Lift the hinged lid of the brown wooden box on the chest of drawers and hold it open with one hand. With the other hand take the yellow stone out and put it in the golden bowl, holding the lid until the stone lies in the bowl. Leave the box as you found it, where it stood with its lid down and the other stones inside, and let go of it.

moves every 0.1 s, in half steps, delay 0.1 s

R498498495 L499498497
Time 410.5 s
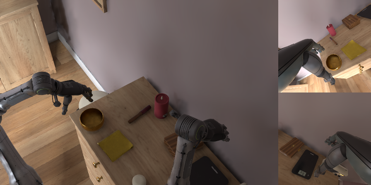C552 R559792418500600500583500556114t518487647i525624648m505625649r485625645l467623622e520803352 L426825485500600500417500444114t518513647i525376648m505376649r485375645l467377622e331813458

Lm500502500
Li498500500m500523498r500512501l500503502
Li495500500m500552482r500549492l502526508
Li494500499m502565454r502570465l507564495
R499500497 Li495500499m503548449r503561437l509573462
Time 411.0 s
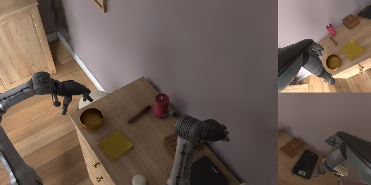C552 R559792418500600499583500556114t518487647i525624648m505625649r485625645l467623622e520803352 L426825485500600500417500444100t518513647i522376648m504414640r485407643l468392629e331812458

Lm502521463r503529444l506548445
Lm501505485r501506468l502514456
Lm500502492l500500482
Lm500500494l500498494
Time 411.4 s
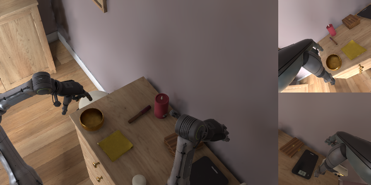C552 R559792418500600499583500556114t518487647i525624648m505625649r485625645l467623622e520803352 L426825485500600500417500444083t518513647i518376647m507448594r488452580l474454576e331812458

Rm500499500 Lr500500499l501499496
Ri498500500m500486501r500492501l500499501
Ri495500500m500449484r500462497l502479507
Ri494500499m502432456r502428468l506443500
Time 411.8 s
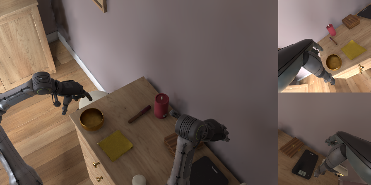C552 R559792418500600499583500556114t518487647i524624648m505616650r485620645l467622623e520803352 L426825485500600500417500444083t518513647i518376647m507448589r488452579l475453571e331812458

Ri495500499m503446446r503435443l509426469
Rm502477459r503464440l506448446
Rr502492464l502481452
Rm500498492l500500475
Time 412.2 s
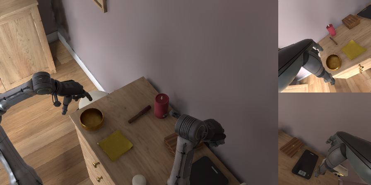C552 R559792418500600499583500556083t518487647i518624647m507552595r488548586l475545586e520803352 L426825485500600500417500444083t518513647i518376647m507448589r488452579l475453571e331812458

Rm500500495r500500497l501500496
R498498495r500500498l501500496
R498494495l500500498 L497494496e501498503
R498486495l500500498e497486501 L497486496e501490503
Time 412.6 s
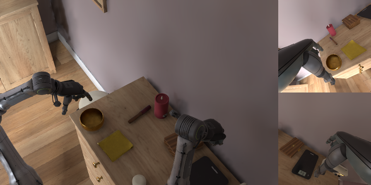C552 R559792418500600499583500556083t518487647i518624647m507552589r488548579l475546573e520803352 L426825485500600500417500444083t518513647i518376647m507448589r488452579l475453571e331812458

R498476495l500500499e497476501 L497474496e501480503
R498464495e499466502 L499464497e503468504
R500456496e499456502 L500454496e503456504
R499446497e496444503 L500444496e501444498
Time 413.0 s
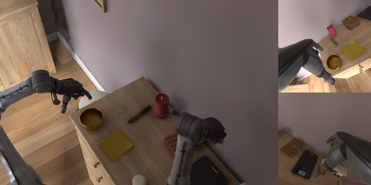C552 R559788418500600500583500556083t518487647i518624647m507552589r488548579l474547571e520800352 L426821485500600500417500444083t518513647i518376647m507448589r488452579l475453571e331810458

R499436497e489432499 L500436496e500430491
R497426496e481418496 L499426497e498416478
R498426495e484420496 L497426496e499418481
R498432495e489430499 L499432497e500430491
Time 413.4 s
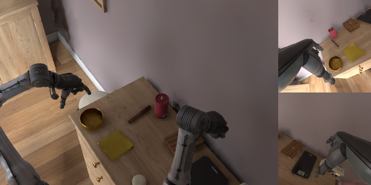C552 R559779418500600499583501556083t518487647i518624647m507552589r488548579l474547571e519790351 L426811485500600500417500444083t518513647i518376647m507448589r488452579l475453571e331799457

R500438496e496438500 L499436497e502440501
R499442497e499442502 L501440498e502444505
R499442497e499442502 L499438497e503442504
R497438496e497440501 L497438496e502440501
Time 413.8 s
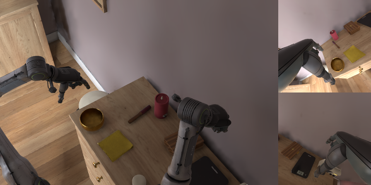C552 R559768418500600499583501556083t518487647i518624647m507552589r488548579l474547571e518777351 L426800485500600500417500444083t518513647i518376647m507448589r488452579l475453571e331786455

R498436495e493436501 L498436495e501438498
R498438495e497438501 L497438496e502442501
R498438495e496438500 L499438497e503438499
R498442495e499442502 L499440497e503444504
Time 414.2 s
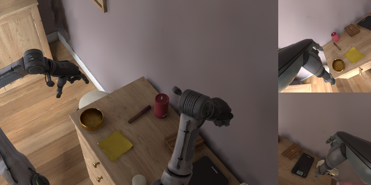C552 R559758418500600500583500556083t518487647i518624647m507552589r488548579l474547571e518768351 L426791485500600500417500444083t518513647i518376647m507448589r488452579l475453571e331777455

R498444495e499444502 L499442497e502446505
R498440495e495440502 L500440496e502442501
R498442495e497442501 L499440497e503444504
R497438496e495438502 L497438496e503438499
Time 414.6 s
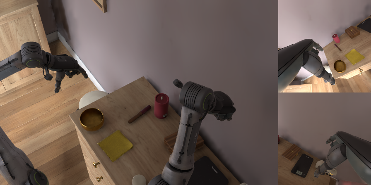C552 R559750418500600499583501556083t518487647i518624647m507552589r488548579l474547571e518761351 L426783485500600500417500444083t518513647i518376647m507448589r488452579l475453571e331770455

R498442495e499442502 L497440496e502444505
R498442495e496440503 L498440495e501442503
R498442495e495440502 L500440496e502440501
R498440495e495438502 L500440496e501440498
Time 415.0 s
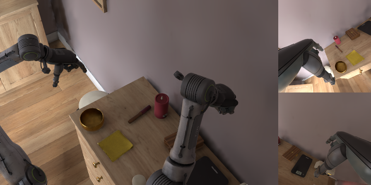C552 R559741418500600499583500556083t518487647i518624647m507552589r488548579l474547571e518752351 L426774485500600500417500444083t518513647i518376647m507448589r488452579l475453571e331761455

R498440495e495438502 L499440497e502440501
R498442495e497442501 L497440496e502446505
R498442495e496442503 L497440496e503444504
R499442497e496442503 L497442496e503444504
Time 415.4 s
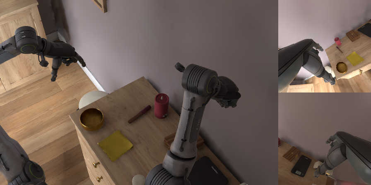C552 R559732418500600500583500556083t518487647i518624647m507552589r488548579l474547571e518743351 L426765485500600500417500444083t518513647i518376647m507448589r488452579l475453571e331752455

R497442496e496440503 L499440497e502442501
R498440495e495438502 L500440496e502440501
R498440495e497440501 L498438495e502440501
R498444495e501446503 L498442495e502448508
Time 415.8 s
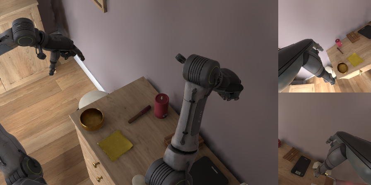C552 R559723418500600499583500556083t518487647i518624647m507552589r488548579l474547571e518734351 L426756485500600500417500444083t518513647i518376647m507448589r488452579l475453571e331743455

R498450495e510458506 L497450496e503464523
R498460495e511468509 L499460497e504476525
R500472496e506476506 L499472497e504482518
Re501484503 Le502486508
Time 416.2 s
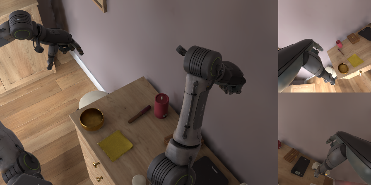C552 R559715418500600500583500556083t518487647i518624647m507552589r488548579l474547571e519727352 L426748485500600500417500444083t518513647i518376647m507448589r488452579l475453571e331736458

R498492495 L498490495
hold
hold
hold
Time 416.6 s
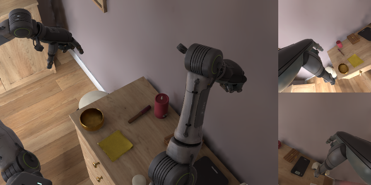C552 R559714418500600499583500556083t518487647i518624647m507552589r488548579l474547571e520725352 L426747485500600500417500444083t518513647i518376647m507448589r488452579l475453571e331735458

hold
hold
hold
hold
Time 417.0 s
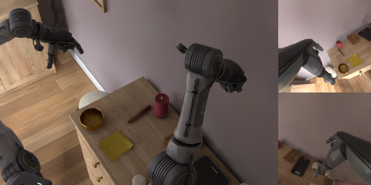C552 R559714418500600499583500556083t518487647i518624647m507552589r488548579l474547571e520725352 L426747485500600500417500444083t518513647i518376647m507448589r488452579l475453571e331734458

L497498496
L498500499500502500500
R498498495 L501502503
L502506505502504501500
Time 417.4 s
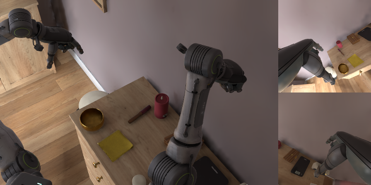C552 R559714418500600500583500556083t518487647i518624647m507552589r488548579l474547571e520725352 L426747486500600500417500445083t518513647i518376647m507448589r488452579l475453571e331735459

L505508507503506499500
L506510510503508499500
L507512513503510499500
L506516517503510499500
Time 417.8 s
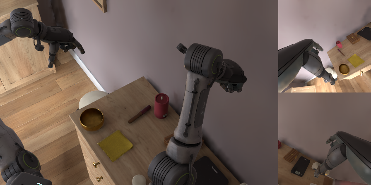C552 R559714418500600500583500556083t518487647i518624647m507552589r488548579l474547571e520725352 L427748487500600501415500447083t518513647i518376647m507448589r488452579l475453571e332737461

L510518519503512499500
L512522520504514500500
L514524524504516500500
L517526523504516500500
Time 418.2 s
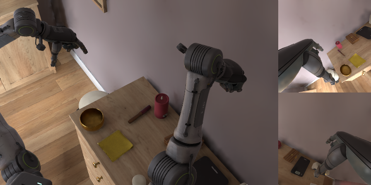C552 R559714418500600500583500556083t518487647i518624647m507552589r488548579l474547571e520725352 L429752491500600503412501453083t518513647i518376647m507448589r488452579l475453571e334742466

L519528527504518500500e524544539
L521532528504518500500e528548543
L525536528504520500500e533560548
L527540529507520499500e537564548
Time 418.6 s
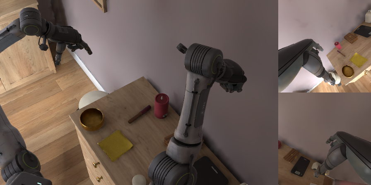C552 R559714418500600500583500556083t518487647i518624647m507552589r488548579l474547571e520725352 L432756496500600505408502462083t518513647i518376647m507448589r488452579l475453571e338748472

L532544529507522499500e542568549
L534546529507522499500
L539548529507524499500
L544550527507524499500
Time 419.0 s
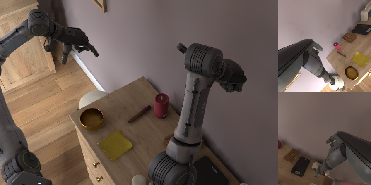C552 R559714418500600499583500556083t518487647i518624647m507552589r488548579l474547571e520725352 L438763501501600508404503473083t518513647i518376647m507448589r488452579l475453571e343758479

L549552527508526498500
L553554525508526498500
L556556522508526498500
L561558518508526498500
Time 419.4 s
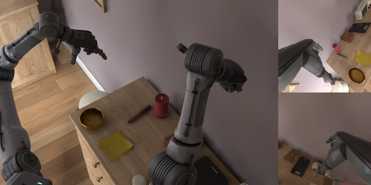C552 R559714418500600499583500556083t518487647i518624647m507552589r488548579l474547571e520725352 L446772506503599511401505487083t518513647i518376647m507448589r488452579l475453571e352769486

L565560516508528498500
L568562513508528498500
L573564509508528498500
L576564504510528499500
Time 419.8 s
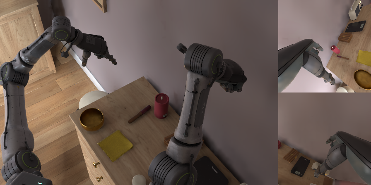C552 R559714418500600499583500556083t518487647i518624647m507552589r488548579l474547571e520725352 L457783510507599515400506504083t518513647i518376647m507448589r488452579l475453571e366785492

L581564499511530497500
L584564494511530497500
L587564489509530496500
L588564483509530496500
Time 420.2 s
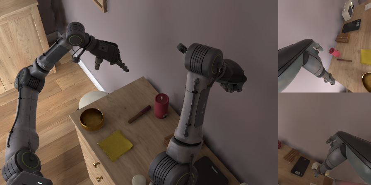C552 R559714418500600499583500556083t518487647i518624647m507552589r488548579l474547571e520725352 L469792511510598518402507518083t518513647i518376647m507448589r488452579l475453571e377794494

L588562478509530496500
L588562474511530497500
L591560469511530497500
L592558462509528496500
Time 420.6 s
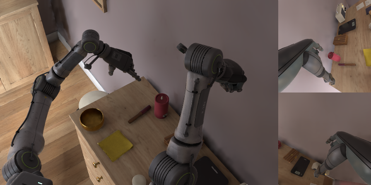C552 R559714418500600499583500556083t518487647i518624647m507552589r488548579l474547571e520725352 L485804508515597521407507536083t518513647i518376647m507448589r488452579l475453571e395809493

L593556458509528496500
L590554454509528496500
L588550449509528496500
L586548445509528496500
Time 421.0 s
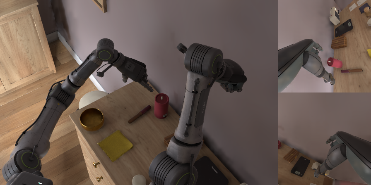C552 R559714418500600499583500556083t518487647i518624647m507552589r488548579l474547571e520725352 L498812503520596522413507548083t518513647i518376647m507448589r488452579l475453571e407817490

L583546441509528496500
L583542439509528496500
L579540437509528496500
L577536436509526496500
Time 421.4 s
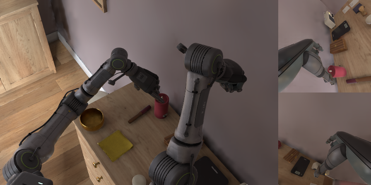C552 R559714418500600499583500556083t518487647i518624647m507552589r488548579l474547571e520725352 L511819494525594523421505561083t518513647i518376647m507448589r488452579l475453571e421825485

L573534436509524496500
L570532434507524495500
L565528433506524497500
L561526433506522497500
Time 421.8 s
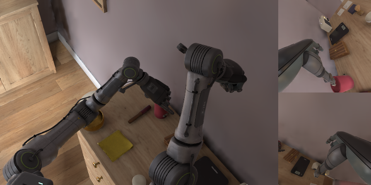C552 R559714418500600499583500556083t518487647i518624647m507552589r488548579l474547571e520725352 L523825485530592524430504572083t518513647i518376647m507448589r488452579l475453571e433831477

L557522436506520497500
L551520437506520497500
L548518440506518497500
L542516441505518496500
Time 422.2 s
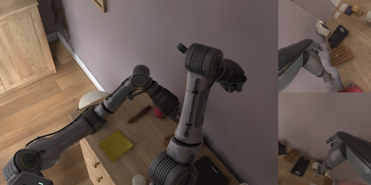C552 R559714418500600499583500556083t518487647i518624647m507552589r488548579l474547571e520725352 L532829475534591523439502579083t518513647i518376647m507448589r488452579l475453571e443835470

L539514446505516496500
L535512451504514497500
L530508455504512497500
L525506459504512497500
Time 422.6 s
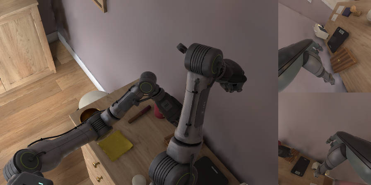C552 R559714418500600499583500556083t518487647i518624647m507552589r488548579l474547571e520725352 L539832467537590522446501584083t518513647i518376647m507448589r488452579l475453571e450838464

L521506466504510497500
L517504470503508499500
L513504477503506499500
L508500482
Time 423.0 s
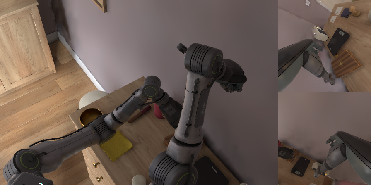C552 R559714418500600499583500556083t518487647i518624647m507552589r488548579l474547571e520725352 L542833462539589522451500587083t518513647i518376647m507448589r488452579l475453571e454839459

L505500487
hold
hold
hold
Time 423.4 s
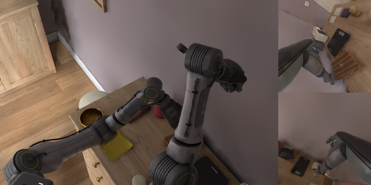C552 R559714418500600499583500556083t518487647i518624647m507552589r488548579l474547571e520725352 L543833461540589522452500588083t518513647i518376647m507448589r488452579l475453571e455840458

hold
hold
hold
L498496495
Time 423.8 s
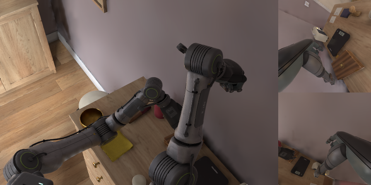C552 R559714418500600499583500556083t518487647i518624647m507552589r488548579l474547571e520725352 L543833461540589522452500588083t518513647i518376647m507448589r488452579l475453571e455840458

hold
hold
L498496495
hold
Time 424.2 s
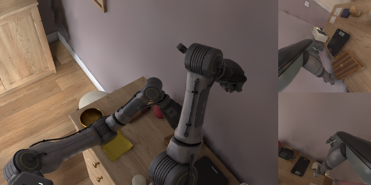C552 R559714418500600499583500556083t518487647i518624647m507552589r488548579l474547571e520725352 L543833461540589522452500588083t518513647i518376647m507448589r488452579l475453571e455840458

hold
hold
hold
hold
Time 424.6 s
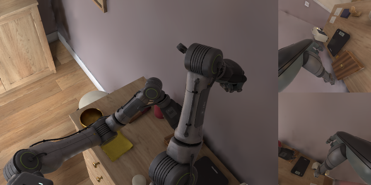C552 R559714418500600499583500556083t518487647i518624647m507552589r488548579l474547571e520725352 L543833460540589522452500588083t518513647i518376647m507448589r488452579l475453571e455840458

hold
hold
hold
hold
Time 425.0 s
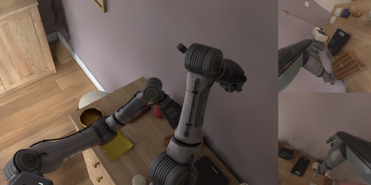C552 R559714418500600499583500556083t518487647i518624647m507552589r488548579l474547571e520725352 L543833460540589522452500588083t518513647i518376647m507448589r488452579l475453571e455840458

hold
hold
hold
hold
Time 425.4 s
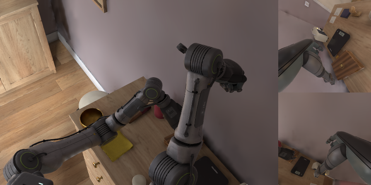C552 R559714418500600499583500556083t518487647i518624647m507552589r488548579l474547571e520725352 L543833460540589522452500588083t518513647i518376647m507448589r488452579l475453571e455840458

R499502497i500498501 L499502497
R502516508503490499500t500504501i500490502 L499522502500502500500
R507536520506482501500t500507501i500487502 L499548506500504500500
R513558535508470502500t500510501i500486501 L497578505501502498500
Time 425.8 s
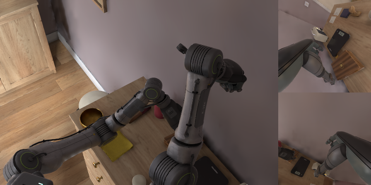C552 R559716419500600501581500559075t518491648i518615649m507552589r488548579l474547571e521727353 L543836461540589522452500588083t518513647i518376647m507448589r488452579l475453571e454841457

R516576546511462501500t500510500i500488500 L496596503503498495500
R514588549512456502500t500511500i500489500 L497604496
R508596548515454502500t500511500i500489500 L498598492
R503602543517454503500t500511500i500490500 L500582488500500500500
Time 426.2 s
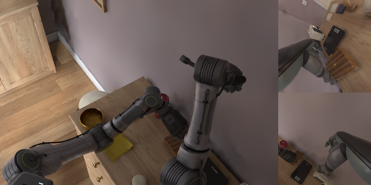C552 R562727427499600505569497572057t518502648i518602649m507552589r488548579l474547571e528738354 L543849461541588523452500588083t518513647i518376647m507448589r488452579l475453571e451849454

R499606538518452501500t500511500i500489500 L501564489498502503500
R497608535518452501500t500511500i500489500 L502540492
R492610530518452501500t500510500i500489500 L500520496
R486612524520452502500t500510500i500494500
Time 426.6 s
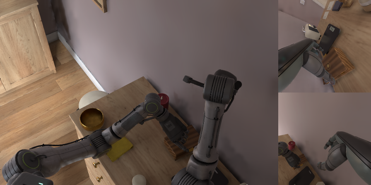C552 R562743434497599513548490587037t518516648i518589650m507552589r488548579l474547571e537757355 L543860460540589522452500588083t518513647i518376647m507448589r488452579l475453571e448855450

R480614519520452502500t500510500i500494500
R477616512520452502500t500506500i500499500
R474618506520454502500t500505499i500490498m500500499r500500499l500500499
R469622501522454501500t500499500i499498500m501500500r499500500l501500500 L499498497
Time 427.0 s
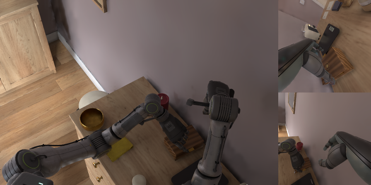C552 R559761438492597522525481595024t518526648i519583650m507552588r488548579l474547571e543778354 L543860460540589522452500588083t518513647i518376647m507448589r488452579l475453571e448856450

R466624495522454501500t500502500
R463626488522454501500t500505499i500497499
R460626485521454503500t501517497i502486496m500500497r500501497l500500497
R456628480523454504500t500502500i500501500m499500500r501500500l500499500
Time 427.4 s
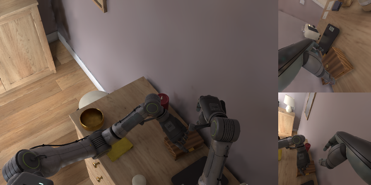C552 R553783438485594531498468595014t518532647i519575648m508552588r488548578l475547571e545807349 L543860460540589522452500588083t518513647i518376647m507448589r488452579l475453571e448856450

R454630476523454504500l500500501
R452632471524454502500r500500502l500500502
R450632467526454503500m500500501
R449632464526456503500
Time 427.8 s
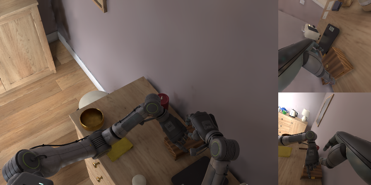C552 R545803435476589538476457587018t518530648i518580649m507552588r488548579l474546571e541828343 L543860460540589522452500588083t518513647i518376647m507448589r488452579l475453571e448856450

R447630463528456504500
R446628461528458504500
R445624460529458505500
R448612462527464506500
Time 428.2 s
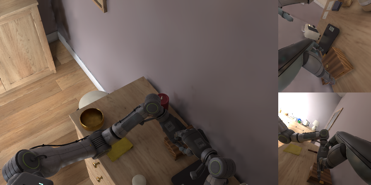C552 R537823429465583544458444572019t518530648i518581649m507552589r488548579l474546571e533847337 L543860460540589522452500588083t518513647i518376647m507448589r488452579l475453571e448856450

R453598465527468506500
R461578471522474506500
R470560476518480505500
R480538482
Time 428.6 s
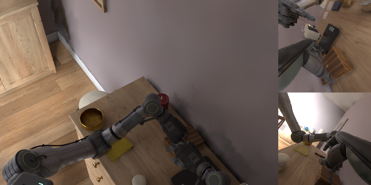C552 R530837425456575549450434557019t518530648i518581649m507552589r488548579l474546571e526858332 L543860460540589522452500588083t518513647i518376647m507448589r488452579l475453571e448856450

R490520490506492501500
R494506494502496501500
hold
hold
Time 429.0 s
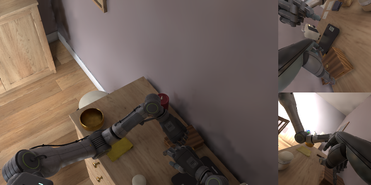C552 R529839424454574549449432553019t518530648i518581649m507552589r488548579l474546571e525860331 L543860460540589522452500588083t518513647i518376647m507448589r488452579l475453571e448856450

R499498497
hold
hold
hold
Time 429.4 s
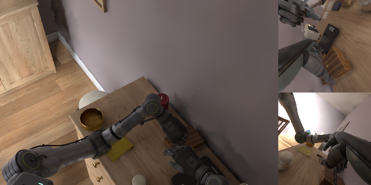C552 R529839424453574549449432553019t518530648i518581649m507552589r488548579l474546571e525860332 L543860460540589522452500588083t518513647i518376647m507448589r488452579l475453571e448856450

R498496495
hold
hold
hold
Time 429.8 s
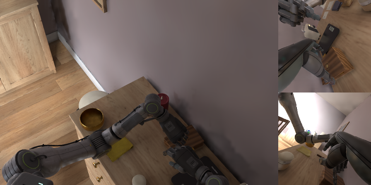C552 R529839424453574549449433553019t518530648i518581649m507552589r488548579l474546571e525860331 L543860460540589522452500588083t518513647i518376647m507448589r488452579l475453571e448856450

hold
hold
hold
hold
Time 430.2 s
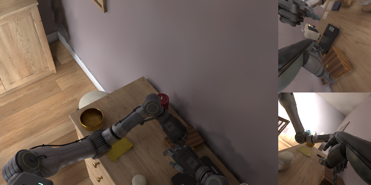C552 R529839424453574549449433553019t518530648i518581649m507552589r488548579l474546571e525860331 L543860460540589522452500588083t518513647i518376647m507448589r488452579l475453571e448856450

hold
hold
hold
hold
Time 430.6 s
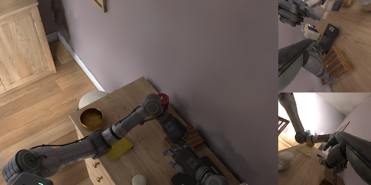C552 R529839424453574549449433553019t518530648i518581649m507552589r488548579l474546571e525860331 L543860460540589522452500588083t518513647i518376647m507448589r488452579l475453571e448856450

hold
hold
hold
hold
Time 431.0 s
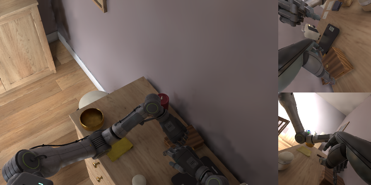C552 R529839424453574549449433553019t518530648i518581649m507552589r488548579l474546571e525860331 L543860460540589522452500588083t518513647i518376647m507448589r488452579l475453571e448856450

hold
hold
hold
hold
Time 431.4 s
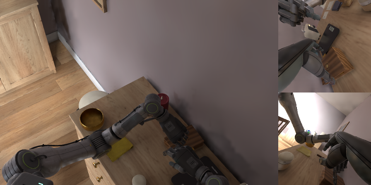C552 R529839424453574549449433553019t518530648i518581649m507552589r488548579l474546571e525860331 L543860460540589522452500588083t518513647i518376647m507448589r488452579l475453571e448856450

hold
hold
hold
hold
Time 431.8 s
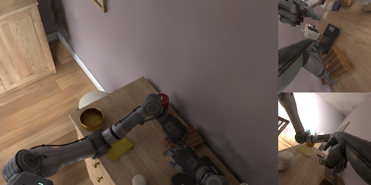C552 R529839424453574549449433553019t518530648i518581649m507552589r488548579l474546571e525860331 L543860460540589522452500588083t518513647i518376647m507448589r488452579l475453571e448856450

hold
hold
hold
hold
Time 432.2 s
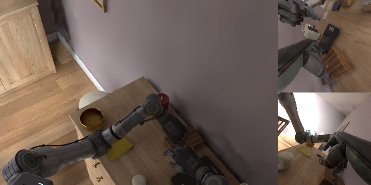C552 R529839424453574549449433553019t518530648i518581649m507552589r488548579l474546571e525860331 L543860460540589522452500588083t518513647i518376647m507448589r488452579l475453571e448856450

hold
hold
hold
hold
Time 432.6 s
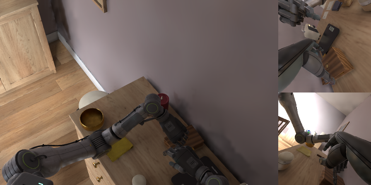C552 R529839424453574549449433553019t518530648i518581649m507552589r488548579l474546571e525860331 L543860460540589522452500588083t518513647i518376647m507448589r488452579l475453571e448856450

hold
hold
hold
hold
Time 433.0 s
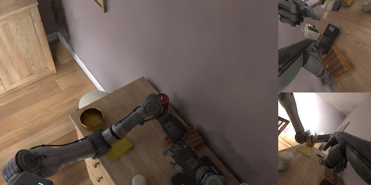C552 R529839424453574549449433553019t518530648i518581649m507552589r488548579l474546571e525860331 L543860460540589522452500588083t518513647i518376647m507448589r488452579l475453571e448856450

hold
hold
hold
hold
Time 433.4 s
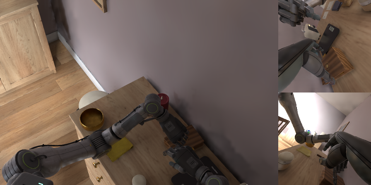C552 R529839424453574549449433553019t518530648i518581649m507552589r488548579l474546571e525860331 L543860460540589522452500588083t518513647i518376647m507448589r488452579l475453571e448856450

hold
hold
hold
hold
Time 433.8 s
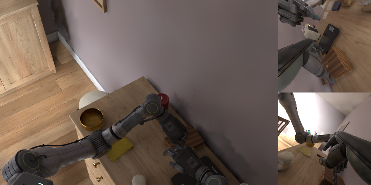C552 R529839424453574549449433553019t518530648i518581649m507552589r488548579l474546571e525860331 L543860460540589522452500588083t518513647i518376647m507448589r488452579l475453571e448856450

hold
hold
hold
hold
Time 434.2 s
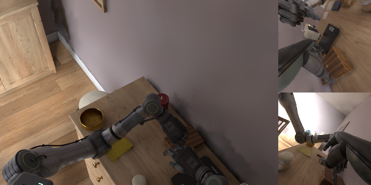C552 R529839424453574549449433553019t518530648i518581649m507552589r488548579l474546571e525860331 L543860460540589522452500588083t518513647i518376647m507448589r488452579l475453571e448856450

hold
hold
hold
hold
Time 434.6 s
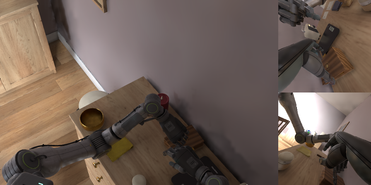C552 R529839424453574549449433553019t518530648i518581649m507552589r488548579l474546571e525860331 L543860460540589522452500588083t518513647i518376647m507448589r488452579l475453571e448856450

hold
hold
L499510497
L500522500
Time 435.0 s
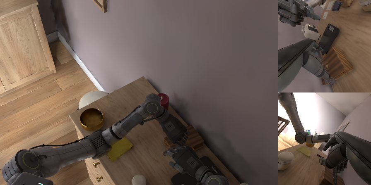C552 R529839424453574549449433553019t518530648i518581649m507552589r488548579l474546571e525860331 L543860460540589522452500588083t518513647i518376647m507448589r488452579l475453571e448856450

L500532500
L501534498
L499534497
L497534496500498500500
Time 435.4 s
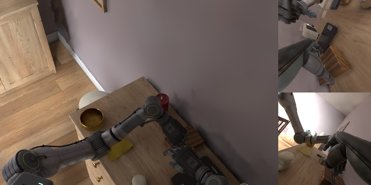C552 R529839424453574549449433553019t518530648i518581649m507552589r488548579l474546571e525860331 L544865461540589522452500588083t518513647i518376647m507448589r488452579l475453571e447857449

L497534498
L498532499
L499522497
hold
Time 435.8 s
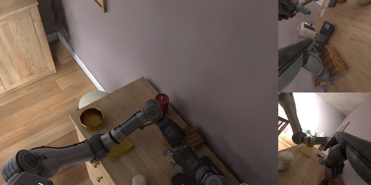C552 R528839424453574549449433553019t518530648i518581649m507552589r488548579l474546571e525860331 L543871461540589522452500588084t517514646i518376647m507448589r488452579l475453571e446860447

Lt501498501
Li500508502
Lt502495502
Lt502489504i500512503m500500498r500500498l500500498
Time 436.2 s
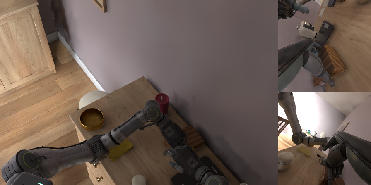C552 R528839424453574549449433553019t518530648i518581649m507552589r488548579l474546571e525860331 L543871461540589522452499588086t516517645i518379648m507448589r488452579l475453571e446861446

L499502497t502488504i500509502m500500496r500500497l500500497
L497502496498502499500r500500496
L490502497498510499500t502488504i500507502m500500497r500499497l500499497
L481502494498518499500m500500498
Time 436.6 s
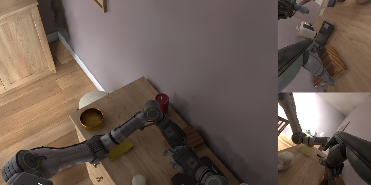C552 R528839424453574549449433553019t518530648i518581649m507552589r488548579l474546571e525860331 L543871460540589522452499588083t516516646i518382649m507448585r488452575l474453568e446861446

L469502490498526499500
L460502489498532499500
L454502488498538499500t503491503i501511503m500500499r500500499
L451502489498540499500
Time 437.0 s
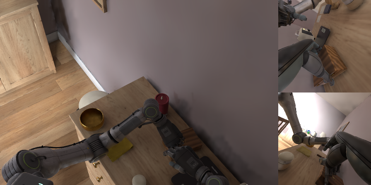C552 R529839424453574549449432553019t518530648i518581649m507552589r488548579l474546571e525860331 L539871459543589517464499593083t515514646i517379648m507448583r488451574l474452567e444860448

L451504489498542499500
L453504490499542502500
L455504491499542502500
L458504490497540501500
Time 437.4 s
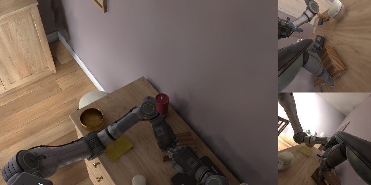C552 R528839424453574549449433553019t518530648i518581649m507552589r488548579l474546571e525860331 L533871457546589508485499599083t515515646i517380649m507448583r488451573l474452567e442860451

L462504490497536501500
L465504492497532501500
L470504492499526502500t504490503i501508501
L475504495499522502500t504492502i501506501
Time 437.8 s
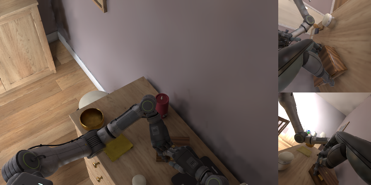C552 R529839424453574549449432553019t518530648i518581649m507552589r488548579l474546571e525860331 L527871455546589499504499600083t514515646i517381649m507448583r488451573l474452567e441858452

L482504495t501498501i500501500
Lt500502500i500498500
Li500497500
hold
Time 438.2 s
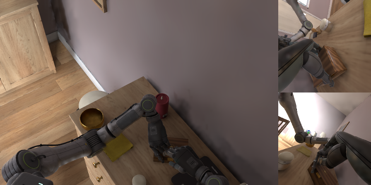C552 R529839424453574549449433553019t518530648i518581649m507552589r488548579l474546571e525860331 L525872455545589495512499599086t513518645i517380649m507448583r488451573l474452567e441858453

Li500499500
Lt503496502
Lt504495503
L498498499t504494503
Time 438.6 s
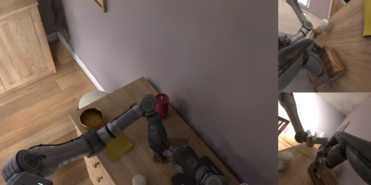C552 R529839424453574549449433553019t518530648i518581649m507552589r488548579l474546571e525860331 L525871454545589495512499599089t512519644i517377648m507448583r488451573l474452567e441858453

L498482499t505494503i501502501
L498462499
L497442496t504495502
L497432496t504493502i501503501m500500506r500501505l501501504
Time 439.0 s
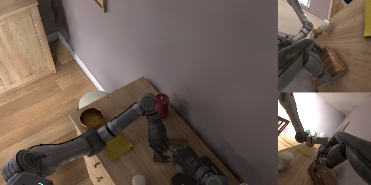C552 R529839424453574549449433553019t518530648i518581649m507552589r488548579l474546571e525860331 L525869455545589495512500599083t516514646i518378649m507448583r488451573l474452567e442857454

L496432503498492503500t501485504i500512503m500500503r500500503l501501502
L495432513496482507500t500480504i500519504m500500499r500499499l501500499
L491430525494472510500t499498500i499501500m500500502r500500502l500500502
L485426531493464512500t500501498i500497498
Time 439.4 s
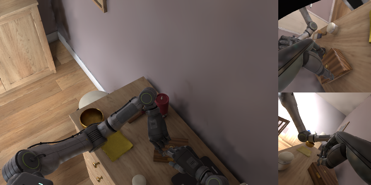C552 R529839424453574549449433553019t518530648i518581649m507552589r488548579l474546571e525860331 L524858456543590496507501600059t518497651i518393652m507448584r488451575l475453568e443853457

L480426532492460514500t500502497i500497497
L476430530490456513500t500495499i500506499
L474438529490454513500t500491499i500509499
L472448525490452513500t500490500i500510500
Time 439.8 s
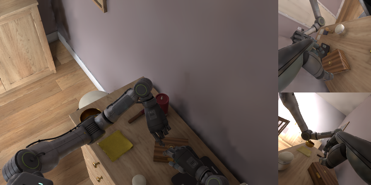C552 R529839424453574549449433553019t518530648i518581649m507552589r488548579l474546571e525860331 L521848461537593501485505599060t518498648i518392650m507448588r488452579l474453571e440847464

L471456523490452513500t500489500i500510500
L470464520490452510500t500489500i500510500
L471472516491452508500t500490500i500511500
L469478515491452508500t500490500i500511500
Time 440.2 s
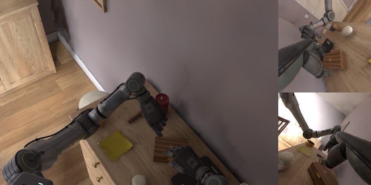C552 R529839424453574549449433553019t518530648i518581649m507552589r488548579l474546571e525860331 L516841466530595505459508591040t518484648i518404649m507448588r488452579l474453571e435844469

L468484512489452508500t500491500i500511500
L467488509489452508500t500490500i500507500
L468492507488450505500t500491500i500506500
L468494505488452505500t500497500i500505500
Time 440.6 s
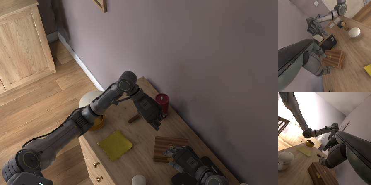C552 R528839424453574549449433553019t518530648i518581649m507552589r488548579l474546571e525860331 L511839468524597506434511574022t518472648i518416649m507448588r488452579l474453571e425845473

L466498504488452505500i500502500
L465498501486452504500t501493498i501509498m500500499r500500499l501500499
L466498499485452503500t500499500i500501500m500500501r499500500
L467496497485454503500t500497499i500504499m501500500r499500500
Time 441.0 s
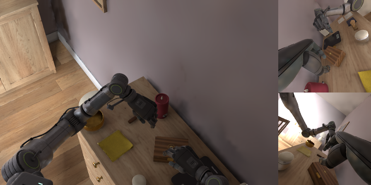C552 R529839424453574549449433553019t518530648i518581649m507552589r488548579l474546571e525860331 L506839469520598506419514556015t518468647i519422649m507448588r488452578l475453571e418846475

L469496494486458501500t500494499i500507499m500500497r500500498l500500498
L472494493487462502500t499501500i499498500m499500500r500500501l500500501
L479494493488468500500i499496501m499500501l500500501
L482492495490476501500m500500502
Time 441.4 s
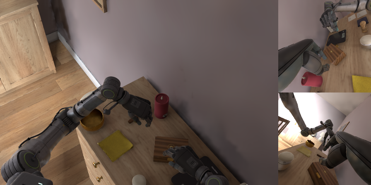C552 R528839424453574549449433553019t518530648i518581649m507552589r488548579l474546571e525860331 L501838469518598502408516535011t518465647i518424648m507448587r488452578l475453570e409847476

L490494494493484501500t500502501
hold
hold
hold
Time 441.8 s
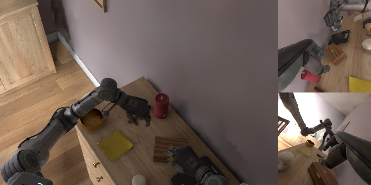C552 R528839424453574549449433553019t518530648i518581649m507552589r488548579l474546571e525860331 L500838468518598500405517526017t518469648i518420649m508448588r488452579l474453571e406847477

hold
R500518504
R501538510
R500556516 L499498497
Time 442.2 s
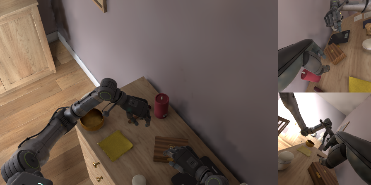C552 R529840424453574549449433553019t518530648i518581649m507552589r488548579l474546571e525860331 L500838468518598500405517526017t518469648i518420649m508448588r488452579l474453571e406847477

R501562519
R503564520
R503564520
R503564520
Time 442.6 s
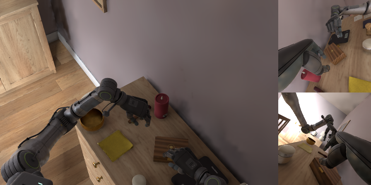C552 R529850428453574549449432553019t518530648i518581649m507552589r488548579l474546571e522862332 L500838468518598500405517526017t518469648i518420649m508448588r488452579l474453571e406847477

R502562522
R502562524
R503560527
R504556530
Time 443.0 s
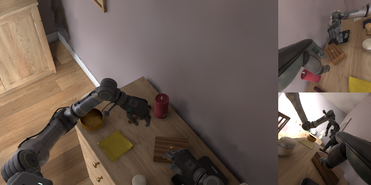C552 R529860432453574549449432553019t518530648i518581649m507552589r488548579l474546571e520862333 L500838468518598500405517526017t518469648i518420649m508448588r488452579l474453571e406847477

R505550532
R504534534
R503518531
R501500526
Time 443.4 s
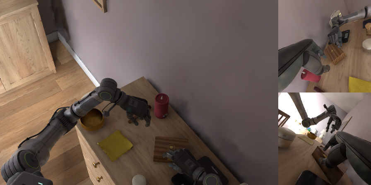C552 R530868437453574549449432553019t518530648i518581649m507552589r488548579l474546571e520860336 L500838468518598500405517526017t518469648i518420649m508448588r488452579l474453571e406847477

R501490519499502497500
R500478512
R500470504499504497500
R499464502497504498500
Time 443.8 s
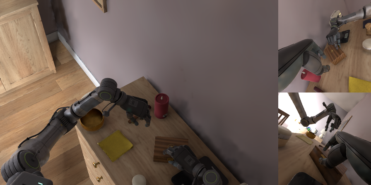C552 R531867441454574549449433554019t518530648i518581649m507552589r488548579l474546571e521857339 L500838468518598500405517526017t518469648i518420649m508448588r488452579l474453571e406847477

R499460502495506497500
R498450508490508497500
R499442513487512495500
R501440523483514493500t499500500
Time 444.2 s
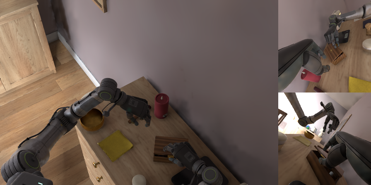C552 R531861442457577547450436558019t518530648i518581649m507552589r488548579l474546571e521857340 L500838468518598500405517526017t518469648i518420649m508448588r488452579l474453571e406847477

R500446532482518492500
R501454539480518491500
R501464544479518493500t500502500i500499500
R504470546480518491500i499500500
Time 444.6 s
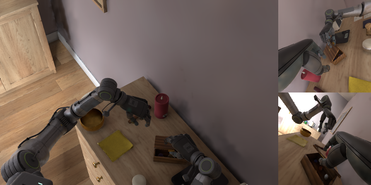C552 R531853448465584542454446570019t518529648i518581649m507552589r488548579l474546571e521851345 L500838468518598500405517526017t518469648i518420649m508448588r488452579l474453571e406847477

R508476543480518491500t500501500i500499500
R516478541480520491500t500503499i500497499m500500499r500500499l501500499
R522480538482520492500t500504499i500495499m500500496r500500497l501500497
R531480534482520492500t500505499i500495499r500500496
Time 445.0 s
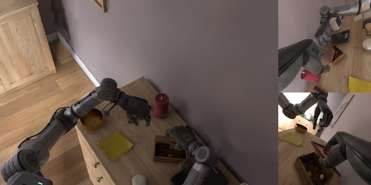C552 R533850454471589536458455579016t518532648i518579649m507552588r488548578l475547571e521846350 L500838468518598500405517526017t518469648i518420649m508448588r488452579l474453571e406847477

R540480531482518492500t500503500i500497500m500500496l501500497
R547478531480518491500t500503500i500498500m500500496r500500497l501500497
R553476532480518491500m500500496r500501497l500500497
R558478535481518489500t500503500i500498500m500500497r500501497l500501497
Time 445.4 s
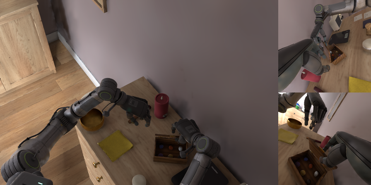C552 R540848459478593528465465587010t518535647i518574648m508552582r488548574l475547567e523837355 L500838468518598500405517526017t518469648i518420649m508448588r488452579l474453571e406847477

R561478539483518490500m500500498
R553482544486514492500t500503500i500498500r500501498
R542484544491510495500t500503499i500497499m500501499l500501499
R525490533496506495500
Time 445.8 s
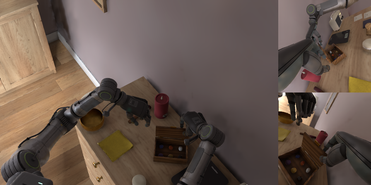C552 R550845467484597520471476593006t519539647i519572648m508552580r488549571l475548564e528816362 L500838468518598500405517526017t518469648i518420649m508448588r488452579l474453571e406847477

Rt499498501i499503501m500500506r500499506l500499505
Ri499503501m500499509r500499508l501498507
Rt500501500i500499500m500499505r500499505l501499504
R498496495t500501500i500499500m499500504r500500503l500500503
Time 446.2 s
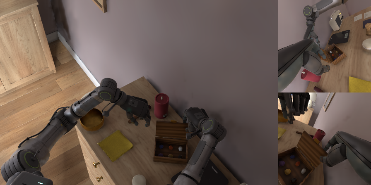C552 R552845469485597519472477593008t518537648i518574649m508551587r489548578l475546570e528809364 L500838468518598500405517526017t518469648i518420649m508448588r488452579l474453571e406847477

Rt500505500i500497500l500500501
Ri500498501
Ri501496500
Rt500504500i501495500
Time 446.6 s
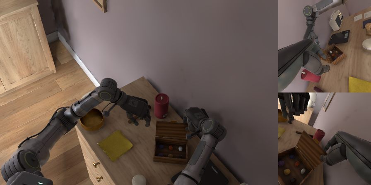C552 R552845470486597519472477593002t518542648i518572649m507552588r489548579l475546571e528809364 L500838468518598500405517526017t518469648i518420649m508448588r488452579l474453571e406847477

Rt500504500i501495500
Rt500501500i500499500
Rt500504498i500495498m500500498r500500498l500500498
Rm501500496r500500496l501500497
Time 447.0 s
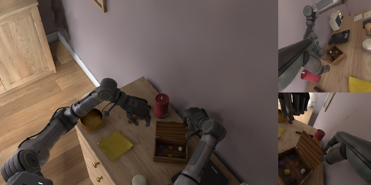C552 R552845469486597519472477593000t518543648i519570650m507552588r489548579l475546571e528809364 L500838468518598500405517526017t518469648i518420649m508448588r488452579l474453571e406847477

Rt500507498i501493498
Rm500500496r500500496l501501497
Rm500500496r500500497l500500497
Rt500506499m500500496r500500497l500500497
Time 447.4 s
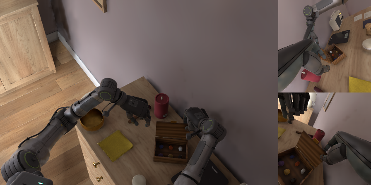C552 R552845470486597519472477593000t518543648i519568649m507552583r489548573l475547567e528809364 L500838468518598500405517526017t518469648i518420649m508448588r488452579l474453571e406847477

Rm500500496r499501497l500501498
hold
hold
hold
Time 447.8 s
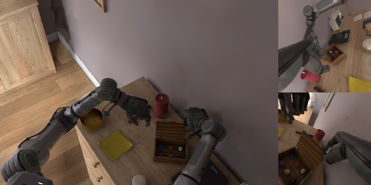C552 R552845470486597519472477593000t518543648i519568649m508552580r488548571l475548564e528809364 L500838468518598500405517526017t518469648i518420649m508448588r488452579l474453571e406847477

hold
R495496493
R493496492
hold
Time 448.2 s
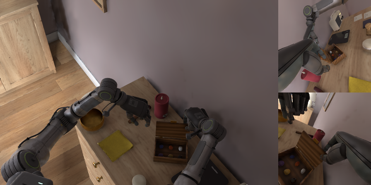C552 R552845469486597519472477593000t518543648i519568649m508552579r488549571l474548564e528809364 L500838468518598500405517526017t518469648i518420649m508448588r488452579l474453571e406847477

hold
hold
hold
L524494490495502504500
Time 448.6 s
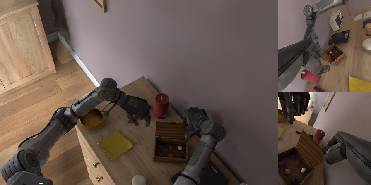C552 R552844469486597519472477593000t518543648i519568649m508552579r488549571l474548564e528810364 L500838468518598500405517526017t518469648i518420649m508448588r488452579l474453571e406847477

L550492485491502508500
L578492471491500516500
L592500455496500523500
L592516446504500525500
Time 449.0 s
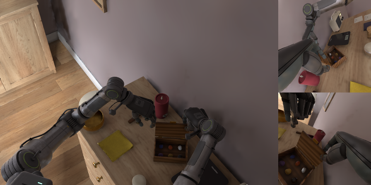C552 R551844469486597519472477593000t518543648i519568649m508552579r488549571l474548564e528810364 L507837466513599496404514525017t518469648i518420649m508448588r488452579l474453571e416847474

L587536443511502522500
L579558446512504516500
L571572451510508510500
L564582456506512506500
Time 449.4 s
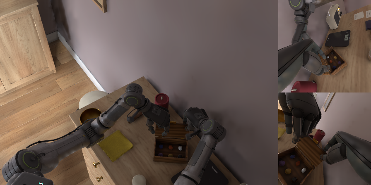C552 R552844469486597519472477593000t519544648i519568649m508552579r488549571l474548564e528811364 L522845457501600500404501527017t518469648i518420649m508448588r488452579l474453571e442852458

L559586457503514504500
L554582457502514501500
L551576458500512500500
L540566465501510498500
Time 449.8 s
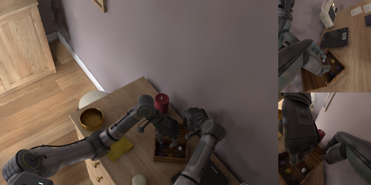C552 R552844469486597519473477593000t519544648i519568649m508552579r488549571l474548564e528811364 L530857452499600500406499534017t518469648i518420649m508448588r488452579l474453571e447857449

L528556475499508497500
L513536485
L505518491499504497500
hold
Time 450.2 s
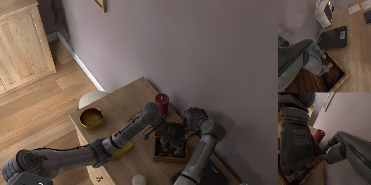C552 R552844469486597519473477593000t519544648i519568649m508552579r488549571l474548564e528810364 L534866448499600500407499538017t518469648i518420649m508448588r488452579l474453571e449862441

hold
hold
hold
L499512497
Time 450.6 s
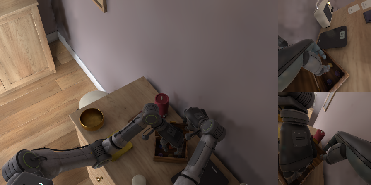C552 R552844469486597519472477593000t519544648i519568649m508552579r488549571l474548564e528810364 L534866448500600500408500539017t518469648i518420649m508448588r488452579l474453571e449862441

R497496494 L500526500
L499538497
L499538497
Rt499506498r500501499l500500499 L499534497
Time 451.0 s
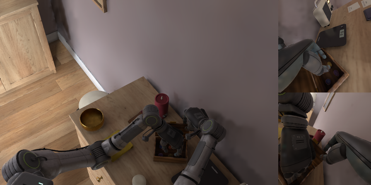C552 R552844469486597519472477593000t519544648i519568649m508552579r488549571l474548564e528811364 L534871449500600500408500539017t518469648i518420649m508448588r488452579l474453571e447864440

L499528497
L499524497
L499520497
L499514497
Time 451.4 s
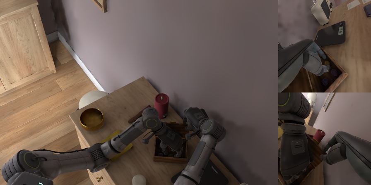C552 R552844469486597519472477593000t519544648i519568649m508552579r488549570l474548564e528811364 L534875449500600500408500538017t518469648i518420649m508448588r488452579l474453571e446866438

L499506497
hold
Lt500497500i500503500
Lt500494500i500506500
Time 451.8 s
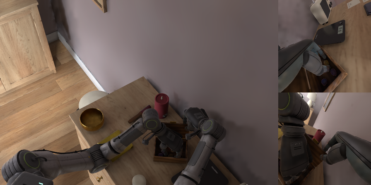C552 R552844469486597519472477593000t519544648i519568649m508552579r488549570l474548564e528811364 L534877449500600500408500538017t518469648i518420649m508448588r488452579l474453571e446867438

Lt500494500
Lt500495500i500506500
Lt500495500i501506500
Lt500495500i501506500
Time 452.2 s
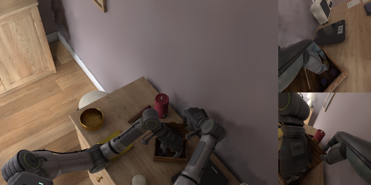C552 R552844469486597519473477593000t519544648i519568649m508552579r488549570l474548564e528811364 L534877449500600500408500538006t518462648i518427650m508448588r488452579l474453571e446867438

Lt500499499i500503499
Lt500497498i500504498m500500498r500500498l501500498
L499498497502494501500m500500497r500500497l501500497
L499498497502468501500t501495499i501504499m500500496r500500497
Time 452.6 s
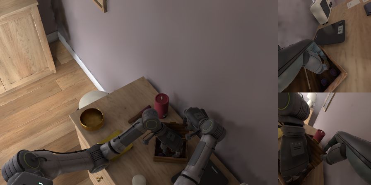C552 R552844469486597519473477593000t519544648i519568649m508552579r488549570l474548564e528811364 L534877449500600500408500538005t518462648i519429649m508448587r488452578l475453570e446867438

L499498497502436501500r500499497l500500498
L499498497500412500500
L497498496501404498500t500497500i500503500m500500499
L499498497501426498500t500499500i500501500m500500501r500500501
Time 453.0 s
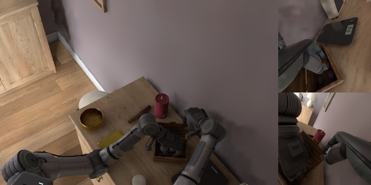C552 R552844469486597519472477593000t519544648i519568649m508552579r488549570l474548564e528811364 L534877449500600500400500507005t518461648i519429649m508448584r488452575l474453568e445870432

Rt498506498 Lt500501500i500500499m500500501r500501501l500500501
Li500499499
Lt500501499
Lt500501499i500498500l501500500
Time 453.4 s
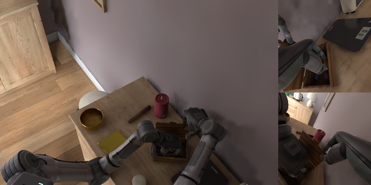C552 R552844469486597519472477593000t518544648i519568649m508552579r488549570l474548564e528810364 L534877449500600500402500482007t518463648i519429649m508448585r488452576l474453569e446874424

Lt500503499i499496500
Lt500504500i499495500
Li499495500m500500501r500500501l500500501
Lt500501501m500500502r500500502
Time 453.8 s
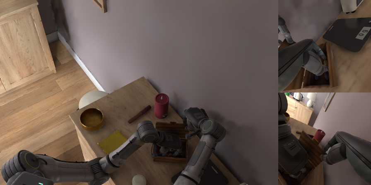C552 R552844469486597519473477593000t518544648i519568649m508552579r488549570l474548564e528810364 L534877449500600500402500482012t518466647i518425649m508448585r488452576l475453569e446874424

L499498497500504500500l500500502
L499498497500532500500m500500502r500500502
L499498497502562501500
L498496499500588500500
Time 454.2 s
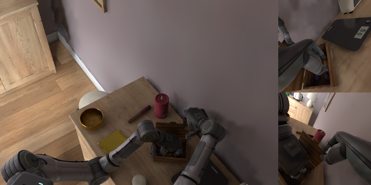C552 R552844469486597519473477593000t518544648i519568649m508552579r488549570l474548564e528810364 L534877448500600500401500489013t518466648i518423649m508448588r488453578l474453570e446874425

L498496499500596500500
L498494499498574499500
hold
hold
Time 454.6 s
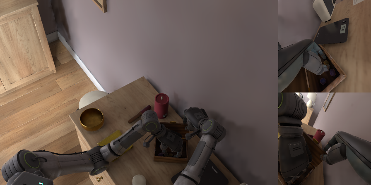C552 R552844469486597519473477593000t518544648i519568649m508552579r488549570l474548564e528811364 L534877449500600501407499536013t518466648i518422649m508448588r488453578l474453571e446867437

hold
hold
hold
L500502500
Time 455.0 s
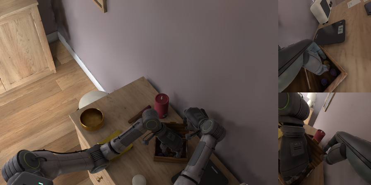C552 R552844469486597519473477593000t518544648i519568649m508552579r488549570l474548564e528811364 L534877449500600500408500538013t518466648i518422649m508448588r488453578l474453571e446867437

L503504504t500497500
Lt500494500i500504501
hold
Lt500494500i500505500
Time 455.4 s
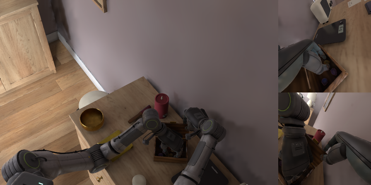C552 R552844469486597519473477593000t518544648i519568649m508552579r488549570l474548564e528811364 L535877449500600500408500538009t518463648i518424650m508448588r488453578l474453571e446867438

Lt500495500i501507500
Lt500495500i501508500
Lt500497499i501504499
Li501504498m500500498r500499498l501500498
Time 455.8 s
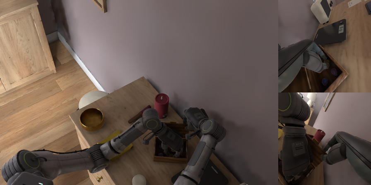C552 R552844469486597519473477593000t518544648i519568649m508552579r488549570l474548564e528811364 L535877449500600500407500538004t518459649i518427651m508448588r488453578l474453571e446867438

Lm500500497r500499497
Lm500500496l501500497
Lr500500497
hold
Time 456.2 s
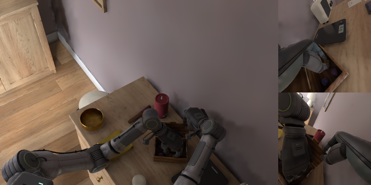C552 R552844469486597519473477593000t518544648i519568649m508552579r488549570l474548564e528811364 L535877449500600500407500538004t518460648i519427650m508448585r488452576l475453568e446867438

hold
hold
L499498497
L499496497
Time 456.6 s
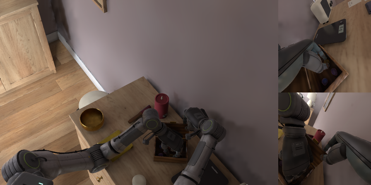C552 R552844469486597519473477593000t518544648i519568649m508552579r488549570l474548564e528811364 L535877449500600500407500538004t518460648i519427650m508448584r488452574l475453567e446867438

L499492497
L499484497
L499476497
L499464497
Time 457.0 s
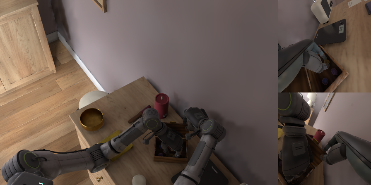C552 R552844469486597519473477593000t518544648i519568649m508552579r488549570l474548564e528811364 L535876450500600500407500538005t518460648i519427650m508448584r488452574l475453567e446866438

L499454497
L497440496498502499500
L497428498
L486414504497504501500
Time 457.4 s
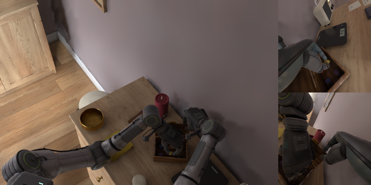C552 R552844469486597519473477593000t518544648i519568649m508552579r488549570l474548564e528811364 L535869449500600500408500538005t518460648i519427650m508448584r488452574l475453567e447864440

L474404510496504503500
L454392520495508502500
L436386528494510503500t501496499i500503499m500500499l500499499
L418388536494512503500
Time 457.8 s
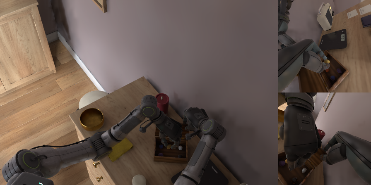C552 R552844469485597519473477593000t518544648i519568649m508552579r488549570l474548564e528811364 L530855451500600498409501541005t518460648i519427650m508448584r488452574l475453567e449857448

L404396545494512503500
L391412551495514502500
L380430559494514499500
L371456565495514497500
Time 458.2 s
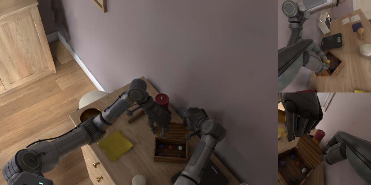C552 R552844469486597519473477593000t518544648i519568649m508552579r488549570l474548564e528811364 L516839459499600495412501547004t519460648i518427649m508448583r488452574l475452566e441847463

L367478570493512496500
L366502571494510494500
L366520571493506492500
L368534571496504491500
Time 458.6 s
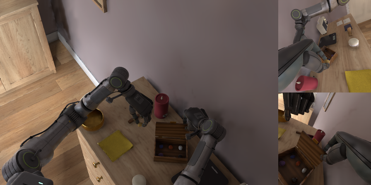C552 R552844469486597519473477593000t518544648i519568649m508552579r488549570l474548564e528811364 L496836469502600493415505552004t519460648i518427649m508448583r488452574l475452566e419840478

L369544569499502490500
L373552566504500493500
L372556564507498495500
L374558560511498497500
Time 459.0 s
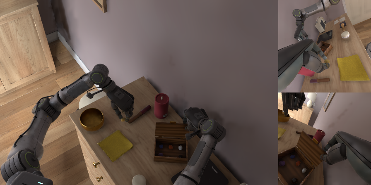C552 R552844469486597519473477593000t518544648i519568649m508552579r488549570l474548564e528811363 L474844482507600493416510553004t519460648i518427649m508448583r488452574l475452566e380835485

L374558557515498497500
L374556553520500502500
L376554549522500506500
L380542542523502508500
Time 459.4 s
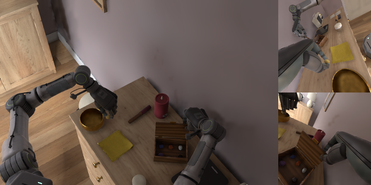C552 R552844469486597519472477593000t518544648i519568649m508552579r488549570l474548564e528811363 L457852491508600501416506553004t519460648i518427649m508448583r488452574l475452566e360827483

L390530537522504510500
L413524524519506511500
L437524515516506512500
L464518507
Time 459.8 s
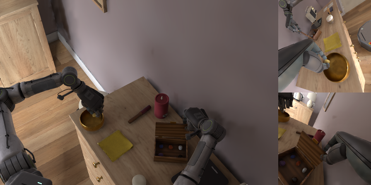C552 R551844469486597519472477593000t518544648i519568649m508552579r488549570l474548564e528810363 L439859497503599513417495556004t519460648i518427649m508448583r488452574l475452566e340811480

hold
hold
hold
L497498496
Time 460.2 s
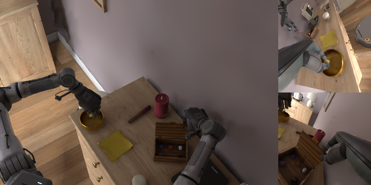C552 R552844469486597519473477593000t518544648i519568649m508552579r488549570l474548564e528810363 L437860498501599516418492556004t519460648i518427649m508448583r488452574l475452566e339810480

hold
L497500496
L498514495503500499500
L497532494
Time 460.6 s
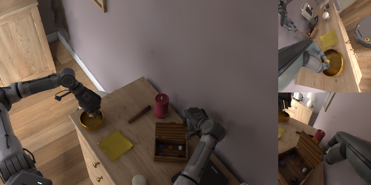C552 R552844469486597519472477593000t518544648i519568649m508552579r488549570l474548564e528810363 L437860498500599516418492556004t519460648i518427649m508448583r488452574l475452566e339810480

L497546494
L496550495
L497550496
L499546497
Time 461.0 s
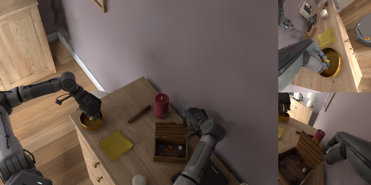C552 R552844469486597519473477593000t518544648i519568649m508552579r488549570l474548564e528810363 L436868498501599516418491556004t519460648i518427649m508448583r488452574l475452566e338816478

L499536497
L499528497
L499522497
L499520497t500497499i500502499
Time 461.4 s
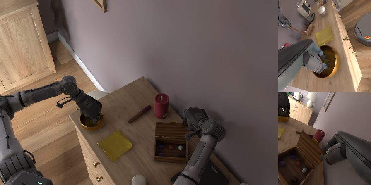C552 R552844469486597519473477593000t518544648i519568649m508552579r488549570l474548564e528810363 L436874498501599516418491556004t519460648i518427649m508448583r488452574l475452566e339823476

Lt500499500i500501500
Lt500501500i500499500
hold
Lt500501500i500499500
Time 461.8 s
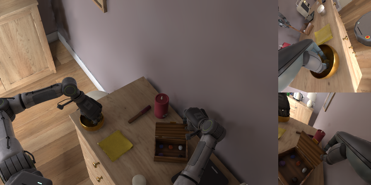C552 R552844469486597519473477593000t518544648i519568649m508552579r488549570l474548564e528810363 L436876498501599516418491556006t518461648i518427650m508448583r488452574l475452566e340825475

Lt500503500i500498500m500500501r500500501l500500501
Lt500506500i500495500m500500502r500500502l500500502
Li499496500m500500503
Lr500500502l500500502
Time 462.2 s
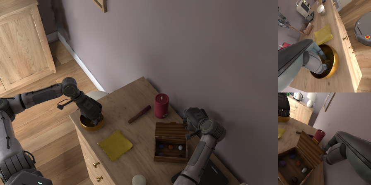C552 R552844469486597519473477593000t518544648i519568649m508552579r488549570l474548564e528810363 L436876498501599517418491556011t518464648i519424649m508448585r488452575l474452568e340826475

Lm499500502r500500503
Lm499500502l500500502
Ll501501501
hold
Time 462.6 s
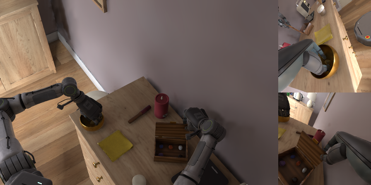C552 R552844469486597519473477593000t518544648i519568649m508552579r488549570l474548564e528810363 L436876498501599517418491556014t518466648i518422649m507448587r488452578l474452570e340826475

Ll501501501
L499494497
L499476497
L499452497
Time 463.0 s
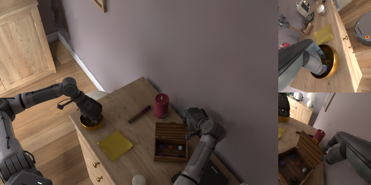C552 R552844469486597519473477593000t518544648i519568649m508552579r488549570l474548564e528810363 L436876498501599517418491556014t518467648i518422649m507448588r488452578l475454571e340825475

L497432496
L497420496
L497416496i501500500
L499414497
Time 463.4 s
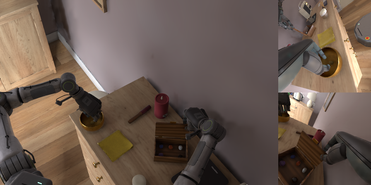C552 R552844469486597519472477593000t518544648i519568649m508552579r488549570l474548564e528810363 L436866498501599517418491556014t518467648i518422650m507448588r488452579l475454571e338817478

L499416497
L499422497
L497442496i499500500
hold
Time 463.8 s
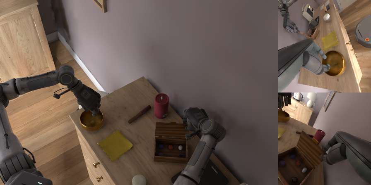C552 R552844469486597519472477593000t518544648i519568649m508552579r488549570l474548564e528810363 L437854498501599517418491556014t518467648i519422650m507448588r488452579l475454571e338804480

hold
hold
hold
Rt500504499i501496499 Lt500501500i500499500
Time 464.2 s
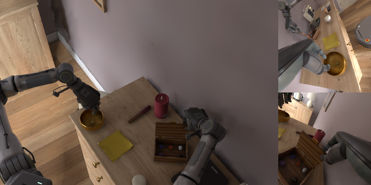C552 R552844469486597519473477593000t518544648i519568649m508552579r488549570l474548564e528810363 L436851498501599517418491556014t518467648i518422650m507448588r488452579l475454571e337799481

Rt500501500i500499500 Lt500504500i500496500
Rt500499500i500501500 Lt500508500i500493500
Lt500510500i500490500
Rt500499500i500501500 Lt500511500i500489500m500501500
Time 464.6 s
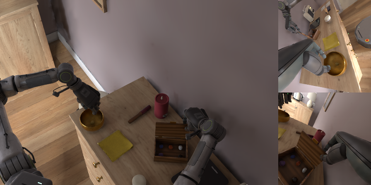C552 R552844469486597519472477593000t518543648i519569650m508552579r488549570l474548564e528810363 L436851497501599517418491556022t518472648i519417650m507448588r488452579l475454571e337799481

Rt500499500i500501500 Lt500511500i500488500
Rt500497500i500503500 Lt500512500i499489500
Rt499495500i499505500 Lt500512500i499489500
Rt500496500i499504500m500500501 Lt500512500i500489500
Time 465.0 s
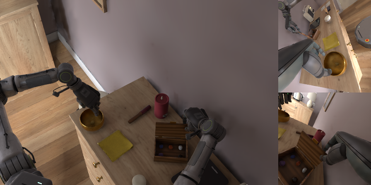C552 R552844469486597519472477593005t518540648i519572650m508552579r488549570l474548564e528810363 L436851497501599517418491556045t518487648i518401650m507448588r488452579l475454571e337799481

Rt500498500i499502500m500499504r500498503l500500502 Lt500511500i500489500
Rm500500506r500499505 Lt500511500i500489500
Rm500500506r500499505 Lt500511499i500489499
Rm500501504r500500505l500500502 Lt500512499i500489499
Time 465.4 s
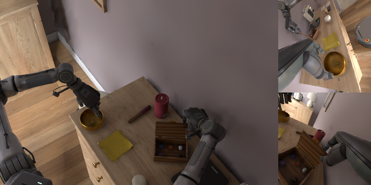C552 R552844469486597519472477593007t518538648i518574650m508552585r488548574l474548565e528810363 L436851497501599517418491556066t518501648i518387650m507448588r488452579l475454571e337799481

Rm500500503r500500502 Lt500511498i500489498
Rr500500503l500500502 Lt500508499
Rl501500502
hold
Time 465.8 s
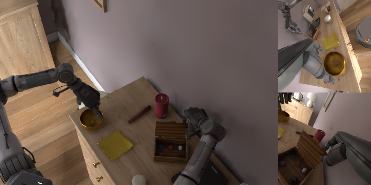C552 R552844469486597519472477593008t518538648i518574650m508552588r488548577l474548567e528810363 L436851497501599517418491556082t518512647i518377648m507448588r488452579l475454571e337799481

Rl501500502
hold
Rl500499501
Rl500499501
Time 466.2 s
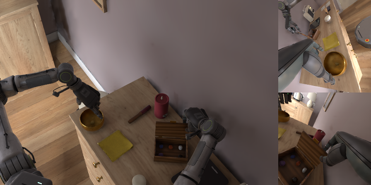C552 R552844469486597519472477593007t518538648i518574650m508552588r488548578l475548569e528810363 L436851497501599517418491556083t518513647i518376648m507448588r488452579l475454571e337799481

hold
R495498493
R487500479503498502500
R478502462505496503500i500499500
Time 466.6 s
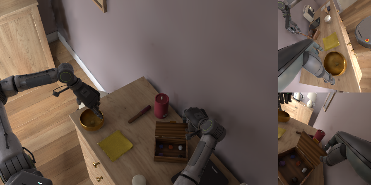C552 R551844469485597520472477593007t518538648i518574650m508552588r488548578l474547570e528812363 L436851498501599517418491556083t518513647i518376648m507448588r488452579l475454571e337799480

R464508450509492505500t500498500i500502500
R451510449512488507500t500501500i500499500
R442514452516486509500t500497500i500503500
R438516458518484508500t500500499i500501500m500500501
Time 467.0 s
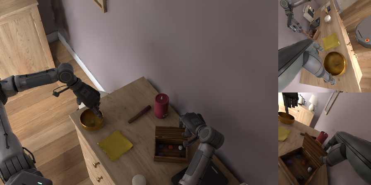C552 R545846462482595525469471590008t518537648i518574650m508552588r488548578l474547570e526828358 L436851497501599517418491556083t518513647i518376648m507448588r488452579l475454571e337799480

R441518462518482508500t500497500i500503500
R447518463518482508500t500499500
R453516465520480509500t500497500i499503499
R462514462520480509500t500499500i499502500
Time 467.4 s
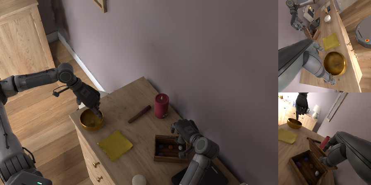C552 R537848458477592531463462585012t518535648i519577650m508552589r488548578l474547570e523838354 L436851497501599516418491556083t518513647i518376648m507448588r488452579l475454571e337800480

R470514460520480509500t500497500i499503500
R479514456520482509500t500496500i500504500
R488516452520482509500
R493518450520482509500
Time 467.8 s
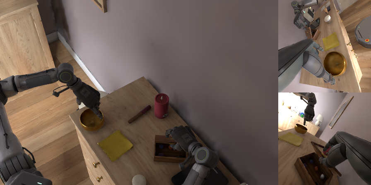C552 R532851452469587539457451576017t518531648i518580649m508552589r488548578l474547570e521847349 L436851497501599516418491556083t518513647i518376648m507448588r488452579l475454571e337800481

R496524450520482509500
R497530452518482508500
R497538457518482508500
R497546464518484508500
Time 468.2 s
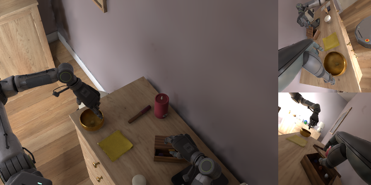C552 R531854445462581545452442565020t518529648i518581649m508552589r488548578l474547570e521853344 L436851497501599517418491556083t518513647i518376648m507448588r488452579l475454571e337800481

R499546474516486509500
R499542481510490506500
R500532488507492504500
R500526491505494503500
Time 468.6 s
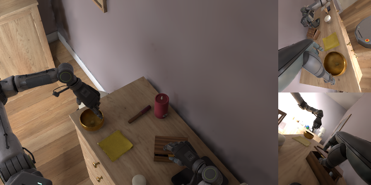C552 R531861442456576548450435557020t518529648i518581649m508552589r488548578l474547570e521856340 L436851497501599517418491556083t518513647i518376648m507448588r488452579l475454571e337800481

R499522493t500501500
R499516493
R498512495503498499500
R499508497
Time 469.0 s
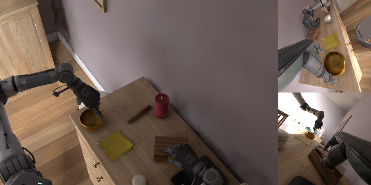C552 R531865441454574548450433555019t518530648i518581649m508552589r488548578l474547570e521857339 L436851497501599517418491556083t518513647i518376648m507448588r488452579l475454571e337800481

R499504497
R499502497
R499502497
hold
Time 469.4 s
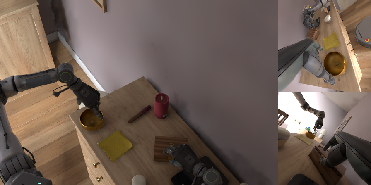C552 R531866441454574549449433554019t518530648i518581649m508552589r488548578l474547570e521857339 L436851497501599517418491556083t518513647i518376648m507448588r488452579l475454571e337800481

R499502497t500501500 L512504491500506496500
L533514482499512490500
R499502497 L563520474498520483500
L590518470497526477500
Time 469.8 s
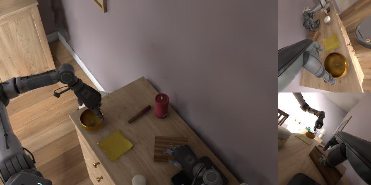C552 R531867441454574549449433554019t518530648i518581649m508552589r488548578l474547570e521857339 L439853496504599516420494559083t518513647i518376648m507448588r488452579l475454571e338803481

R499502497 L612508469497532477500
L625496469497534477500
R499502497 L634482470497536477500
L636472471497536480500
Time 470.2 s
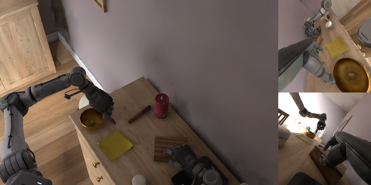C552 R531867441454574549449433554019t518530648i518581649m508552589r488548578l474547570e521857339 L459854492520597511432506573083t518513647i518376648m507448588r488452579l475454571e359829483

R498502495 L637464469498538483500
R497500489t500499500 L634460465502540485500
R497498477 L633458460502542488500
R496492463 L631460454504544489500
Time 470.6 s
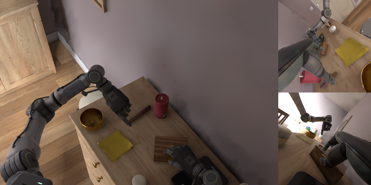C552 R531868440454574549449433554019t518530648i518581649m508552589r488548578l474547570e521857339 L479849488529595506447511584083t518513647i518376648m507448588r488452579l475454571e380838483

R494478449 L629466446506546490500
R490458440 L628474436509546489500
R487436442 L624490427510546490500
R483416453 L617508419513546489500
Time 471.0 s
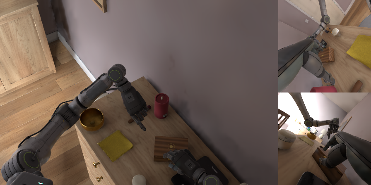C552 R530864433454574549449433554019t518529648i518581649m508552589r488548578l474547570e519862335 L499845480536593500470511595083t518513647i518376648m507448588r488452579l475454571e410841480

R481404469 L608528414513544489500
R480400479 L598546411513542489500
R480406486 L583556414513534489500
R483418490 L568558419510528490500
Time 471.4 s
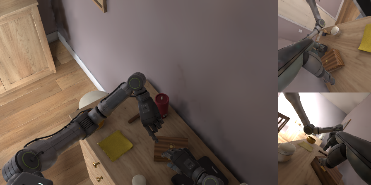C552 R527850428454574549449433554019t518529648i518581649m508552589r488548578l474547570e520863333 L517850467541591497494506600083t518513647i518376648m507448588r488452579l475454571e433845470

R486440492 L551554430509522492500
R491464495 L535550446507516492500
L521538463506512494500
L510522478
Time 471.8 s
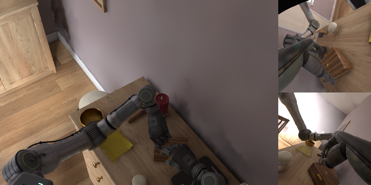C552 R526841428454574549449433554019t518529648i518581649m508552589r488548578l474547570e521861334 L525859457544590496506501600083t518513647i518376648m507448588r488452579l475454571e443851459

hold
hold
L499498497
hold
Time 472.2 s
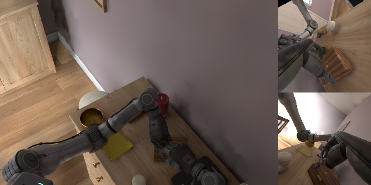C552 R525841428454574549449433554019t518529648i518581649m508552589r488548578l474547570e522860334 L526861455545589496509500600083t518513647i518376648m507448588r488452579l475454571e444853456

hold
hold
hold
R501498498 L498498499
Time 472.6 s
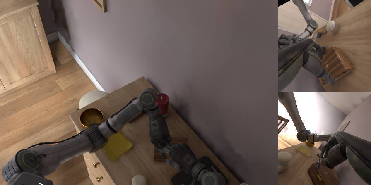C552 R525841428454574549449433554019t518529648i518581649m508552589r488548578l474547570e522860334 L526861455545589496509500600083t518513647i518376648m507448588r488452579l475454571e444853456

R502498501
hold
hold
R499498497
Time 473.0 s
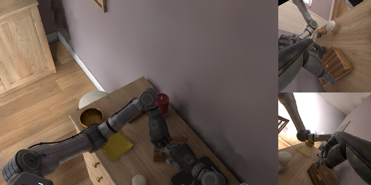C552 R526841428454574549449433554019t518529648i518581649m508552589r488548578l474547570e522860334 L526861455545589496509500600083t518513647i518376648m507448588r488452579l475454571e443853456

L499496497
hold
hold
hold
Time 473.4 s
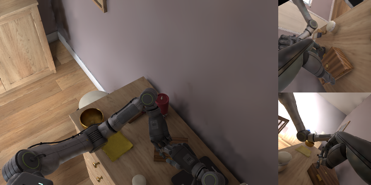C552 R526841428454574549449433554019t518529648i518581649m508552589r488548578l474547570e522860335 L526861455545589496509500600083t518513647i518376648m507448588r488452579l475454571e443853456

hold
hold
hold
hold
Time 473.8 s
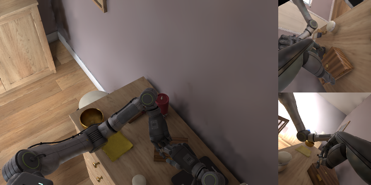C552 R526841428454574549449433554019t518529648i518581649m508552589r488548578l474547570e522860335 L526861455545589496509500600083t518513647i518376648m507448588r488452579l475454571e443853456

hold
hold
hold
hold
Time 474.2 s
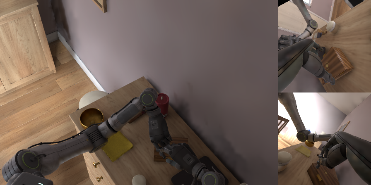C552 R526841428454574549449433554019t518529648i518581649m508552589r488548578l474547570e522860334 L526861455545589496509500600083t518513647i518376648m507448588r488452579l475454571e443853456

hold
hold
hold
hold
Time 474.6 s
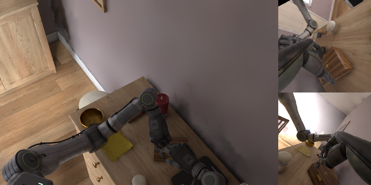C552 R526841428454574549449433554019t518529648i518581649m508552589r488548578l474547570e522860335 L526861455545589496509500600083t518513647i518376648m507448588r488452579l475454571e443853456

hold
hold
hold
hold
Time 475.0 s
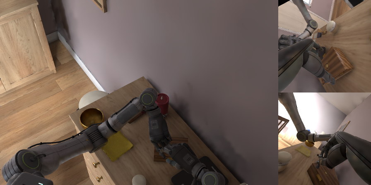C552 R526841428454574549449433554019t518529648i518581649m508552589r488548578l474547570e522860335 L526861455545589496509500600083t518513647i518376648m507448588r488452579l475454571e443853456

hold
hold
hold
hold
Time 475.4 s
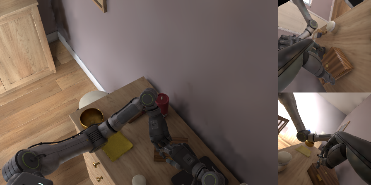C552 R526841428454574549449433554019t518529648i518581649m508552589r488548578l474547570e522860335 L526861455545589496509500600083t518513647i518376648m507448588r488452579l475454571e443853456

hold
hold
hold
hold
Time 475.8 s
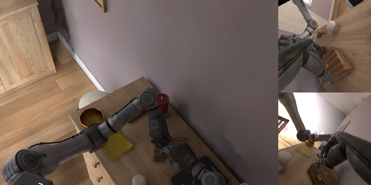C552 R526841428454574549449433554019t518529648i518581649m508552589r488548578l474547570e522860335 L526861455545589496509500600083t518513647i518376648m507448588r488452579l475454571e443853456

hold
hold
hold
hold
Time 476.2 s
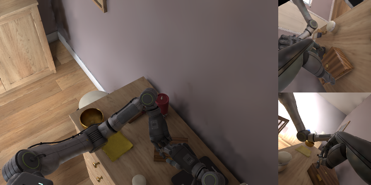C552 R526841428454574549449433554019t518529648i518581649m508552589r488548578l474547570e522860335 L526861455545589496509500600083t518513647i518376648m507448588r488452579l475454571e443853456

L499500497
L499510497
L499522497500498500500
L499530497
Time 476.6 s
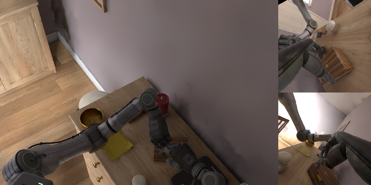C552 R526841428454574549449433554019t518529648i518581649m508552589r488548578l474547570e522860335 L526861455545589496509500600083t518513647i518376648m507448588r488452579l475454571e443853456

L499534497
L501532498
L499532497
L499532497
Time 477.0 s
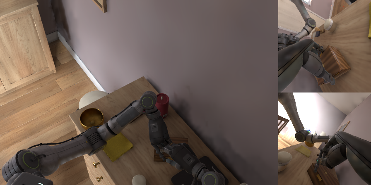C552 R526841428454574549449433554019t518529648i518581649m508552589r488548578l474547570e522860335 L526867456545589496508500600083t518513647i518376648m507448588r488452579l475454571e442856455

L500532496
L500522496
hold
hold
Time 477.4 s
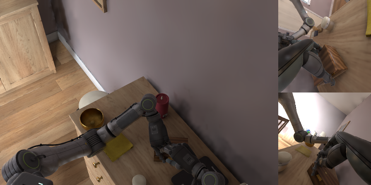C552 R526841428454574549449433554019t518529648i518581649m508552589r488548578l474547570e522860335 L526871455545589496508500600085t517515646i518376648m507448588r488452579l475454571e441858453

Lt501490503i500508503
L499502497t501486504i500513503m500500498r500500498l500500498
L499502497500498500500i500512503m500500497r500500497l500500497
L507502499500492500500t502486504m500500496r500500496
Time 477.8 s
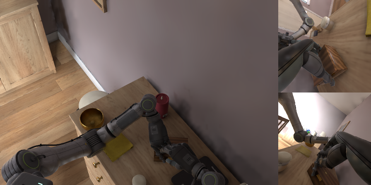C552 R526841428454574549449433554019t518529648i518581649m508552589r488548578l474547570e522860335 L526871456545589497508499600083t516515646i517379648m507448587r488452578l475454570e441858453

L516502500500484500500i501508502l500499498
L527502501497476501500t503486504i500508502m500500498r500499498l500499498
L532504504497468501500
L536504504497464501500
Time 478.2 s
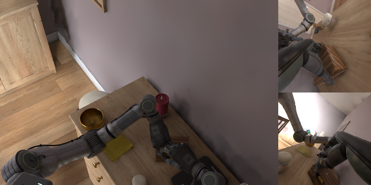C552 R526841428454574549449433554019t518529648i518581649m508552589r488548578l474547570e522860334 L528871456545589501500499600082t515513647i518378648m507448584r488452574l474453567e441858452

L538504505498460499500
L540504506498460499500t504489503i499510503m500500499
L542504507498458499500
L542504507498460499500
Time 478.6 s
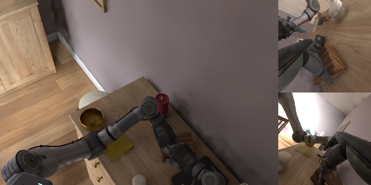C552 R526841428454574549449433554019t518529648i518581649m508552589r488548578l474547570e522860334 L535871458544589511477499597082t516512647i518376648m507448583r488451574l474452566e443860450

L542504507498462499500
L537504507498466499500
L534504505499470497500
L528504504499474497500
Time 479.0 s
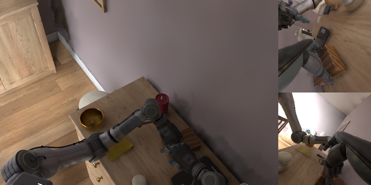C552 R526841428454574549449433554019t518529648i518581649m508552589r488548578l474547570e522860335 L540871459541589518461499592083t516514646i518378648m507448583r488451574l474452566e444860448

L523504504499478497500t503491503i500508502
L515504502498484499500t501497501i500502501
Lt500499500i500499500
Lt500498501
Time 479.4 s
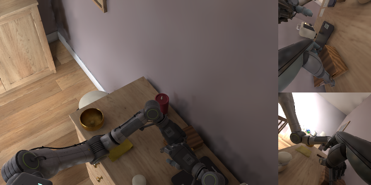C552 R526841428454574549449433554019t518529648i518581649m508552589r488548578l474547570e522860335 L544871460539589522451500587086t516517645i518379649m507448583r488451574l474452566e446861446

L503500499t500498500i500498499
L501482498t501499500
L499460497t501499501i500499500
L499440497
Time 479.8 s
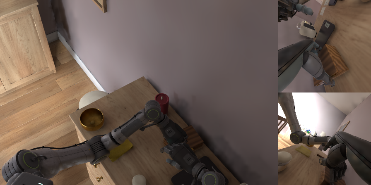C552 R526841428454574549449433554019t518529648i518581649m508552589r488548578l474547570e522860335 L544870460539589523450500587086t516516645i518376648m507448583r488451574l474452566e446860446

L499430497m500500502r500500501l500500501
L498422499t501498501m500500504r500500502l500500502
L499416502500502500500m500500504l501501503
L498406503t501497501m500500503r500500502l501501503
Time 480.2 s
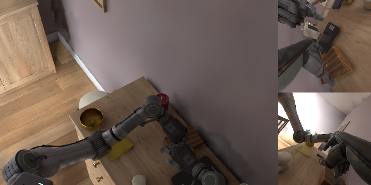C552 R526841428454574549449433554019t518529648i518581649m508552589r488548578l474547570e522860334 L544859461539589523450500587085t517515646i518376648m507449586r488451576l474453568e449855450

L496402503m500500502r500500502l500500502
L495408502500502500500l500500502
L496424500r500501502l500500501
L497450498
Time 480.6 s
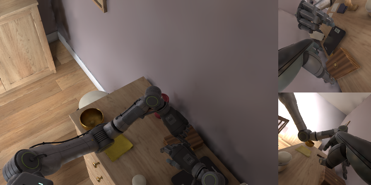C552 R526841428454574549449433554019t518529648i518581649m508552589r488548578l474547570e522860335 L544846461540589522451500587083t518513647i518376648m507449588r488451577l474453571e451849454

hold
hold
hold
hold
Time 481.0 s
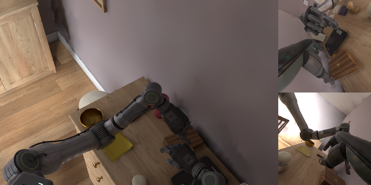C552 R526841428454574549449433554019t518529648i518581649m508552589r488548578l474547570e522860335 L544842461540589522451500587083t518513647i518376648m507449588r489452579l475453571e453845456

hold
Lm500500501
hold
hold
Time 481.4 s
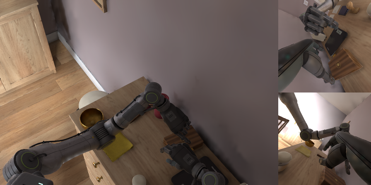C552 R526841428454574549449433554019t518529648i518581649m508552589r488548578l474547570e522860335 L544842461540589522451500587083t518513647i518376648m507449588r489452579l475453571e453845456

hold
hold
hold
hold
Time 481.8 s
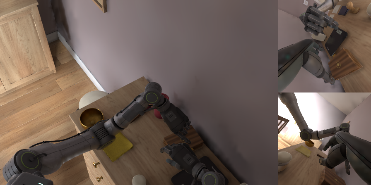C552 R526841428454574549449433554019t518529648i518581649m508552589r488548578l474547570e522860335 L544842461540589522451500587083t518513647i518376648m507449589r489452579l475453571e453845456

hold
hold
hold
hold
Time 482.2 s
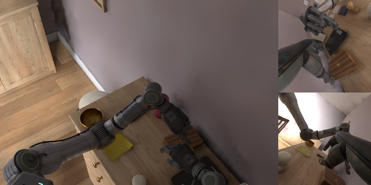C552 R526841428454574549449433554019t518529648i518581649m508552589r488548578l474547570e522860335 L544842461540589522451500587083t518513647i518376648m507449589r489452579l475453571e453845456

hold
hold
hold
hold
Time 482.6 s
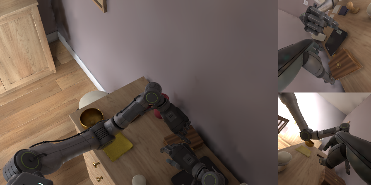C552 R526841428454574549449433554019t518529648i518581649m508552589r488548578l474547570e522860335 L544842461540589522451500587083t518513647i518376648m507449589r489452579l475453571e453845456

hold
hold
hold
hold
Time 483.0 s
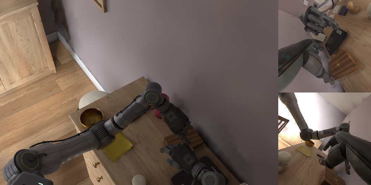C552 R526841428454574549449433554019t518529648i518581649m508552589r488548578l474547570e522860335 L544842461540589522451500587083t518513647i518376648m507449589r489452579l475453571e453845456

hold
hold
hold
hold
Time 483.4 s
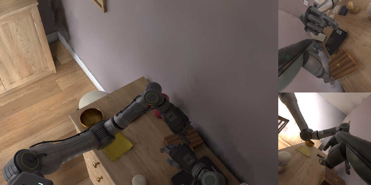C552 R526841428454574549449433554019t518529648i518581649m508552589r488548578l474547570e522860335 L544842461540589522451500587083t518513647i518376648m507449589r489452579l475453571e453845456

done
